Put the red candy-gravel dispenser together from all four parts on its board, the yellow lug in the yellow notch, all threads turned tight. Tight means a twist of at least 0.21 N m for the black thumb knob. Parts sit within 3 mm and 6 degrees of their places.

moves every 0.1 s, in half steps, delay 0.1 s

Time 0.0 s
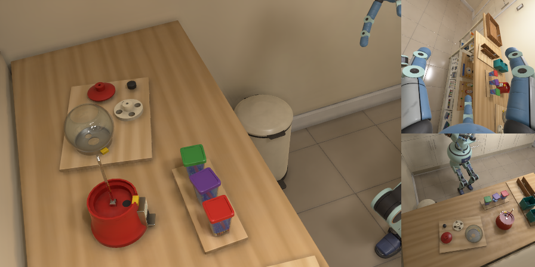C545 R600643466493549413403475494142t500418647i571541647m429541647e664576469

hold
B503499499
B509498497
B518496494
B528493490
B537491487
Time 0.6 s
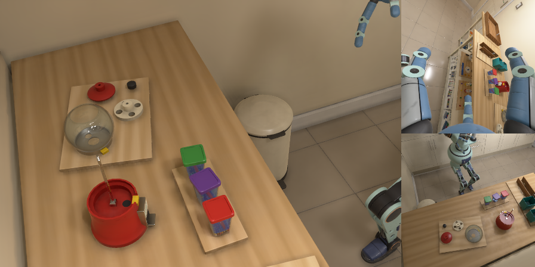C545 R595643465492549413403475495142t500418647i571541647m429541647e661576467

B544489485
B550488483
B556486480
B560485479
B564484478
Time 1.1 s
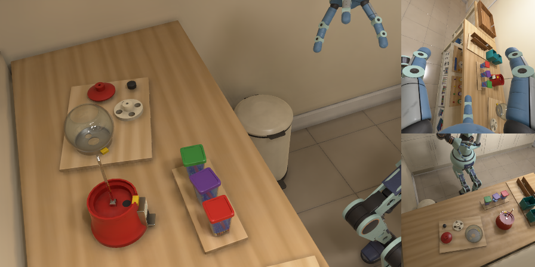C545 R568643462486549414403475501142t500418647i571541647m429541647e636576460

B565483477
B566483477
B564483477
B563484478
B559485479
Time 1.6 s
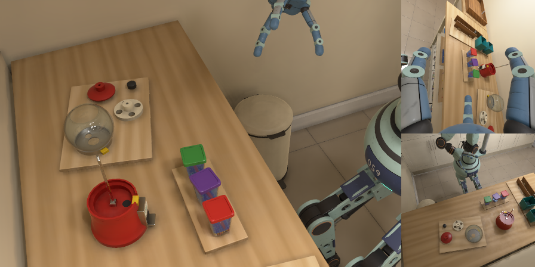C545 R529644460478549415404475511142t500418647i571541647m429541647e594576452

B556486480
B549488483
B542490486
B536491488
B528493490
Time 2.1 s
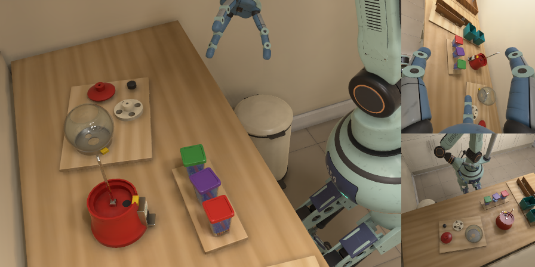C545 R505643461473549417404475516142t500418647i571541647m429541647e571576449

B519495493
B509498497
hold
hold
hold
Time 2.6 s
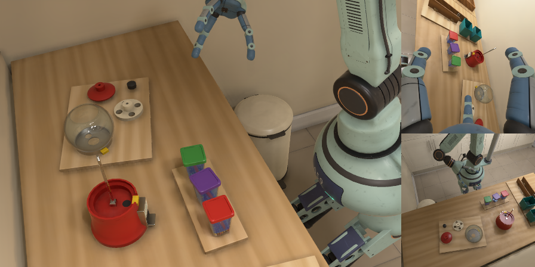C545 R499643462472549417405475518142t500418647i571541647m429541647e562576448

hold
hold
hold
R493504504504498499500t500507500i494497500m506497500
R483510508507496499500t500512500i490494500m510494500
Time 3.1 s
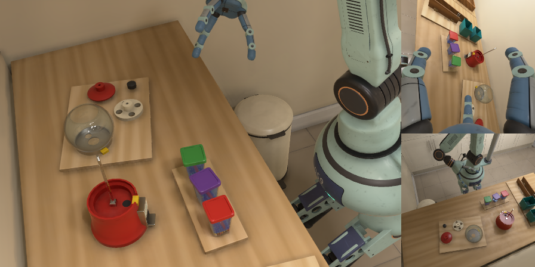C545 R499644462472549417405475517142t500418647i571541647m429541647e562576448

R475518512511494498500t500511500i490494500m510494500
R471522513517492498500t500509499i491495499m509495499
R465522515518492500500t500506500i491495500m509495500
R462524515517492498500t500505500i490495500m510495500
R459526518520492498500t500506500i490494500m510494500
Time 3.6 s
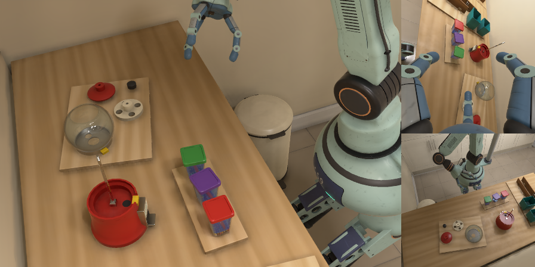C545 R491649465479560423403475507113t500434647i555532647m445532647e558577452

R459526518521492500500t500507500i490494500m510494500
R461526516521492500500t500508500i490494500m510494500
R461528516521492500500t500508500i490494500m510494500
R459528518521494502500t500508500i490494500m510494500
R459528518521494502500t500508500i490494500m510494500
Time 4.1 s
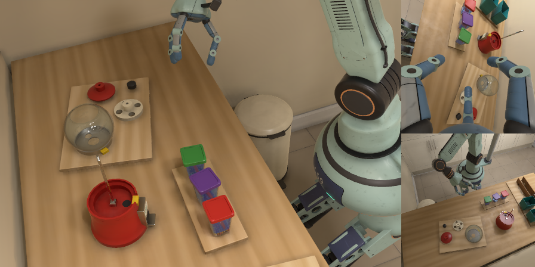C545 R479658471486576436403476493080t500446647i539523647m461523647e550580456

R458528519521494502500t500508500i489494500m511494500
R458530519521494502500t500511500i495497500m505497500
R458532519521494502500t500512500i495497500m505497500
R455530519521494502500t500512500
R455530519521494505500t500503499i494497498m506497498
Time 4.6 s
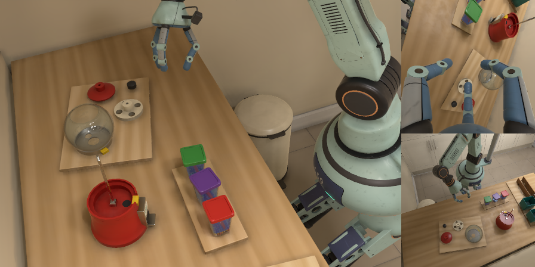C545 R468666476488586449404477483057t500460647i530517647m470517647e544583459

R455532519521494505500t500511497i484491494m516491494
R454532520522494504500t500504499i496498499m504498499
R454532520521494505500t500511498i491494497m509494497
R454534520521494505500t500498502i509505503m491505503
R454534520521494505500
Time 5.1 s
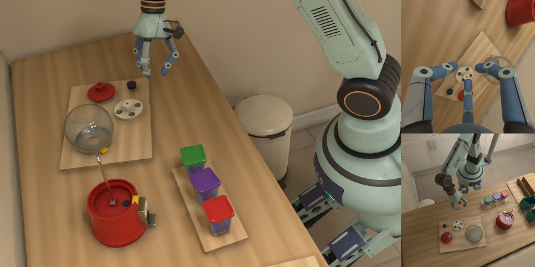C545 R456676482488593466407477472033t500471645i519511644m481511644e536588461

R454534520519494507500
R454534520519494507500
R454536520521494508500
R455538519519494507500
R464544517517494507500
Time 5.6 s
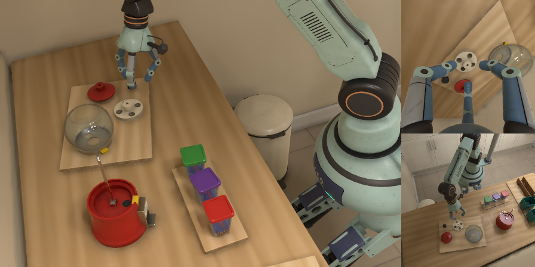C545 R443686488484597483410479462049t500467647i528516646m472516646e528593462

R471548513512496505500
R481546509508498503500
R488542505
R496530501501500501500
R500520500501500501500
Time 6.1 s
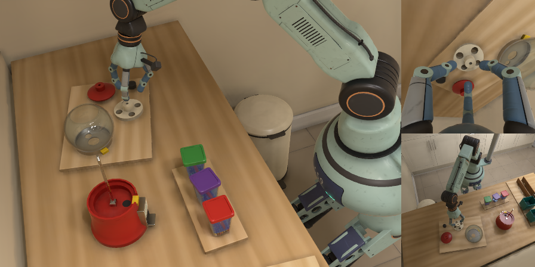C545 R437698491482598491412480457050t500467647i528516646m472516646e521599463

R500510500
hold
hold
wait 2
R503516497t500502500i499499500m501499500
R504532496t500506498i494497498m506497498
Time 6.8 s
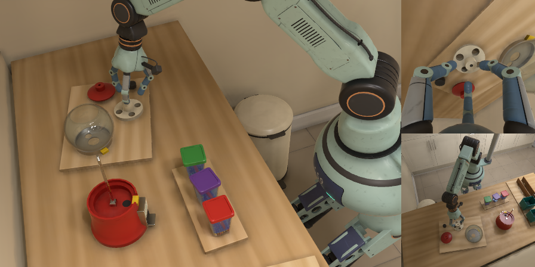C545 R437700491481598491412479457050t500467647i528516646m472516646e520600463

R502534496t500502500i499500500m501500500
R501530499t500504499i495497499m505497499
R500518500t500503501i498499501m502499501
Rt500511501i491495501m509495501
Rt500501500i499500500m501500500
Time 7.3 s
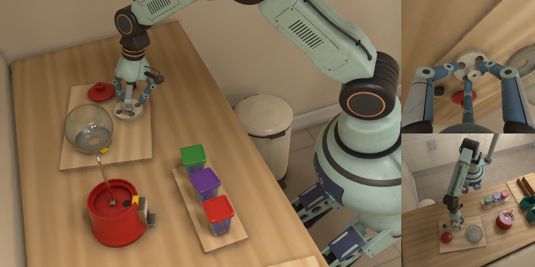C545 R438707490482598491412480457038t500473646i524514646m476514646e519602464

Rt500505498i494496498m506496498
Rt500505498i493496497m507496497
Rt500506498
hold
hold
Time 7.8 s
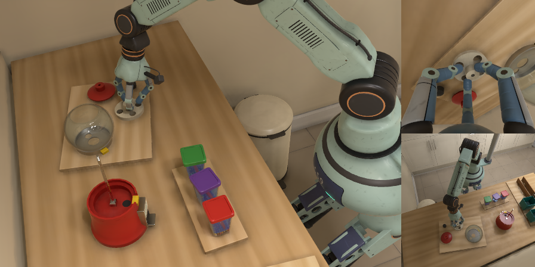C545 R438707490482598491412480457026t500482644i520509646m480510646e519602464

hold
hold
R500472500
R501442499
R502418490500502500500
R502406479500504500500
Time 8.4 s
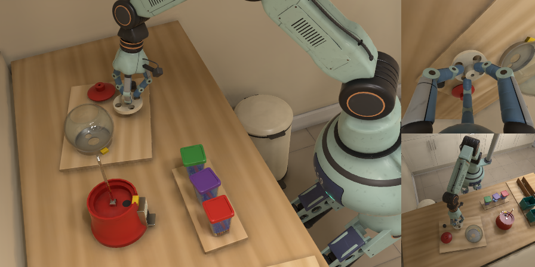C545 R438699490481598491412479457025t500482644i520509646m480509646e521600463

R504406456500506500500
R505418437500510500500
R504434418499512499500
R503448408499512499500
R502452404499514501500
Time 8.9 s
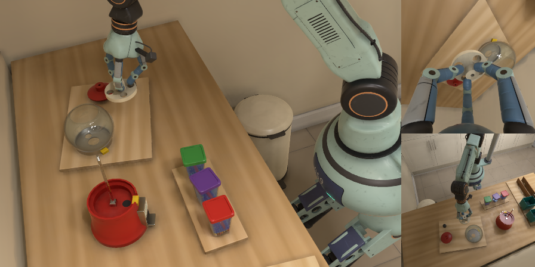C545 R438677474481598493409479465025t500482644i520509646m480509646e530591455

R503454405499514501500
R505452404499514499500
R505452404499516499500
R503452405499514501500
R505454404499514501500
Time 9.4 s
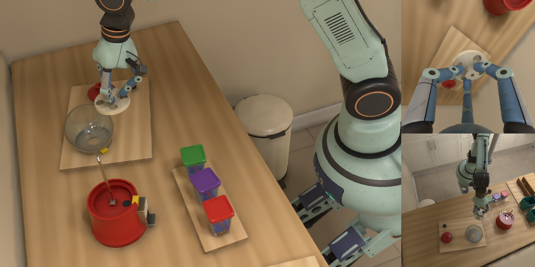C545 R439664448479598496405479478025t500482644i520509646m480509646e538586445

R503452402497514500500
R503454405499514499500
R503454405500514500500
R505452404499514501500
R505452404497514500500
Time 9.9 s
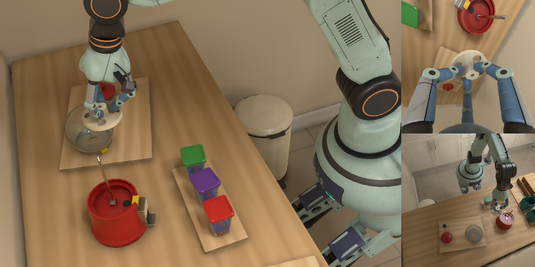C545 R440649418478598499403478493025t500482644i520509646m480509646e540585437

R503456405499514499500
R502472407499514499500
R501492415499514501500
R501516448499508501500
R501530480
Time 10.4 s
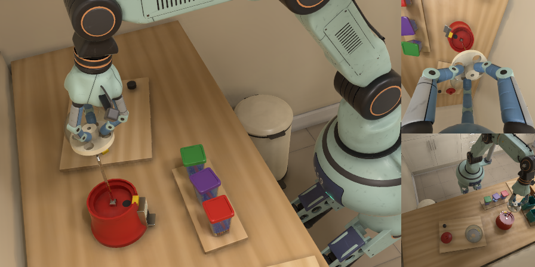C545 R441644397478598501403478505025t500482644i520509646m480509646e536589430

R500524497
R500508500
hold
hold
hold
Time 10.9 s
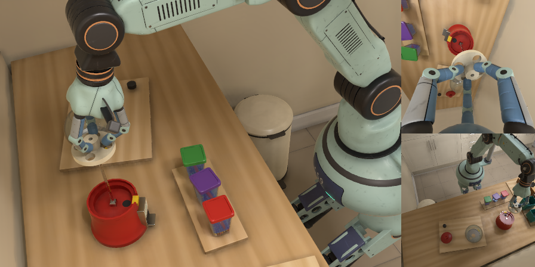C545 R441647396478598501403478505025t500482644i520509646m480509646e536589429

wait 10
R501504499501502501500
R503508500503502500500
R503508500
R500508500
R500510500
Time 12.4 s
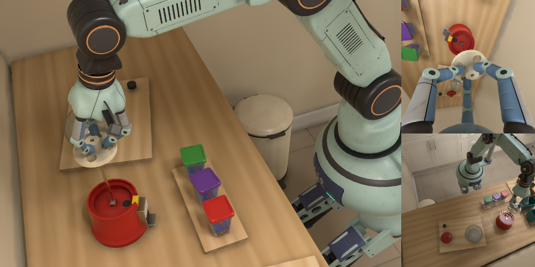C545 R441649396478598502403478505025t500482644i520509646m480509646e536589429

R500510500
R500510500
R500510500
R500508500
R500508500
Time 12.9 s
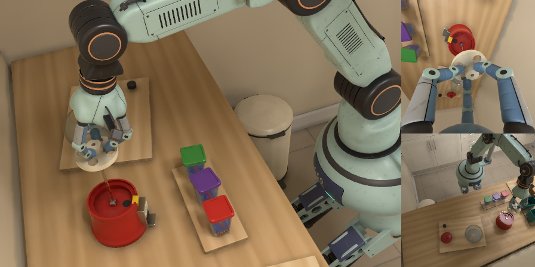C545 R441652396478598502403478505025t500482644i520509646m480509646e536589429

R500510500
R500510500
R500510500
R500508500
R500508500
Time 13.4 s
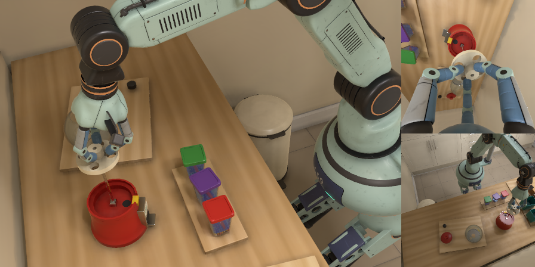C545 R441655396478598502403478505025t500482644i520509646m480509646e536589429

R500508500
hold
R500502500
hold
hold
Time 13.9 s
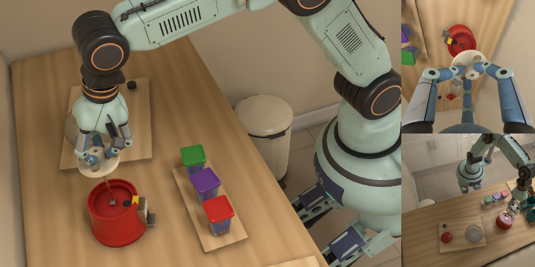C545 R441656396478598502403478505025t500482644i520509646m480509646e536589429

hold
R500520500
R501542499500500503500
R500552500
R500550500500498503500
R500548500501498507500
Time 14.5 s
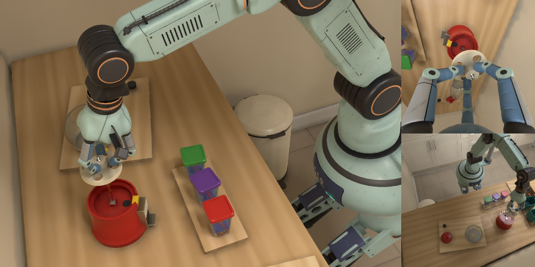C545 R441663395477597502403477505025t500482644i520509646m480509646e536589429

R501546499501500510500
R503544500501500510500
R501544501502500511500
R501546499501500513500
R501544499501500513500
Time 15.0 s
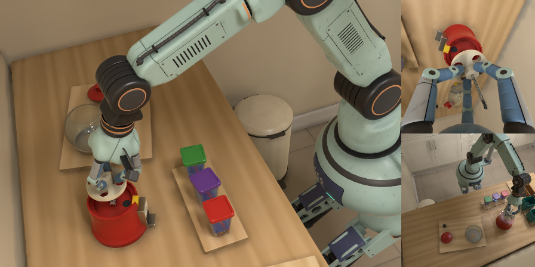C545 R441676396469595503405469504025t500482644i520509646m480509646e537589428

R501540499501500510500
R501534499500500508500
R500520500500500506500
hold
hold
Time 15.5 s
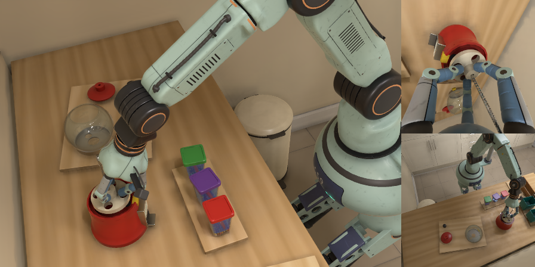C545 R442686395461592504408461504025t500482644i520509646m480509646e537589428

hold
hold
R500502500
R500506500
R500508500
R499510501
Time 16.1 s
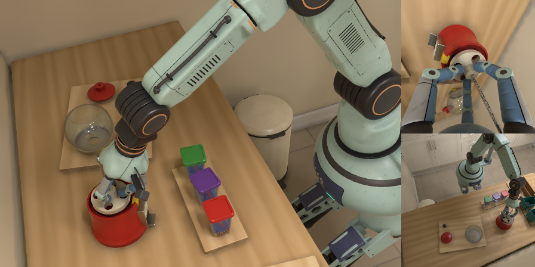C545 R442687395461592504408461504025t500482644i520509646m480509646e537589428

R499510501
R500510500
R500510500
R500510500
R500508500
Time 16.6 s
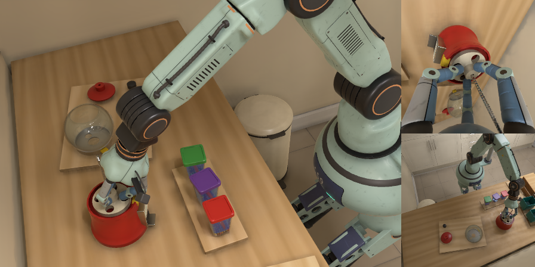C545 R442689396461592504408461504025t500482644i520509646m480509646e536590427

R500508500
R500510500
R500510500
hold
R500502500
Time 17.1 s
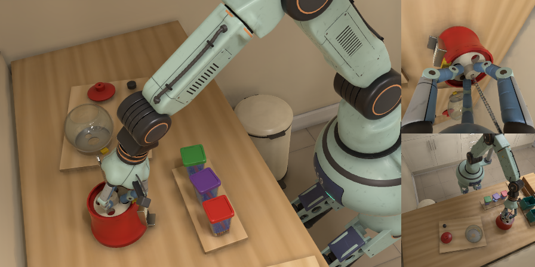C545 R442692396461592504408461504025t500482644i520509646m480509646e535590427

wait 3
R500500500
R500498500t500498501i496501499m504500499
R500494500t500493502i501503500m499503500
R500490500t500489502i505506501m495506501
R500490500t500490502i506506501m494506501
R500492500t500494501
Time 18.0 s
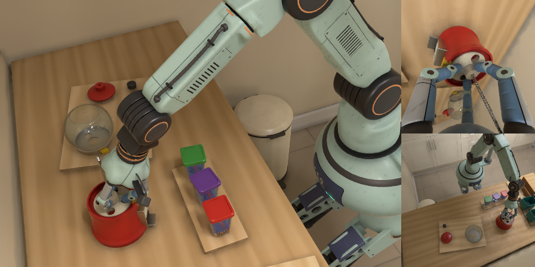C545 R442691396461592504408461504032t500476646i521511646m478511646e535590427

hold
Rm499501500
R500500500
hold
R501496499t500494500i505503500m496502500
R510474499t500482500i515509500m485508500
R521448500t500472500i524514500m476514500
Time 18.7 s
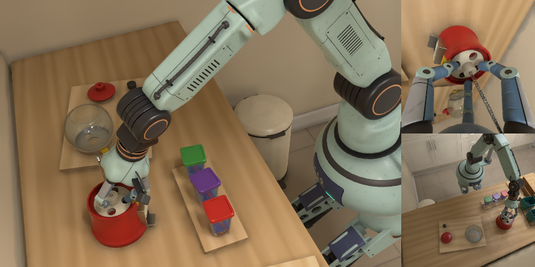C545 R442689395461592504408461504046t500469647i527515647m473516647e536590427

R528422499t500464500i531518500m469518500
R527406497t500471500i529517500m471517500
R517398498i519511499m481511499
R506394500t500490499
R498394504504498499500
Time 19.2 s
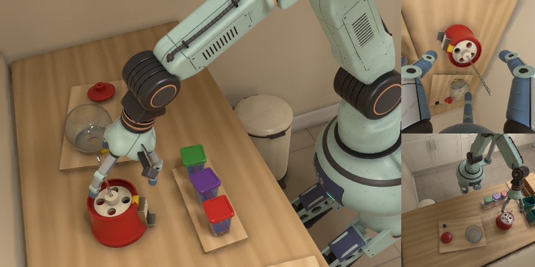C545 R448665395461592504408461504133t500426647i565538647m435538647e548582432

R497398508507494499500t500496499
R492426518514486498500t500500499
R486454526523478498500t500501500
R481482530526474498500
R481498530526472496500
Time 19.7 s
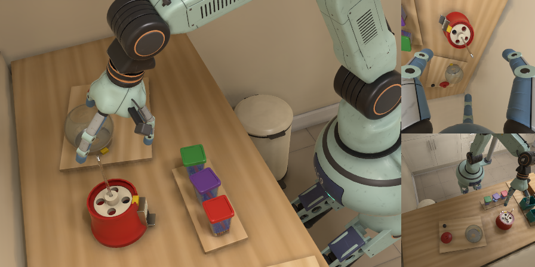C545 R446645399461592509408462490138t500423646i566538647m434538647e549582433

R484512530526474496500
R483518529526474496500
R483520529526474493500
R484522530526474493500
R484524530524474494500
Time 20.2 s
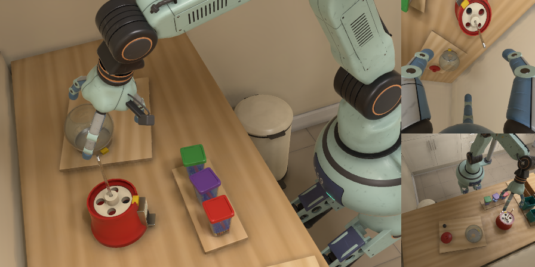C545 R441647407462590521413473458137t500423647i566538647m434538647e544584432

R484524530523474493500
R484524528525474491500
R484524528526476490500
R486528532526476487500i500496501
R484526530525474488500i504497500
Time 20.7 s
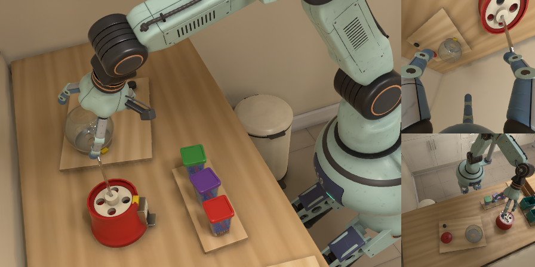C545 R437654416462587531425491434136t500423647i562541647m434538647e540586431

R484522528525474488500i502499500
R486522529525474488500
R484522530523476487500
R484522530525476486500
R483522529525476486500
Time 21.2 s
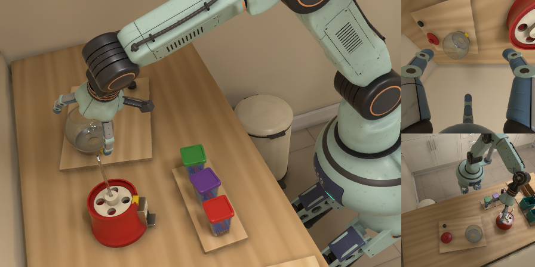C545 R433660425464583541445516418138t500423647i567538647m434538647e535589430

R484524528522476486500
R484522528521476484500
R484522530522476483500
R484522530523476484500
R484524530523476484500
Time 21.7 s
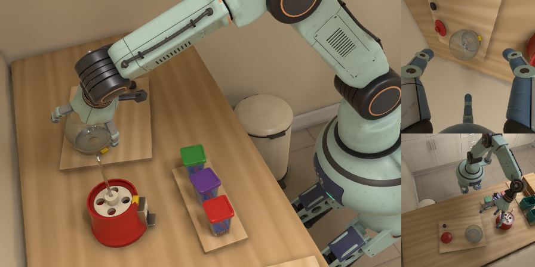C545 R428666433465579550469541414138t500423647i567538647m434538647e530593429

R483528529522476483500
R481534533521478481500
R480548537521480481500
R478558539519480485500
R483554529512488492500
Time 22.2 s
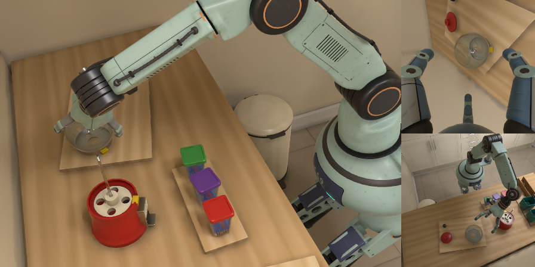C545 R423677443467573559499563422138t500423647i567538647m434538647e522600429

R491544519504496496500
R497522508501498499500
R499506501
hold
hold
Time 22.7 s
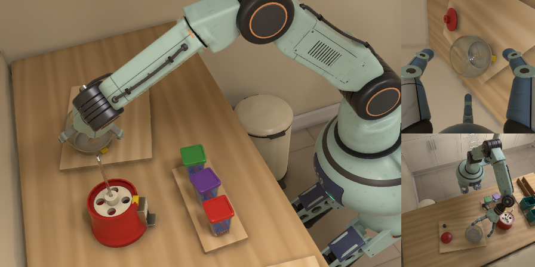C545 R421685447466572561504566425138t500423647i567538647m434538647e519602430

hold
R492514510t500497500i502502500m497502500
R485530519500502500500
R482538527
R480538532
R481538533
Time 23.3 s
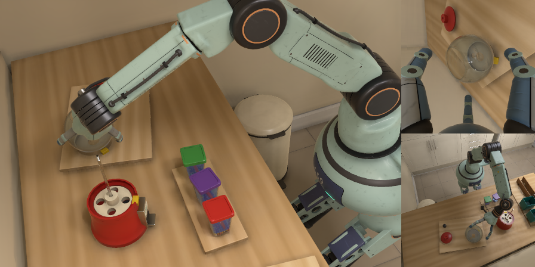C545 R418690451467572561504566425142t500420647i569540647m431540647e516606430

R483538532
R484534528
R488526522t500505500i496497500m504498500
R494514514
Rt500505500i496498500m504498500
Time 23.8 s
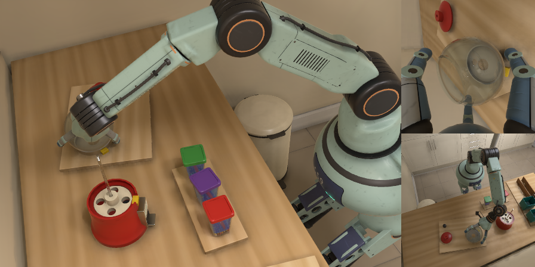C545 R414699459467572561504566425142t500421647i568540647m431540647e510611433

Rt500503500i496498500m503498500
Ri496498500m503498500
Rt500502500i501500500m503498500
Rt500502500m503498500
Rt500503500i501501500m499500500
Rt500503500m498501500
Rt500503500
hold
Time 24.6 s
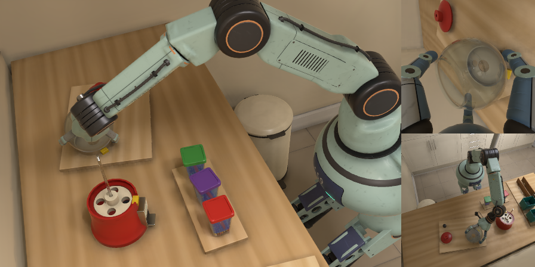C545 R414700459467572561504566425129t500431647i565538647m436537647e510612433

Rt500502500
Rt500499500i496497501m504498501
Rt500505501i489493502m511494502
Rt500501500i499499500m504498500
Rt500499499i502501499m498501499
Rt500503501i492496502m506497502
Rt500510502i482490503m516491503
Rt500515502i476486503m523487503
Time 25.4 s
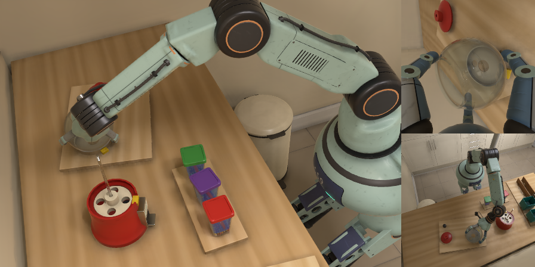C545 R414700459467572561504566425124t500433647i563536647m439535647e510612433

Rt500515501m522488502
hold
hold
Ri477488502
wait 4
R500474500
R501444499
R505418493500498500500
R508404485500494500500
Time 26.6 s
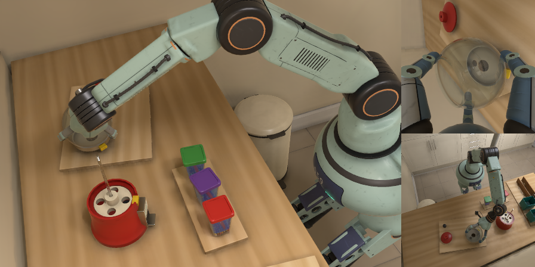C545 R414694459467572561504566425122t500434648i562535647m440535648e512609433

R514404471500490500500
R521410457500484500500
R527420443500478500500
R530428432500474500500
R533434427500474500500
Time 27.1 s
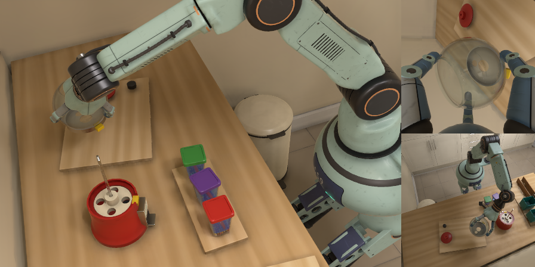C545 R418668447458572555515566426122t500434648i562535647m440535648e528594432

R533436427500474500500
R532438428499472499500
R533436427499472499500
R532438428500474500500
R532436425500472500500
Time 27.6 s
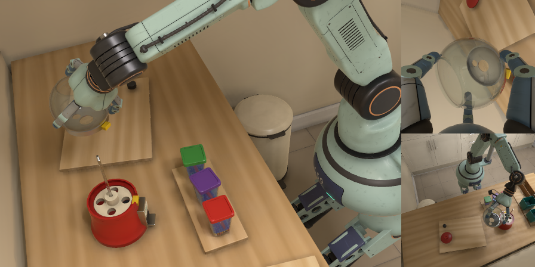C545 R427651427445572542534566432122t500434648i562535647m440534648e542585432

R532436425500472500500
R532438428499472501500
R532440428497472500500
R532450428499472499500
R527488435500474500500i477486502
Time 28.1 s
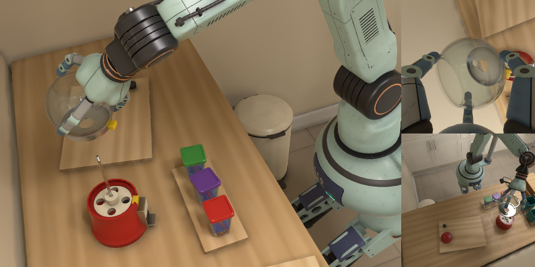C545 R435635407436572527549565442122t500434648i562536647m440535648e551581433

R523524444499478501500
R513542467500488500500
R505538488500496500500
R501524499
hold
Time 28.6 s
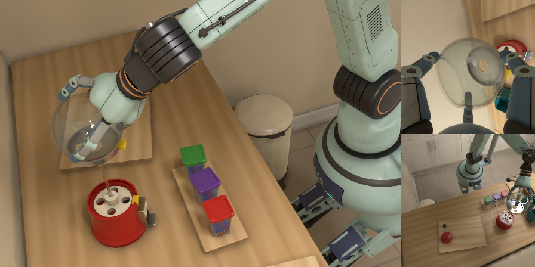C545 R440640395432572517557566451122t500434648i562535647m440535648e554580433

hold
R500500500
hold
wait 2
R500522500
R500546497
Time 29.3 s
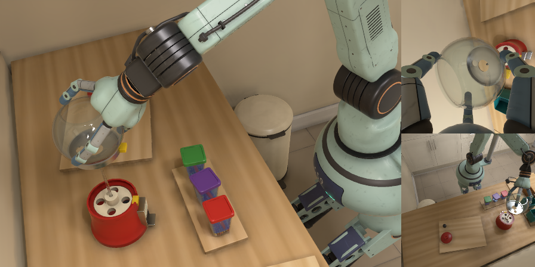C545 R439641395432572517557565450122t500434648i562535647m440535648e554580433

R500562497
R499570499
R500576500
R500580500
R500574500
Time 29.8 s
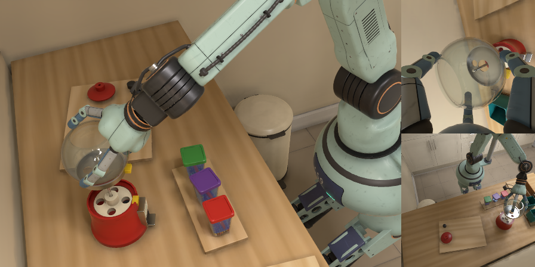C545 R439658395433572517557565450122t500434648i562535647m440535648e550582431

R500572500
R500556500
R501540499
R501520499
hold
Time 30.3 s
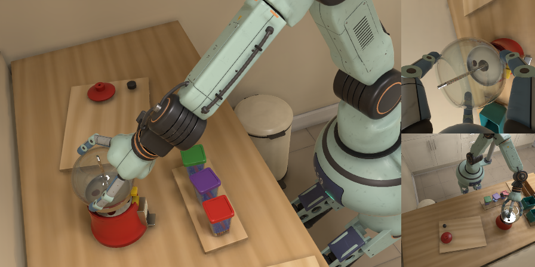C545 R439675395433572517557565450122t500434648i562535647m440535648e544585427

hold
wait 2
R501500501
R503504503
R504508502501500499500
R503510500
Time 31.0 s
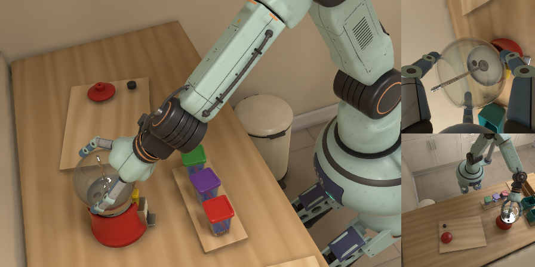C545 R440676395433572517557565450122t500434648i562535647m440535648e544585427

R500510500
R500508500
R500508500
R500510500
R500510500
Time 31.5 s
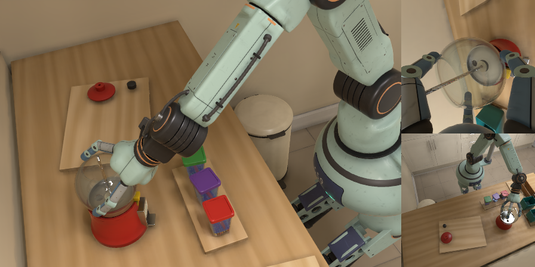C545 R440679395433572517558565451122t500434648i562535647m440535648e543586426

R500510500
R501508499
hold
hold
R501502501500500500500
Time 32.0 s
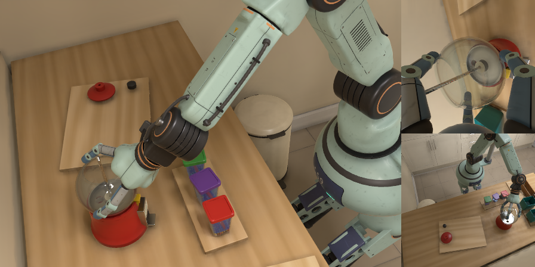C545 R440681395433572518557565451122t500433647i562534647m440534648e542586426

Ri477488502m520490501
hold
R500500500
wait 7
Rt500510501i484492503m514493502
R500502500t500503500i495498501m504498501
Rt500499500i501501500m499501500
Rt500497500i503502500m497502500
Rt500494500i505503500m496503500
Rt500488500i507505500m491506500
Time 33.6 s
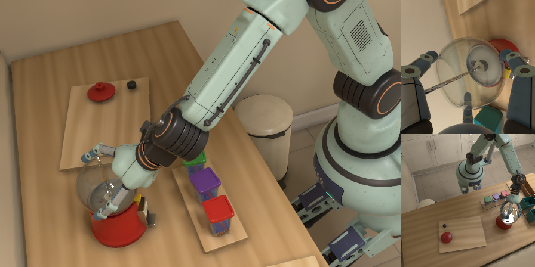C545 R440681395433572518557566451128t500430647i565536647m437535647e542586426

Rt500490500i505504500m493504500
Ri502502500
hold
Rm500500499
R503498500
R514484498m500501499
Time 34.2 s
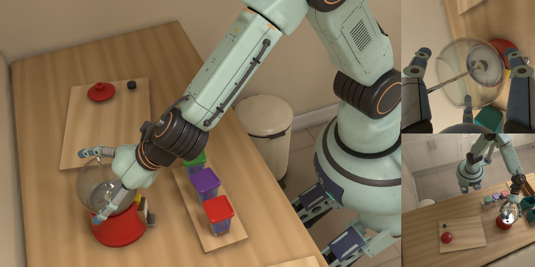C545 R440681395433572518557565451142t500419647i570540647m430540647e542586426

R529464493
R543446488
R552436488t500505499i496498499m505497500
R543424491t500511499i490495499m511494500
R529412493t500511499m510494500
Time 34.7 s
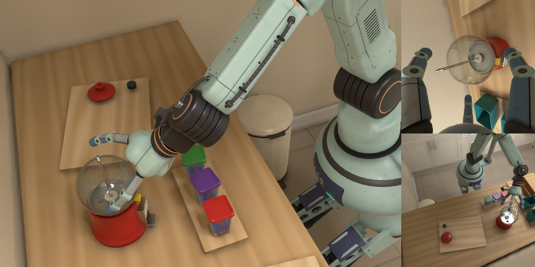C545 R450668393433572517557566451140t500422647i567539647m433539647e551581430

R514410498t500510500i490495500m510494500
R504410504t500507500i489494500m510494500
R493422525503506500500t500505500i489494500m510494500
R483442547506510500500t500505500i490494500m510494500
R475478565509512498500t500506500i490494500m510494500
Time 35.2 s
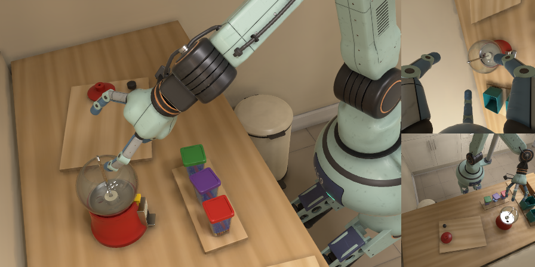C545 R451644398433571521556567450103t500436647i550529646m450529647e560577437

R472512576510514499500t500508500i489494500m510494500
R472532582510516499500t500509500i490494500m510494500
R473536581510516499500t500509500i490494500m510494500
R472538579510516499500t500509500i490494500m510494500
R471538578510516499500t500509500i491495500m505497500
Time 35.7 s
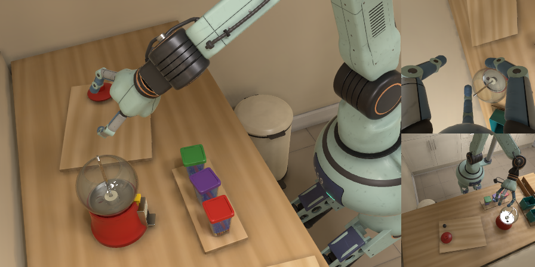C545 R444650418438570535550570449075t500448647i537521647m463521647e557578437

R470538581510516499500t500511500i496497500m505498500
R473538581509514498500t500512500i497498500m504498500
R473536581509514498500t500505500m502499500
R472536579507514499500t500507499i489494497m512493497
R472538579507514499500t500504500i499500500m501499500
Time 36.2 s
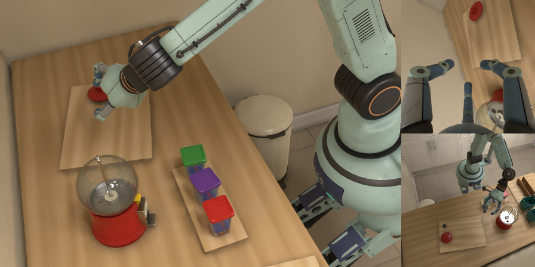C545 R437660440445568548545573448056t500461647i530517647m470518647e548581436

R470538581507514499500t500509498i490495497m510494497
R472536579508512500500t500502500i505503501m496503501
R472536579508512500500i504502501
R472536579506512500500
R472536579506512500500
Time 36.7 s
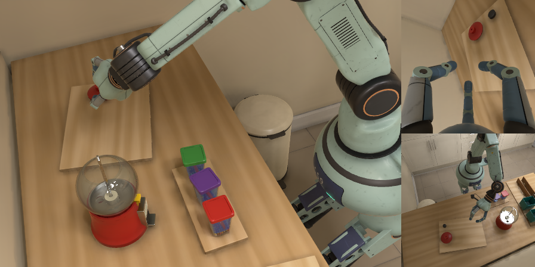C545 R429671463452566559539576447048t500467646i528516646m473516646e537587437

R473536581506512500500
R472536582506510500500m499500500
R472536579504510502500
R472538579506510503500
R472540576506508503500
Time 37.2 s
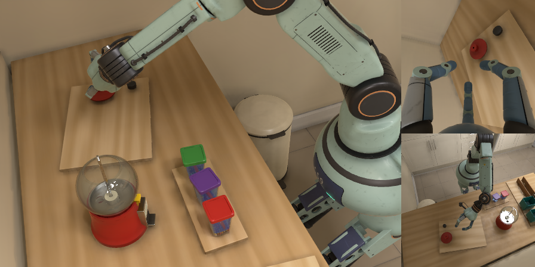C545 R421682488459562567533578447051t500467646i529517646m471517646e522598443

R474544575503508503500
R476550562503506503500
R479554549
R484546533
R491534519501500501500
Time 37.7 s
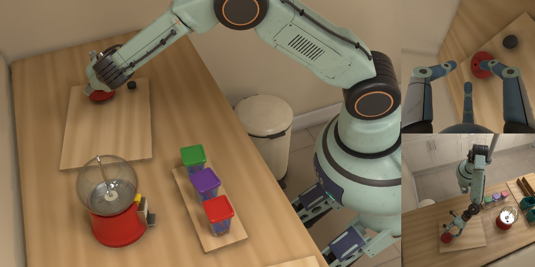C545 R415695503462561570529579447051t500467646i529517646m471517646e513607449

R495516507
hold
hold
R500500500
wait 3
R494514511t500501500i498498499m502498499
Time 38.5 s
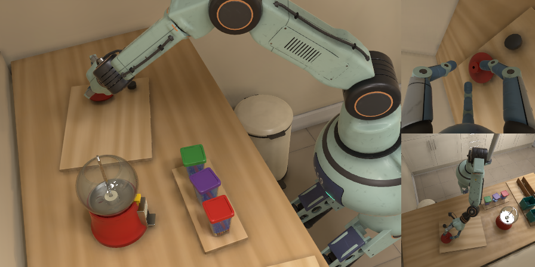C545 R414698505461560570529580447051t500467646i529517646m471517646e510610450

R486528523t500505499i493496498m507496498
R484534528t500501500i498499500m502499500
R486526523t500504499i495497499m505497499
R492514515t500508501i494497501m506497501
R497504506t500510501i491495501m508495501
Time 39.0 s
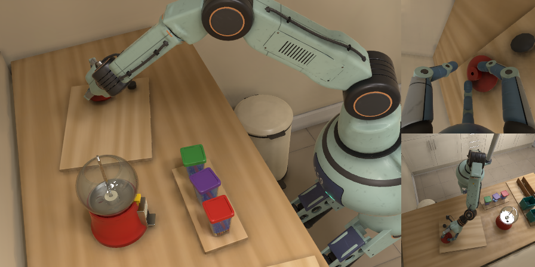C545 R411704510462560570529580447044t500469646i525515646m475515646e506615453

Rt500510501m507496501
Rt500500499i498499499m502499499
Rt500501498i495497497m505497497
Ri495497496
Rt500505499i491496497m509496497
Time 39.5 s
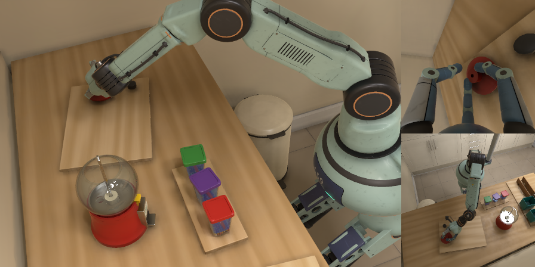C545 R411704511461560570529580447029t500478646i520511646m480511646e506616453

hold
hold
hold
hold
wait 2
R500470500
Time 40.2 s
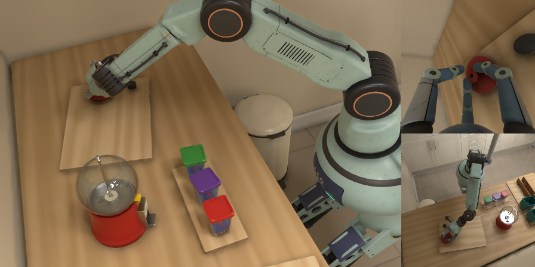C545 R411704511461560570529580447024t500483645i519509646m481509646e506616453

R501438499
R506416489500498500500
R508404474501496499500
R514410450500490497500
R519424426499484499500
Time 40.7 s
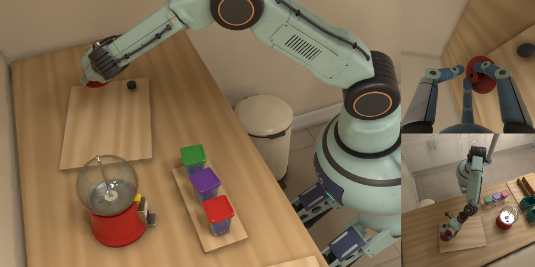C545 R412685507460560569530580448023t500483645i519509646m481509646e515604450

R524444411500480500500
R526458404500480500500
R525464402499478499500
R525466399499478499500
R525466399499478499500
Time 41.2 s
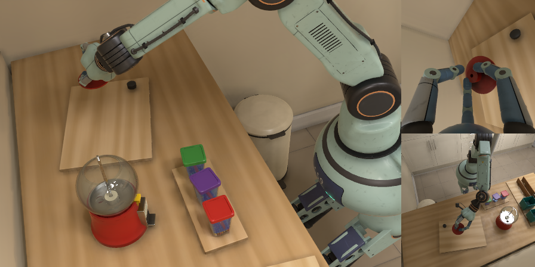C545 R417673484449560561539580454023t500483645i519509646m481509646e527593443

R525464399499478499500
R525464402499478499500
R526466404499478499500
R525466402499478499500
R523466401499478499500
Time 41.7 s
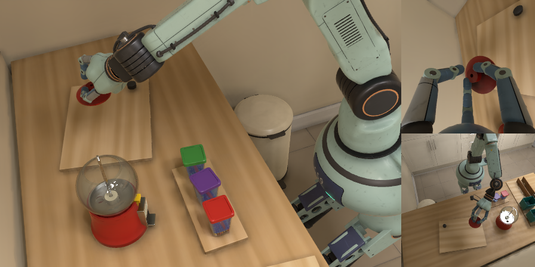C545 R424663456437561549548579463023t500483645i519509646m481509646e541585438

R525466402499478499500
R525466402499478499500
R526464401499478499500
R525464402499478499500
R522464402497478500500
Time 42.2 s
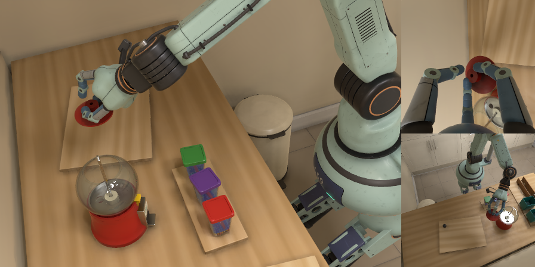C545 R431653428429562535556579474023t500483645i519509646m481509646e551580436

R522464402497476500500
R525466405499478499500
R521472410499480499500
R515494433499484499500
R507516464499490499500
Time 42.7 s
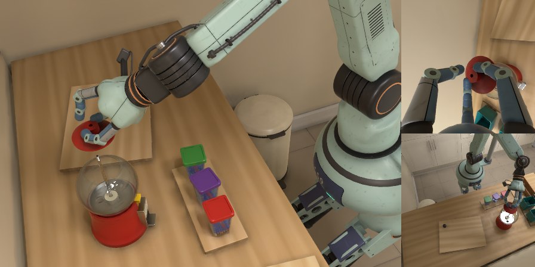C545 R437644401424562519560578485023t500483645i519509646m481509646e555579435

R504518486
hold
hold
hold
hold
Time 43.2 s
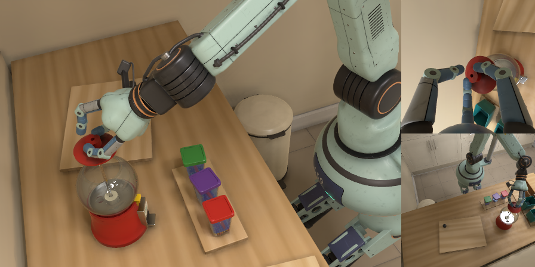C545 R438646396424563515562578487023t500483645i519509646m481509646e555579434

hold
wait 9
R499500499
R497504500499500499500
R497508500
R499510499
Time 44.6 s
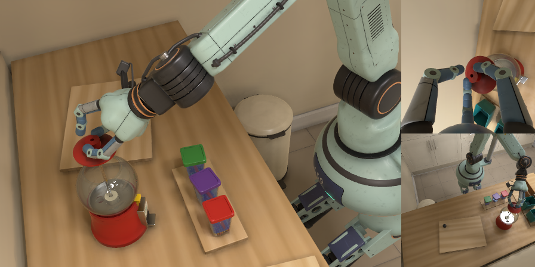C545 R438647396424563515562577487023t500483645i519509646m481509646e555579434

R501510499
R500510500
R500510500
R500510500
R500510500
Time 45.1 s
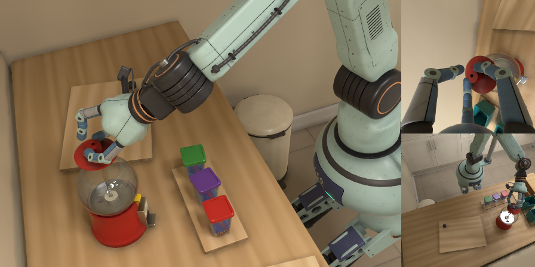C545 R438650396424563515562577487023t500483645i519509646m481509646e554580433

R500510500
R500510500
R500512500
R500512500
R500510500
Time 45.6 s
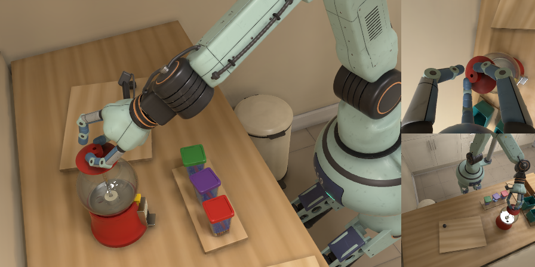C545 R438653396424563515562577487023t500483645i519509646m481509646e553580433

R500508500
R500510500
R500510500
R500510500
R501510499
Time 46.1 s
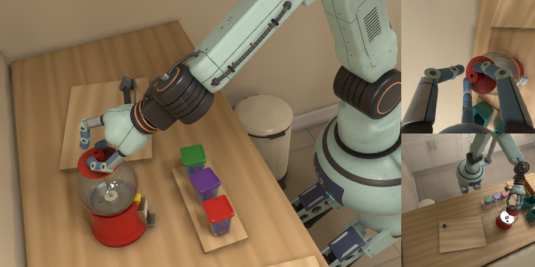C545 R438656396424563515562577487023t500483645i519509646m481509646e552581432

R501510499
R500510500
R500510500i492498497
R500512500
R500512500
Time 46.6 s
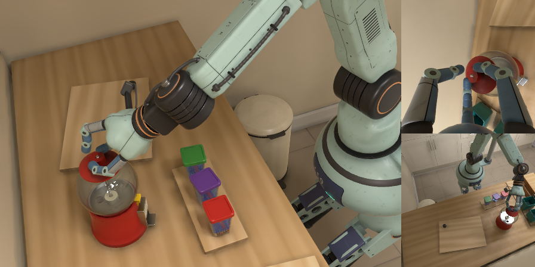C545 R438659396424564515562577487023t500483645i519509646m481509646e551581431

R500510500
R500508500m507498497
R500506500
R500504500
hold
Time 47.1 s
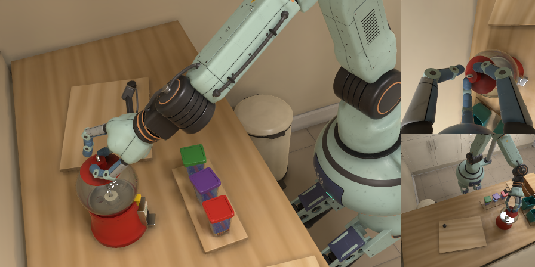C545 R438661396424563515562577487023t500483645i519508646m481508646e550581431

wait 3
Rt500499500i493500498m506499498
Rt500494501i498503499m501502500
R500500500t500489502i505507501m495506501
Rt500488502i508508501m492508501
Ri508507501m492508501
Rm495504500
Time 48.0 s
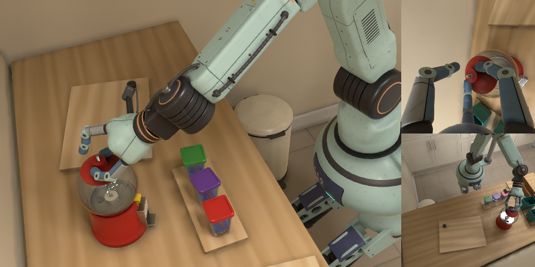C545 R438661396424563515562577487038t500472647i523512646m476513646e550581431

Rt500498500i505505501
Rm498502501
R500500500i503505501m498502501
R499498501
R499496501i502505501
R500494500m500501500
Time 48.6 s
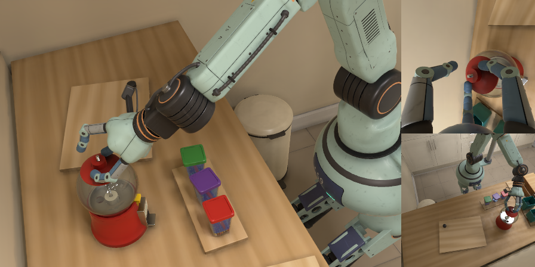C545 R438661396424564515562577487048t500469647i528516647m472516647e550581431

R500494500m501500500
R500496500m501499500
Ri499498500
Ri498497499
hold
R507490499t500502499i497497499m503498499
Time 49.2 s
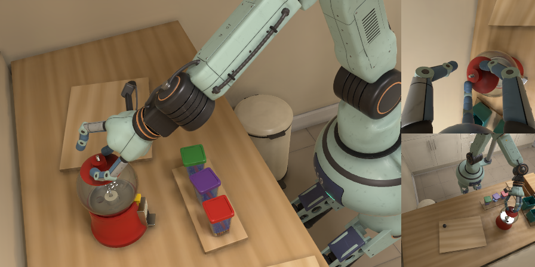C545 R438660396424564515562577487047t500469647i528517647m473516647e551581431

R523468495t500510497i488493496m512493496
R532462512502504496500t500503499i497498499m504498499
R524478548504516486500t500510497i487493495m513493495
R509504578504524480500t500497502i504502502m496503502
R497524592504526478500i504502502
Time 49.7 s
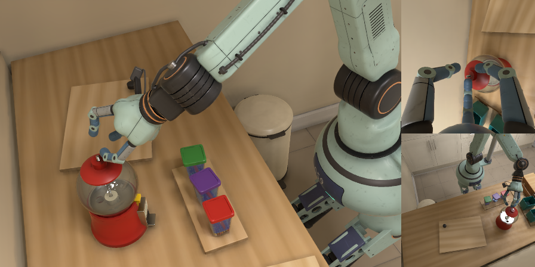C545 R443655405431569523567572482026t500478644i518510643m483510644e555579435

R491536600504528478500
R488536600503530476500
R488536600501530475500
R488538600498530477500
R488536600497530479500
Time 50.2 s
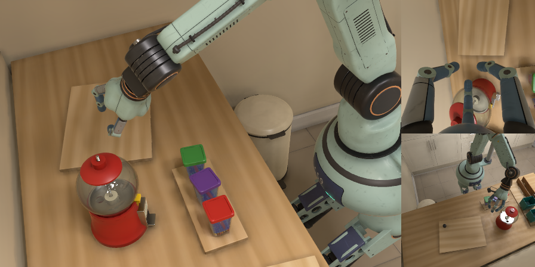C545 R441664430454580538574558465039t500472647i524514646m476514647e548581435

R488536600494528478500
R488536600491526478500
R486536601488526481500
R486536601487526482500
R489536604485526484500
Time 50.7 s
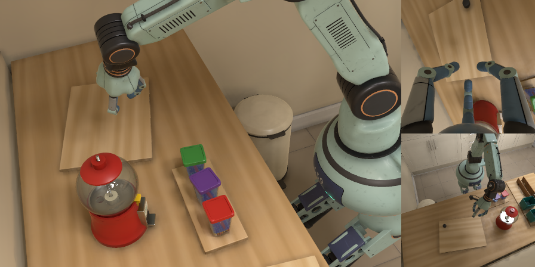C545 R439674459482590539571539442039t500472647i524514646m476514647e535588439

R489536604482524486500
R489536604481522488500
R489538604478522490500
R489536601479520495500
R489538607476516497500
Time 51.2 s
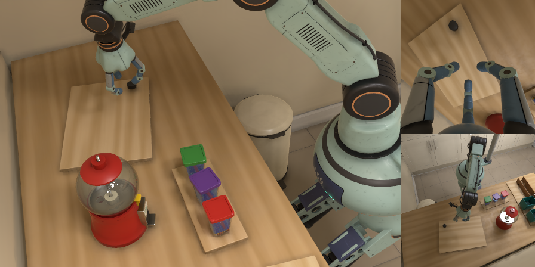C545 R437685487500597523559518421039t500472647i524514646m476514647e520599452

R489538607476514500500
R492544599477512502500
R493556582480510505500
R494564562486508505500
R497556532
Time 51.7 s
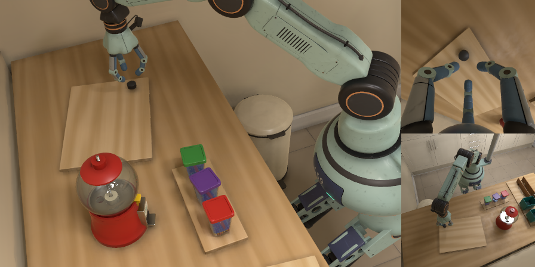C545 R435698512501600501549501413040t500472647i524514646m476514647e511614472

R500538508499500501500
R500518500
hold
hold
hold
hold
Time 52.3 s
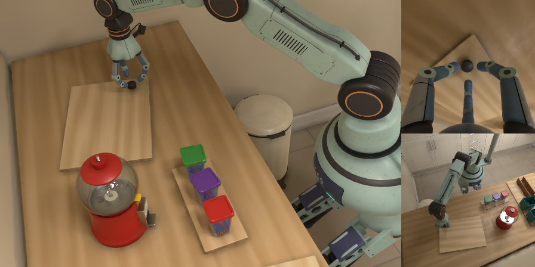C545 R434705514501600500549499413040t500472647i524514646m476514647e509618476

R499512501501502501500
R498524504
R498526504
R499520501t500505500i496498500m504497500
R500512500
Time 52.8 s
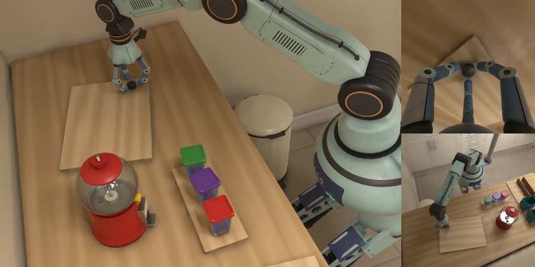C545 R434710515500600500548500412038t500473647i524514646m476514647e508620476

R500504500t500505500m504497500
Rt500505500i496498500m504497500
Rt500505500i496498500m504498500
Rt500505500i496498500m505498500
Rt500501500i501500500m505498500
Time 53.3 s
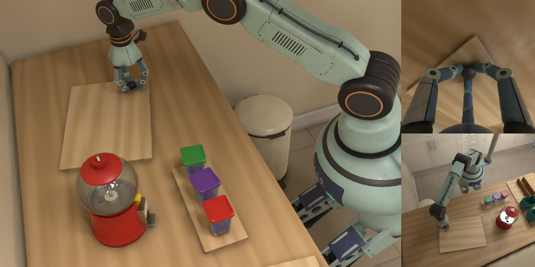C545 R434710515500600500548500412026t500480647i519511647m482510647e508620476

Rt500503498i496498498m504498498
Rt500507496i491494495m509495495
Rt500510495i487492494m511493493
Rt500508497i490494496m508494496
hold
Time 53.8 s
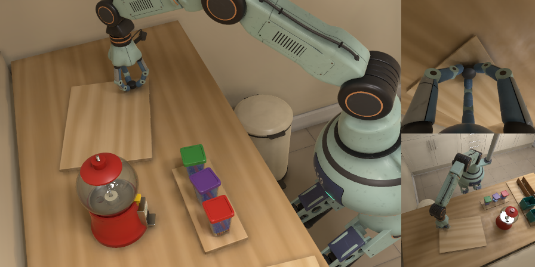C545 R434710515500600500548500412023t500482646i518510646m484510646e508620476

Rm508495496
R500496500i490494495m509495495
R500474500t500508496m510495495
R501446499t500509496m510494495
R502422490500498500500i489494495
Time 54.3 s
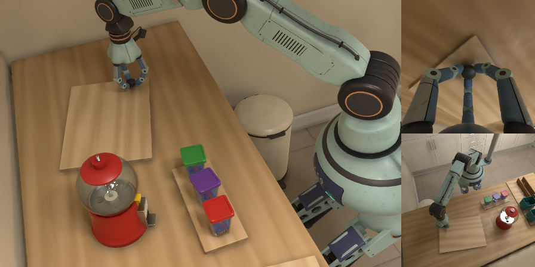C545 R434707515500600500548500412023t500481646i518510646m483509646e508619476

R502410479500496500500i489493495
R501412456500492500500m511494495
R503428435500486500500t500510496i488492494m512493494
R504444415501482499500i487492494m513493494
R505458407500480497500
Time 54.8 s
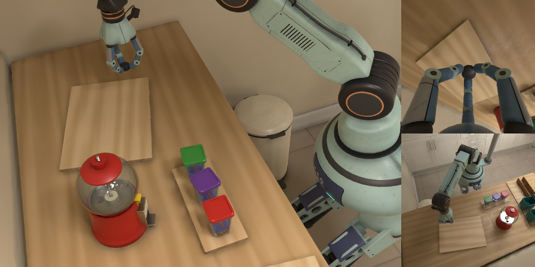C545 R434685503499600501555501416023t500482646i518510646m483509646e514609470

R503464402499480499500
R505468404499480499500
R505468401500480500500
R505468401500480500500
R505468404499480499500
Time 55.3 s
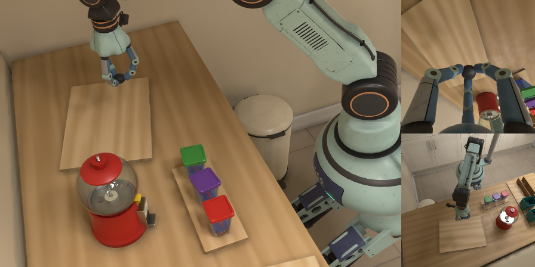C545 R435675477500600501570501428023t500482646i518510646m484509646e520600456

R503466402497478500500
R503466402497478500500
R505468404499480499500
R505470404500480500500
R505468404500480500500
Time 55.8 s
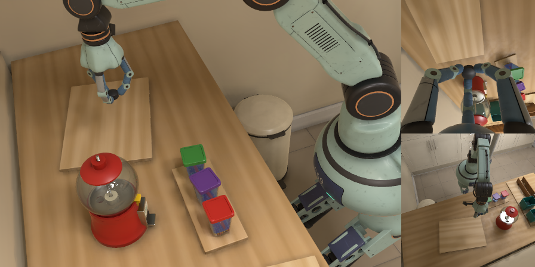C545 R437666450500600501583501444023t500482646i518510646m484509646e524595446

R505466401499480499500
R503468405499480499500
R503468405499480501500
R505468404499480501500
R505468404499480499500
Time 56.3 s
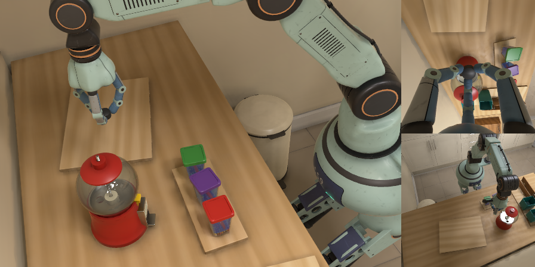C545 R438657423499600501592501461023t500482646i518510646m484509646e525595437

R502468404499480499500
R503470405499480499500
R506474411499480499500
R503498441499486501500
R500520470499494501500
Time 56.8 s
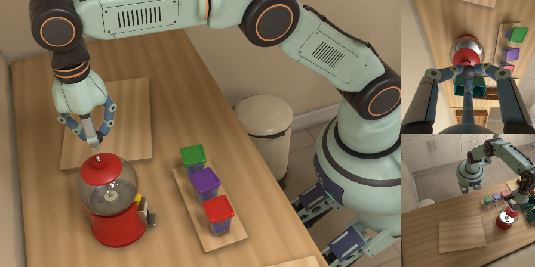C545 R439649398500600501598500479023t500482646i518510646m484509646e520602426

R501518489
hold
hold
Ri487491493
hold
hold
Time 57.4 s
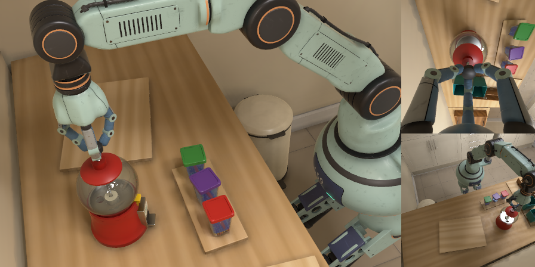C545 R439652395500600500598501480022t500482646i518510646m484509646e521602425

R497500500
R496504501499500499500
R497508503
R499510501
R500508500
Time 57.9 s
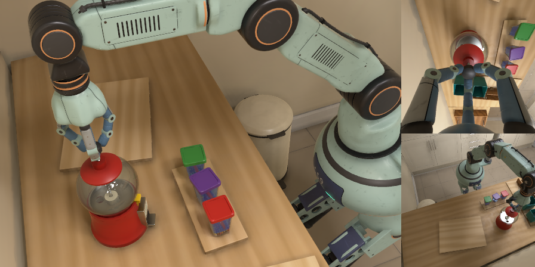C545 R438653395500600500598500480022t500481646i518510646m484509646e520603425

R500508500
R500510500
R500510500
R500510500
R500508500m511492494
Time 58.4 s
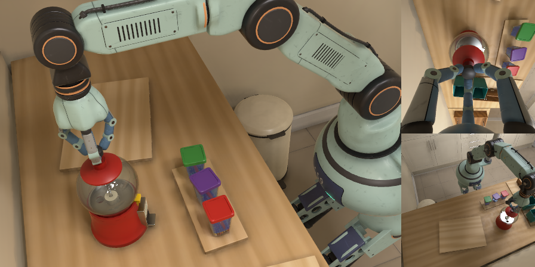C545 R438656396500600500598500480022t500481646i518510646m484509646e520603425

R500508500
R500508500
R500508500
hold
R500500500
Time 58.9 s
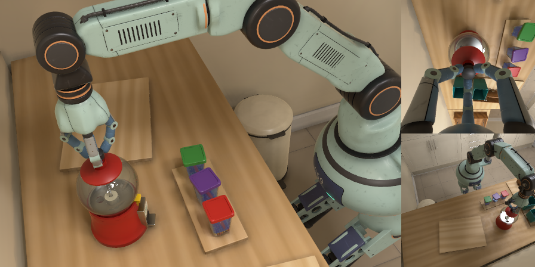C545 R439658396500600500598500480022t500481646i517510646m483509646e521602425

hold
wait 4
R497500500501514499500
R497500500501532499500t501513494i486490492m514492492
R497502500500562500500i485490492m515492492
R499502501500590500500
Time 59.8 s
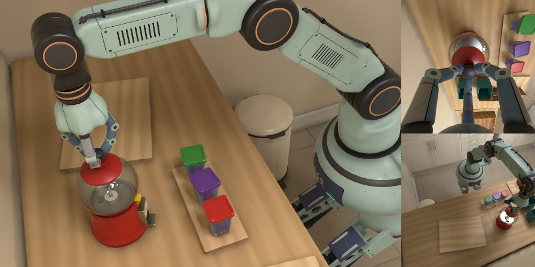C545 R438658396501600500593500464022t500482646i518510646m484509646e520603425

R499500501499602499500t501512494
R499500501499604499500
R499500501499606499500t501512494i483491491m513490492
R499500501499606499500
R499500501500606500500
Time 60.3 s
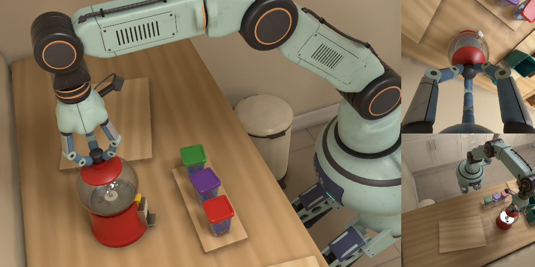C545 R438658396501600499523499403022t500482646i519509646m485510646e520603425

R499500501500606500500
R499500501499606499500
R499500501499602499500
R499500501499606499500t501513494i482493491m512491493
R499500501500606500500
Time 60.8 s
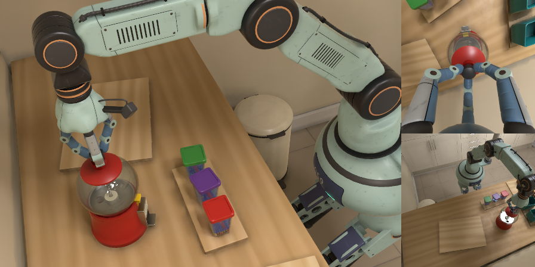C545 R438658396501600499431500428022t500481646i519509646m485509645e520603426

R499500501500604500500
R500500500500606500500
R499500501499604499500
R499500501497606500500
R499500501500606500500
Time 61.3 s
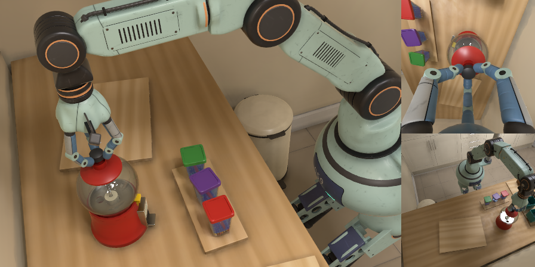C545 R439658396500600498404500529022t500481646i518509646m484508645e521601426

R499500501500606500500
R497500500500604500500
R500500500499602499500
R500500500499606499500
R499500501500606500500
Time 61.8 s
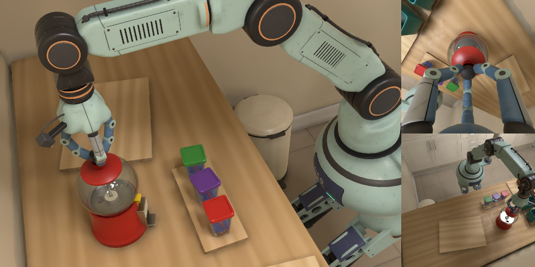C545 R439658396500600499462501592022t500481646i517510646m483508645e521601426

R500500500500606500500
R500500500500604500500
R500500500499604499500
R499500499499600499500t501513494i486491492m514493493
R499500499500582500500
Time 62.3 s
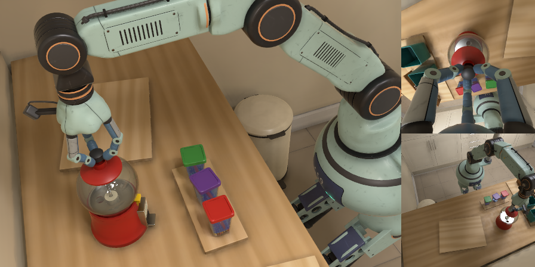C545 R439658396500600500557500582022t500481646i516510645m483508646e521602426

R500500500500556500500t501510495i489493494m511495495
R500500500500526500500t500503499i496497499m504498499
R499500501500498500500t500499500i500501500m499500500
R499500501500454500500t500497500i502502500m497501500
R499502501501416501500t500495500i504502500m496502500
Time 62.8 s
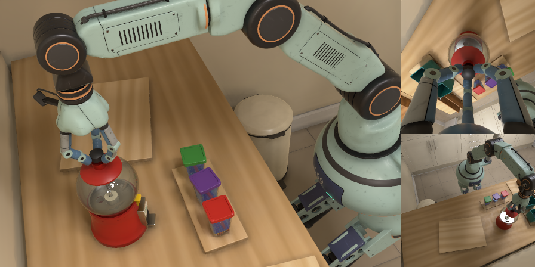C545 R439658396500600500577500563025t500480646i517511646m481509646e521602425

R500500500501398501500t500490500i510504500m492506500
R500498500501396501500i507503500
R499500501500396500500t500495500i505502500m496504500
R499502501500396500500
R500500500500394500500i501500501
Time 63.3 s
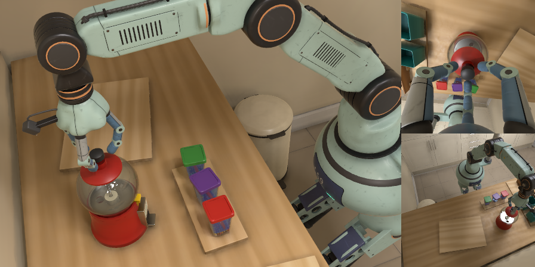C545 R438658396500600500493500600043t500470646i525515646m474514646e521602426

R500498500501396501500
R500500500501398501500
R500502500500396500500
R500500500500396500500
R500500500501394501500
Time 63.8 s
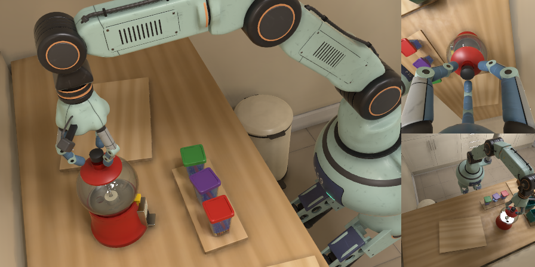C545 R438658396500600499413500549044t500470646i526515647m474515646e521602426

R500500500501394501500
R500500500500396500500
R500500500500398500500
R500500500501396501500
R500500500501396501500
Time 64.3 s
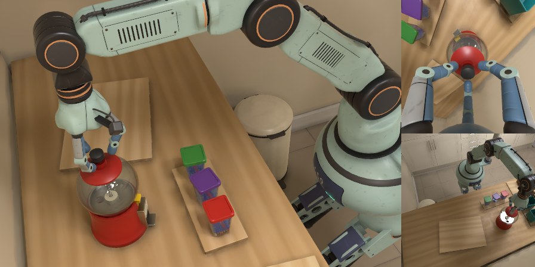C545 R438658396500600498412500453044t500470646i526515647m474515646e521602426

R500500500501396501500
R500500500501396501500
R500500500501398501500
R500500500501396501500
R500500500501396501500
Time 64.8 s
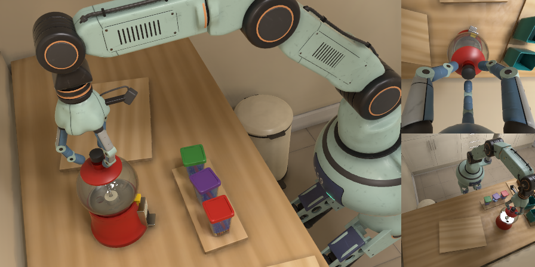C545 R438658396500600499490499400044t500470646i526515647m474515646e520602426

R500500500503396500500
R500500500503396500500t500504500i496498500m504498500
R500500500500396500500t500503499i495497498m504498499
R500500500500396500500t500504500i496498500m503498500
R500500500501396501500t500504499i494497498m505497499
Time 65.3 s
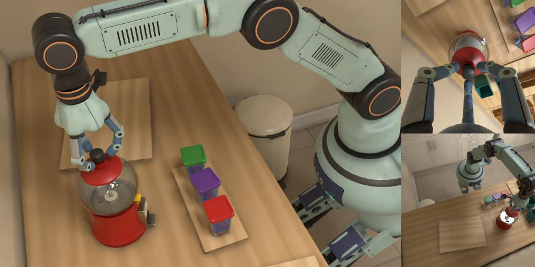C545 R438658396501600500578499437037t500473646i523513646m477513646e520603425

R500500500501398501500t500501501i500500501m500500501
R500500500500418500500t500504499i495497498m505497498
R500500500500442500500t500499501i502501501m499501501
R500500500500468500500
Rm497502501
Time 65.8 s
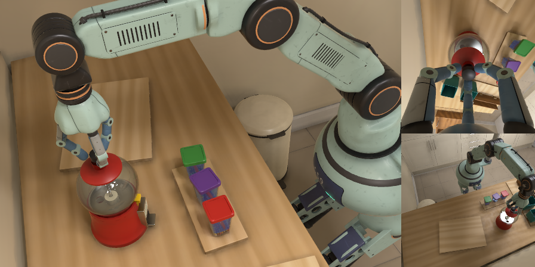C545 R438658396501600500600499507031t500476646i520511646m480512646e520603425

Rt500499500
Rm499500500
Rt500505500i496498500m504498500
R500498500
R501496499t500505500m504498500
R503496500500502500500t500505500i496497500m504497500
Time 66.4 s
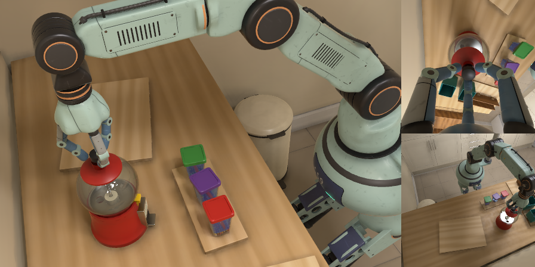C545 R438658396501600500600499509029t500478647i520511647m480512647e520603425

R501498501500504500500t500505500i496497500m504497500
R500500500500512500500t500501500i498499500m501500500
R500500500500528500500t500506497i494497497m507496497
R500500500500560500500t500510495i487494493m513492493
R500500500500588500500t500512494i485493492m514491492
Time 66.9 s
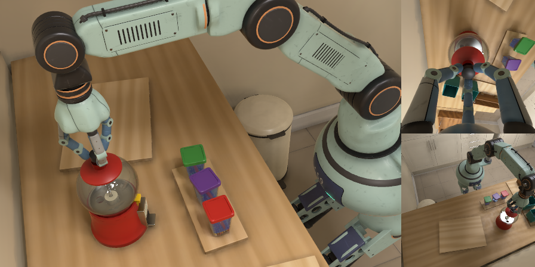C545 R439657396500600500600500498025t500480647i518510647m482511647e520602425

R500500500500600500500t500510495i487494493m512492493
R500500500500602500500t500511495i486493493m513491493
R500498500500602500500t500512495i485492492m515490492
R500498500500602500500t500513494i484492491m515489491
R500500500500604500500
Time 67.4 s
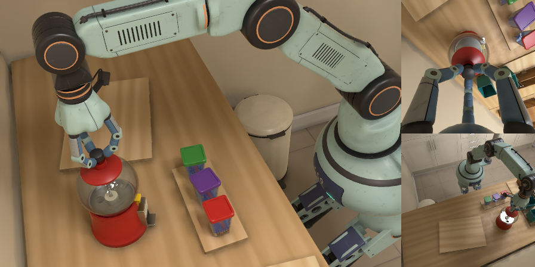C545 R439658396500600501551500414022t500482646i517509646m483510646e520602425

R500498500499602499500i483492491
R500498500499602499500
R500500500500604500500
R500500500500602500500
R499498501500602500500
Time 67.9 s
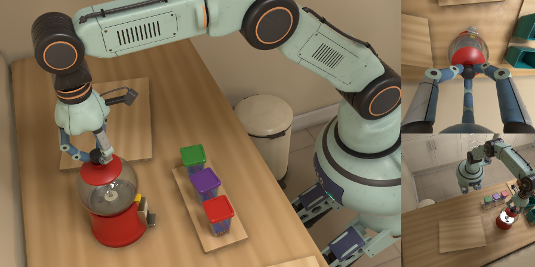C545 R439658396501600501457501410022t500482646i517509646m483510646e520603425

R497498500500602500500
R499500501500602500500
R499500501499604501500
R499500501499604501500
R499498501500602500500
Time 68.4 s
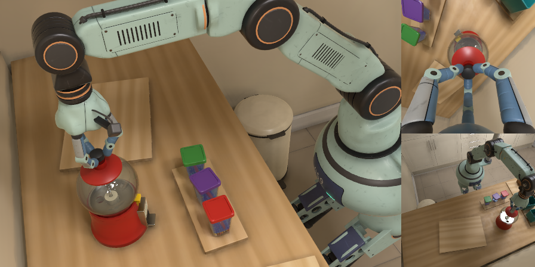C545 R439658396501600500403501476022t500481646i517509646m483510646e520602425

R499498501499602499500
R499500501500602500500
R499500501500604500500
R499500501500602500500
R499498501500604500500
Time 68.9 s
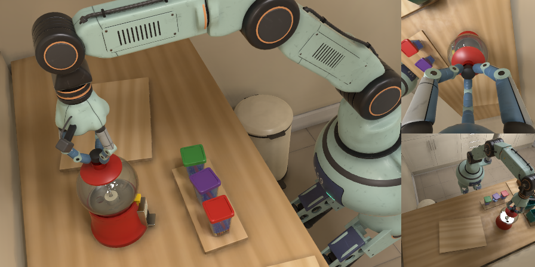C545 R439658396501600500425501566022t500481646i517509646m483510646e520602425

R499498501500604500500
R501500501500602500500
R501500501500602500500
R500500500500602500500
R500498500500602500500
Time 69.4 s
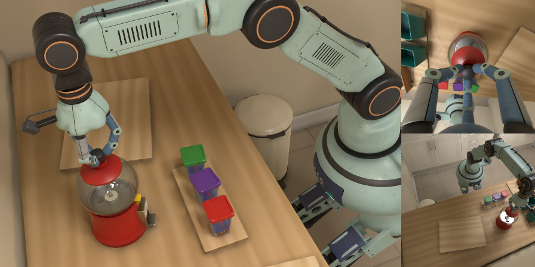C545 R439658396500600500514500599022t500481647i516509646m483509646e521602425

R500498500500600500500
R500500500500578500500
R500500500500554500500t500510495i488494494m512493494
R500500500500526500500t500503498i496498498m504497498
R500500500500498500500t500499500i501500500m499500500
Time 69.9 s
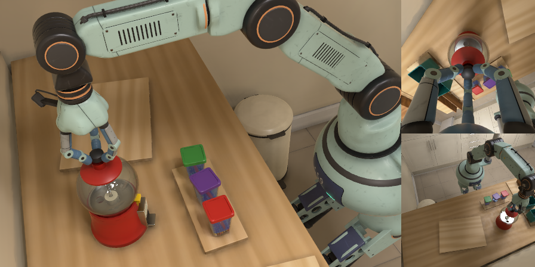C545 R438658396500600500580500560022t500481646i516509646m483510646e521602425

R500498500500454500500t500497500i503501500m497501500
R500500500500416500500t500495500i504502500m496502500
R500500500500400500500t500489500i509505500m492506500
R500500500500398500500t500491500i507504500m494505500
R500500500500396500500t500495500m496503500
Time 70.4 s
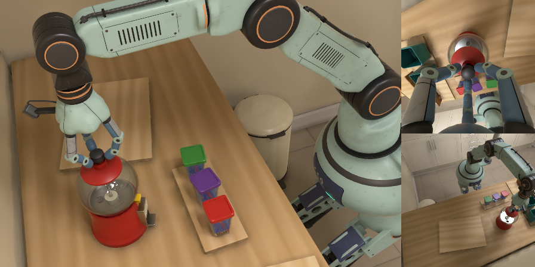C545 R438658396500600500541500591033t500475646i521512646m478512646e520602425

R500500500500394500500
R500500500500396500500
R500500500500396500500
R500500500500398500500
R500500500500396500500
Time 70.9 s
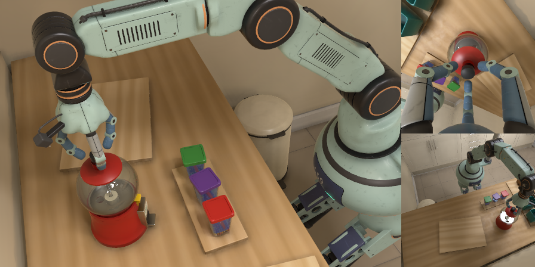C545 R438658396501600500446501584044t500470647i526515646m474515646e520603425

R500502500500396500500
R500502500500396500500
R500500500500396500500
R500500500500396500500
R500500500500396500500
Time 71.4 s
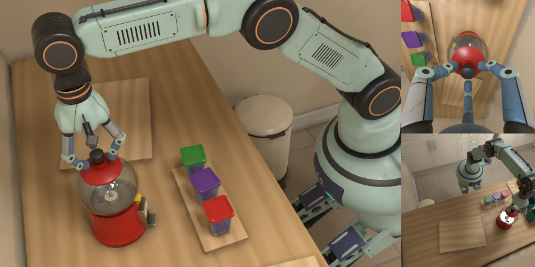C545 R439658396501600500400501502044t500470647i526515646m474515646e520603425

R500500500500396500500
R500500500501396501500
R500500500501398501500
R500500500500396500500
R500500500500398500500
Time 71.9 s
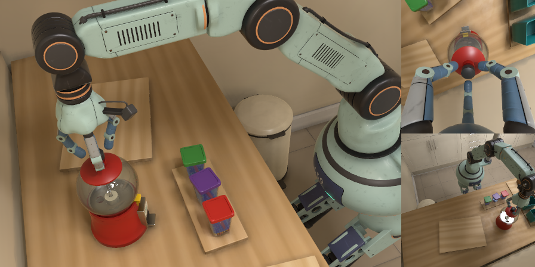C545 R439658396501600501444501417044t500470647i526515646m474515646e520603425

R500500500500394500500
R500500500500396500500
R500500500500394500500
R500500500501396501500t500505500i496498500m504498500
R500500500501398501500t500503499i496498499m504498499
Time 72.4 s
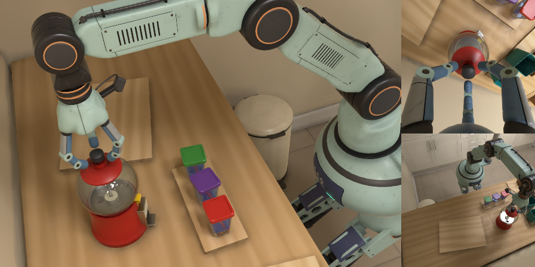C545 R438658396501600500539500408044t500470647i526515646m474515646e520603425

R501500501500398500500t500504500i497498500m503498500
R500500500500396500500t500503499i496498499m504497499
R500500500500400500500t500508497i491495496m510494496
R500500500500416500500t500502499i498499499m503498499
R500500500500440500500t500505499i494496498m507496498
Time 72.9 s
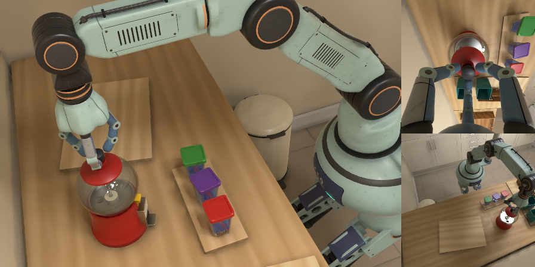C545 R439658396501600500599499488027t500478645i518511644m482510645e520602425

R500498500501468501500t500496502i505502503m496504502
Ri505502503m495504502
Ri506503503m494505503
Rt500498501i502501501m498502501
Rt500504501i495497500m504498500
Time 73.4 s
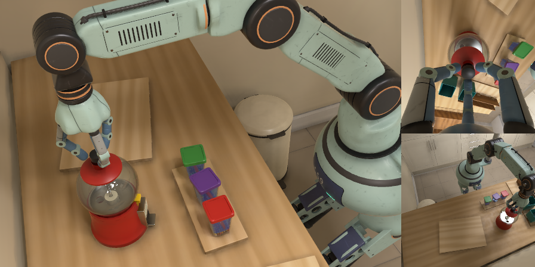C545 R439658396500600501600500508035t500475646i522513647m477513647e521602425

Rm506496499
Rt500505500i494497499
Rt500506500i494497500m505497500
R500500500500504500500t500506500i499499500m502499500
R500500500500514500500t500503498i495497498m504498498
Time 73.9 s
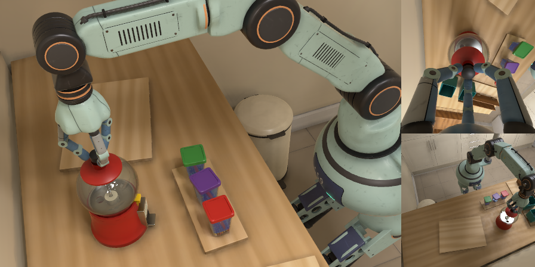C545 R439658396500600501600500508026t500480647i518510647m482511647e521602425

R500500500499528499500t500508495i489494493m510494494
R500500500497558500500t500512493i483491490m516490491
R500500500499588501500t500513494i482491490
R500498500500600500500m515490492
R500498500500602500500
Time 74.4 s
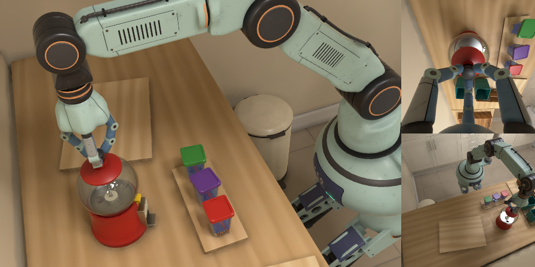C545 R439658396500600500594500465023t500481646i517509646m483511646e521602425

R500500500500602500500
R500498500500604500500
R500498500499604501500
R500500500499602501500
R500500500500602500500
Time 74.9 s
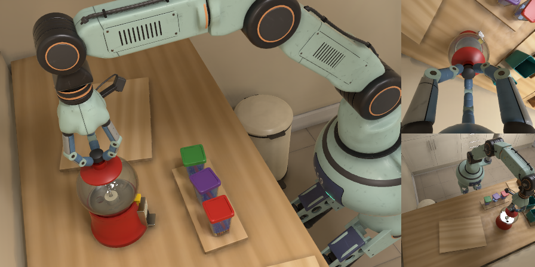C545 R439658396500600501523501403022t500481646i517509646m484510646e521602425

R497500500499604499500
R499498501497602500500
R499498501499604501500i482493491m514490492
R500500500500604500500
R499500501500602500500
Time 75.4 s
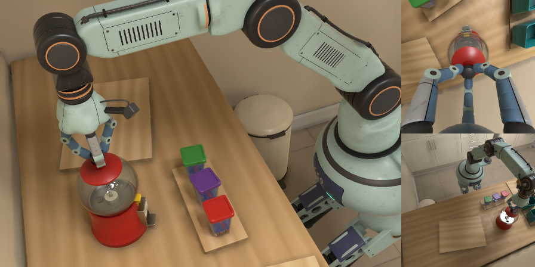C545 R439658396500600501433500426022t500481646i517509646m484510646e521602425

R499498501500602500500
R499498501499602501500
R499500501499602501500
R499500501499602501500
R499500501500604500500
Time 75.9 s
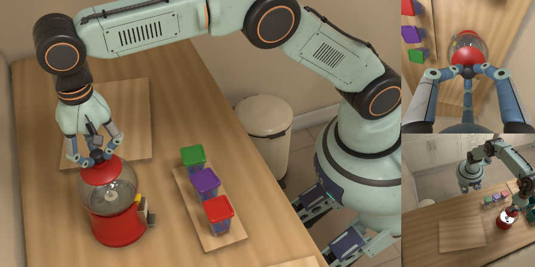C545 R439658396500600501401500513022t500481646i517510646m483509646e521602425

R499500501500606500500
R499500501500602500500
R499500501499602501500
R499500501499602501500
R500500503500604500500
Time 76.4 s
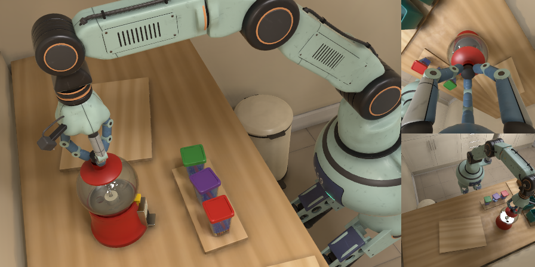C545 R439658396500600501456499590022t500481646i516510646m483509646e520603425

R500500503500604500500
R501500501500604500500
R501500501499604501500i484491491m516492491
R500500500499598501500
R500498500500580500500
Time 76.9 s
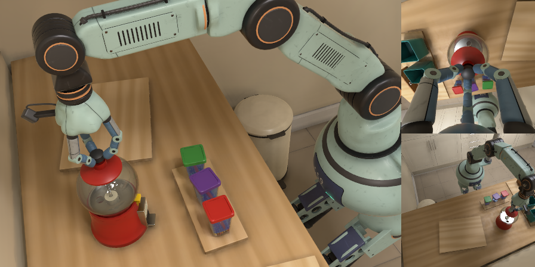C545 R439658396500600500549499587022t500481646i516510646m483509646e521602425

R500500500500554500500t500509496i488493494m512494494
R500500500500526500500t500503499i496498498m504498498
R500498500500498500500t500499500i501501500m499500500
R500500500500454500500t500497500i502502500m497501500
R500500500500416500500t500495500i504502500m496502500
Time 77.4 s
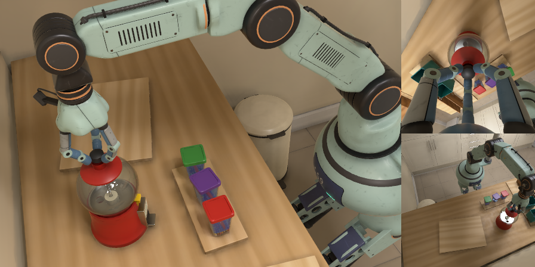C545 R439658396500600500580500560024t500480647i517510647m482510646e521602425

R500500500501400499500t500490500i509505500m492506500
R500500500501394499500t500492500i508504500m494505500
R500500500500396500500i505503500
R500500500500396500500
R500500500500396500500
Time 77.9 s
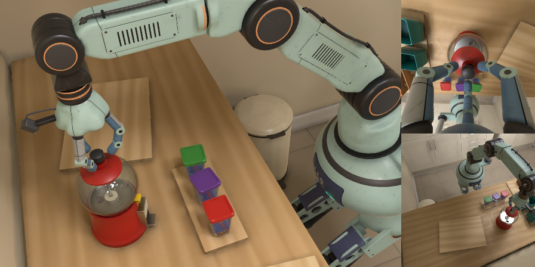C545 R438658396501600501502499600043t500470647i526515647m474515646e520603425

R500500500500398500500
R501500501500396500500
R500500500501396501500
R500500500503396500500
R500500500501396499500
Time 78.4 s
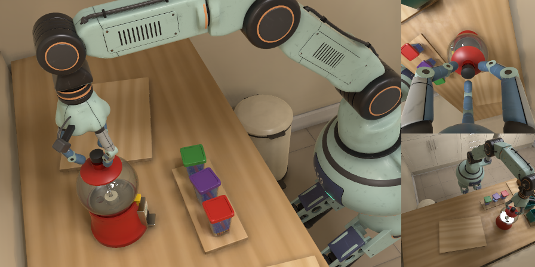C545 R439658396500600501418500557044t500470647i526515647m474515646e521602425

R499500501501394499500
R499500501500398500500
R500500500500396500500
R500500500500396500500
R500500500501396499500
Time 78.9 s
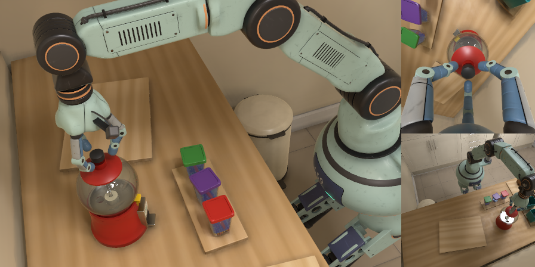C545 R438658396500600501407500462044t500470647i526515647m474515646e521602425

R500500500503396500500
R500500500500398500500
R501500499500398500500
R500500500500396500500
R500500500501398499500
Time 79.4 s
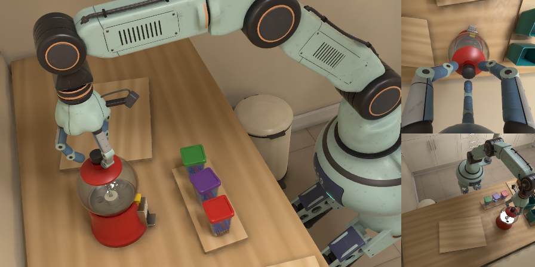C545 R439658396500600500481500402044t500470647i526515647m474515646e521602425

R500500500503398500500
R500500500501396501500t500505500i496497500m503498500
R500500500500396500500
R500500500500396500500t500504500i497498500m503498500
R500500500500396500500t500502499i497498499m503499499
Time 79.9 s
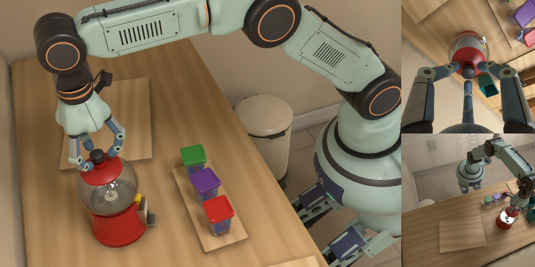C545 R439658396500600500571500430039t500473647i523513647m476514646e521602425

R500500500500400500500t500506498i492496497m508496498
R500500500501416499500t500500501i500500501m501499500
R500500500501442501500t500498501i502501501m499500501
R500500500500468500500t500497501
R500498500500490500500
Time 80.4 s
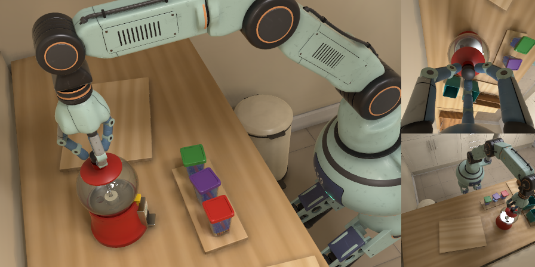C545 R439658396500600500600500507033t500475647i521512647m479512646e521602425

hold
R500500500
Rt500505500i495497500m504498500
hold
R500500500500502500500t500505500
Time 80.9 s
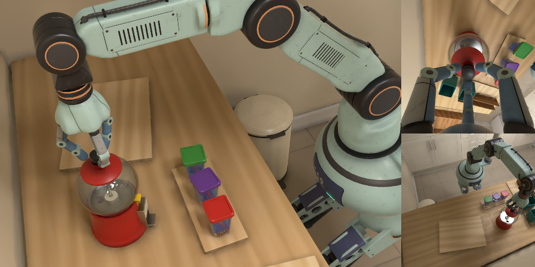C545 R438658396500600500600500509031t500477647i520512647m479512646e521602425

Rt500505500i495497500m504498500
R500500500500504500500t500505500i495497500m499500500
R500500500500512500500t500504498i494497497m506497497
R500500500500528500500t500508495i488493493m512493494
R501500499500560500500t500508495
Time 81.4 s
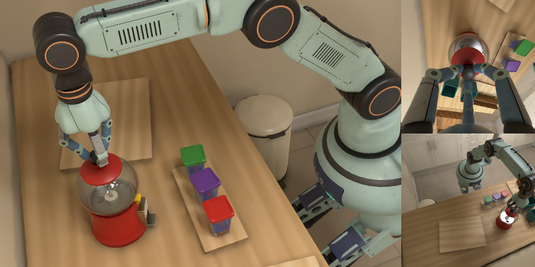C545 R438658396500600500600500501024t500481647i517509647m481511646e521602425

R500500500500588500500i488494494
R500498500499600499500t500509497i487495494m511493495
R499498499499604499500t500510496i485494493m512491494
R499500499500604500500t500511495i483493491m514490493
R500500500500602500500t500512494i482493490m514490492
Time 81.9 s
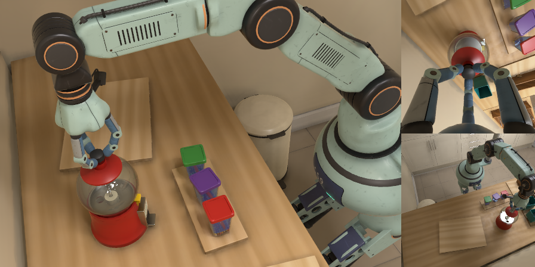C545 R439658396501600500566500425023t500481646i517509647m483511646e520602425

R500500500500602500500
R499500499500602500500
R499498499499602501500
R499498499499602501500
R497500500499604499500
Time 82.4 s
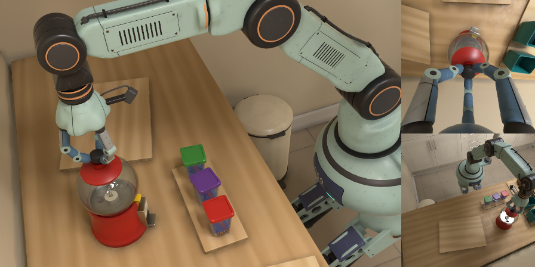C545 R439658396500600500466500406022t500481646i517508646m483510646e521602425

R497500500499602499500
R497498500500602500500
R499498501500602500500
R499500501499604501500
R499500501499604501500
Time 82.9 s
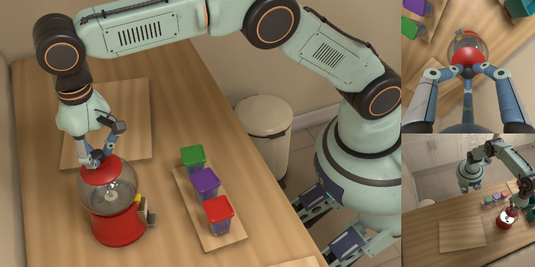C545 R439658396500600500406501466022t500481646i517508646m483510646e520602425

R499498501499602499500i482495491m513491493
R499500501499600499500
R499500501499604501500
R499498501500604500500
R499500501500602500500
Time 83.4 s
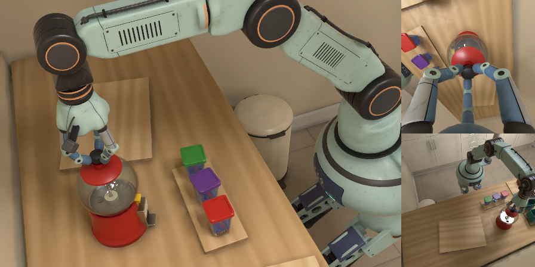C545 R439658396500600500419500559022t500481646i517509646m483509646e521602425

R499500501500602500500
R500498503499602501500
R500500503499602501500
R500500503500604500500m515493493
R500498500500602500500
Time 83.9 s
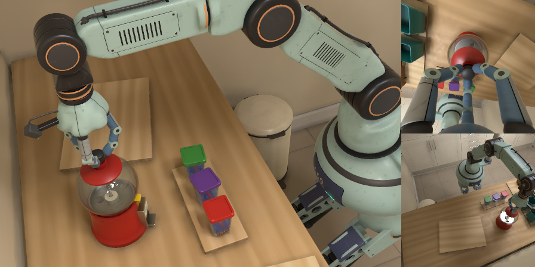C545 R438658396500600500504500600022t500481646i516509646m482509646e521602426

R500500500500602500500
R501500501500602500500
R501500501500580500500
R501498501500554500500t500509497i487495494m512494495
R500498500500526500500t500503499i495498498m504498498
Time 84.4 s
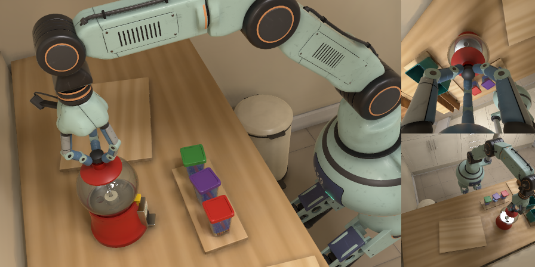C545 R438658396500600501577500563022t500482646i516509646m482509646e521602425

R500500500500498500500t500499500i501501500m499501500
R500500500500454500500t500497500i503502500m497501500
R500500500500416500500t500495500i504502500m496502500
R500500500500400500500t500490500i509505500m492505500
R500500500500394500500t500492500i507504500m495504500
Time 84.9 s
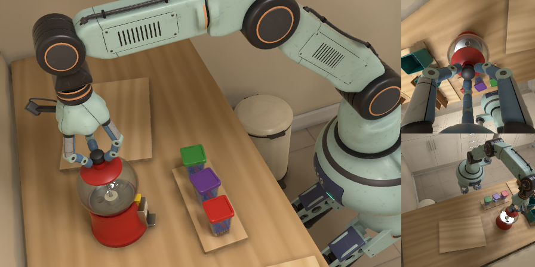C545 R438658396500600500551500586030t500477646i520511646m479511646e520602425

R500500500500394500500
R500500500501396501500
R500500500501396501500
R500500500500396500500
R500500500500394500500
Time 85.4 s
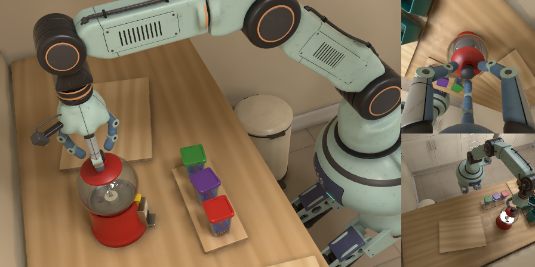C545 R438658396500600500456500590043t500470646i526515646m474514646e521602425

R500500500500394500500
R500500500500398500500
R500500500500396500500
R500500500501396501500
R500500500501396501500
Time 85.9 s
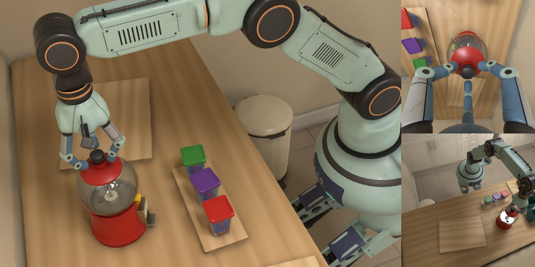C545 R438658396500600500400500501043t500470646i526515646m474515646e521602426

R500500500501396499500
R500500500501394499500
R500500500501396501500
R501500501501396501500
R500500500500398500500
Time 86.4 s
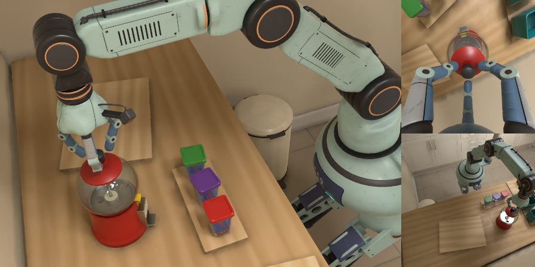C545 R438658396500600500436500423043t500470646i526515646m474515646e521602425

R500500500500396500500
R500500500501398501500
R500500500501394501500
R500500500501396499500
R500500500501396499500t500504500i496498500m504498500
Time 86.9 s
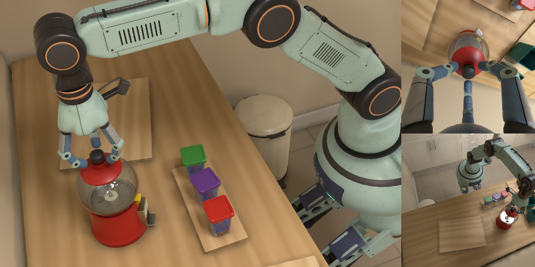C545 R439658396500600500529500404043t500470646i526515646m474515646e521602426

R500500500501398501500t500503499i496498499m504498499
R500500500501394501500t500504500i497498500m503498500
R500500500500396500500t500504499i495497498m505497498
R500500500500400500500t500501501i499500501m500500501
R500500500500418500500t500503499i495497498m505497498
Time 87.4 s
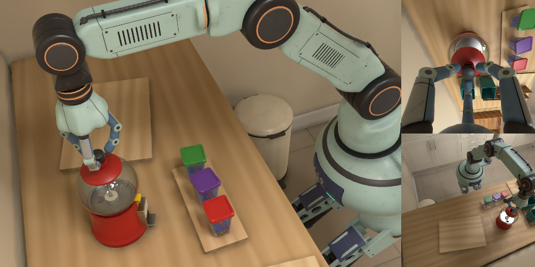C545 R438658396501600500596500471033t500475646i521512646m479512645e520602425

R500500500501442501500t500498501i502501501m498501501
R500500500500468500500t500499501m499501501
hold
Ri501501501
hold
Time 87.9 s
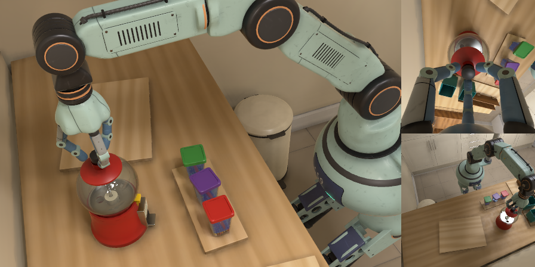C545 R438658396501600500600499508035t500474647i522513647m478513647e520602425

Rt500506500i496498500m504498500
Ri495497500
Rt500506500m504497500
Rt500506500i496497500m504497500
R500498500500504500500t500501500i495497500m501500500
R500500500500514500500t500505497i494497497m506497497
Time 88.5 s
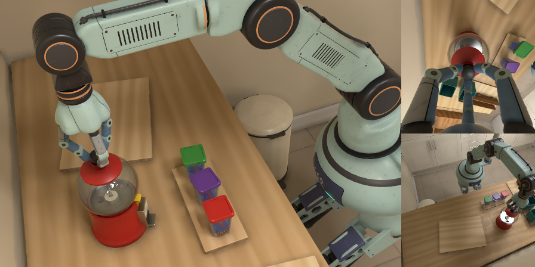C545 R438658396501600500600499507025t500480648i518510647m481511647e520602425

R500500500500528500500t500512494i486492493m514492493
R501500499500558500500t500514493i484491491m516490491
R501500499500586500500
R500498500500600500500i483492491m515489492
R500498500500604500500t500515493i481491489m516488490
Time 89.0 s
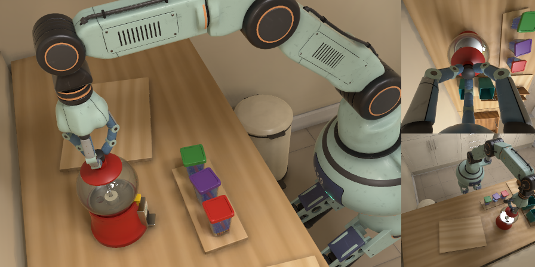C545 R439658396500600500590500457022t500482647i517509647m484511646e521602425

R500498500500604500500t500517492i479490488m518487489
R500498500500602500500t500517491i478490487m519486488
R499498499500602500500
R499498499499602499500
R499498499499602499500
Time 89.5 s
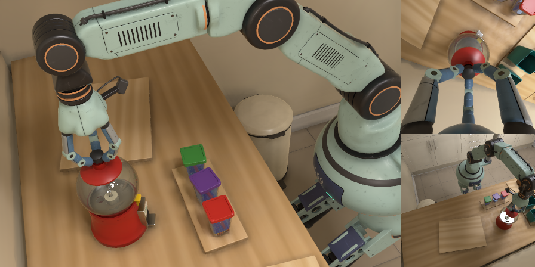C545 R439658396501600501505500400022t500482646i517509646m484510646e520603425

R499498499500604500500
R499498499500604500500
R500498500500602500500
R499498501500604500500
R499498501499604501500
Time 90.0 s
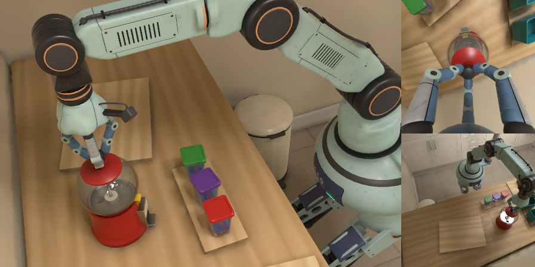C545 R439658396501600500426501433022t500482646i517509646m484510646e520603425

R499498501499602501500
R499498501499606499500
R499498501499604499500m518486488
R499498501500602500500
R499498501500600500500
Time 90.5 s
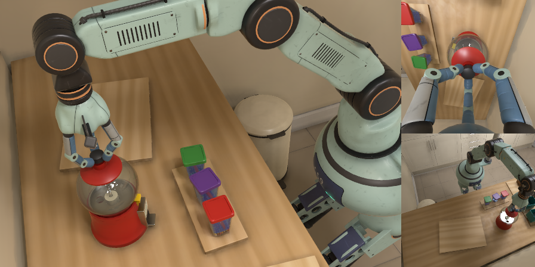C545 R439658396501600499403501524022t500481646i517509646m484510646e520602425

R499500501500602500500
R499498501500604500500
R500498500500604500500
R500500500500604500500i477492487m517484488
R499498501500606500500
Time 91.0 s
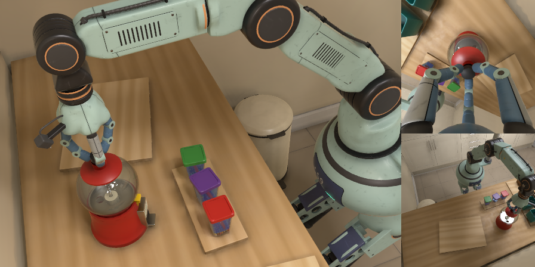C545 R439658396501600500464501593022t500481646i518507646m485511646e520602425

R499498501500604500500
R499500501500600500500i476494487m515482488
R499500501500576500500i475497487m514479488
R500498500500550500500
R503498500500538500500i476503489m512475488
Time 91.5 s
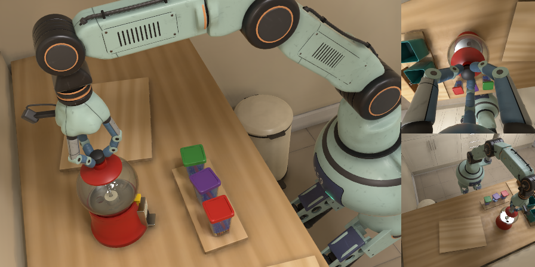C545 R438659396500600500545500589021t500482646i517502645m487515646e520602425

R500500500500494500500i475505490m511473488
Rt501517492i475506490m510472488
hold
R503500500500500500500
Rt501517492i476506490m513473487
Rt501513494i482502492m514482490
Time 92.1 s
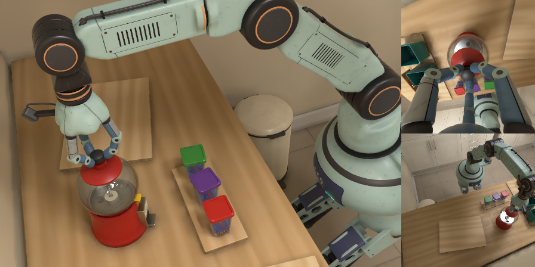C545 R438659396500600500545500589022t500482646i517503645m484514646e520602425

Rt500505498i494500498m504494498
Rt500499500i501500500m499501500
Rt500497500i502502500m497501500
R501500499t500495500i503504500m495502500
Rt500483500i515513501m483506500
Rt500474500i526520500m478509500
Rt500479500i521517501
R500496500t500489500i511510500m490504500
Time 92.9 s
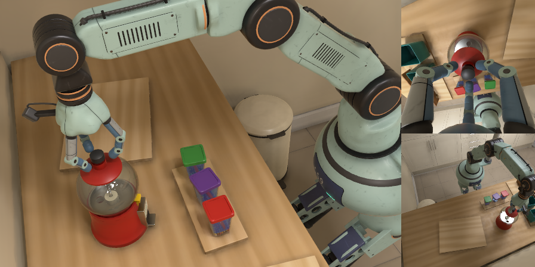C545 R438659396501600500546500589053t500465647i530514646m471519647e520602425

R500474500i501503500m496501500
R504450502
R522440510
R543440515
R565456522
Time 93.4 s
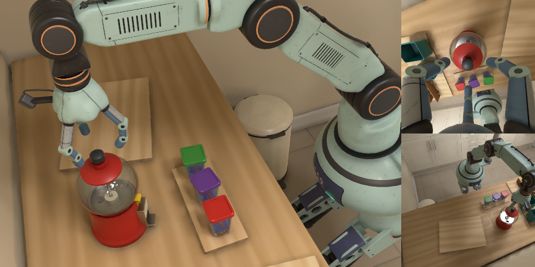C545 R440650397500600500546500589076t500454647i540523646m461523647e521601426

R579474528
R585480531
R581482530
R564486523
R543492515
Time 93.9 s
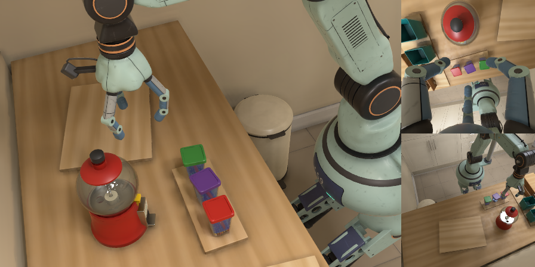C545 R461641404500600500546500589076t500454647i540523646m461523647e543584434

R521496508
hold
hold
hold
hold
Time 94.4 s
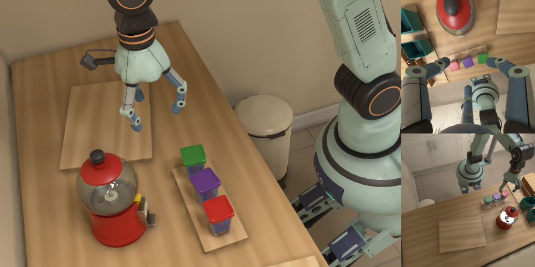C545 R467640406500600500546500589076t500454647i540523646m461523647e549581436

hold
hold
hold
hold
hold
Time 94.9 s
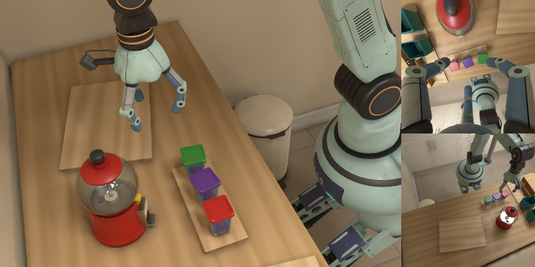C545 R467640406501600500546500589076t500454647i540523646m461523647e549581436

hold
hold
hold
hold
hold
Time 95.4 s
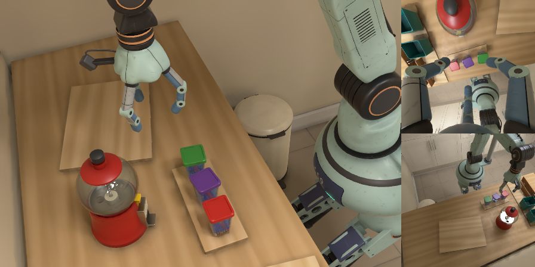C545 R467640406500600500546500589076t500454647i540523646m461523647e549581436

done
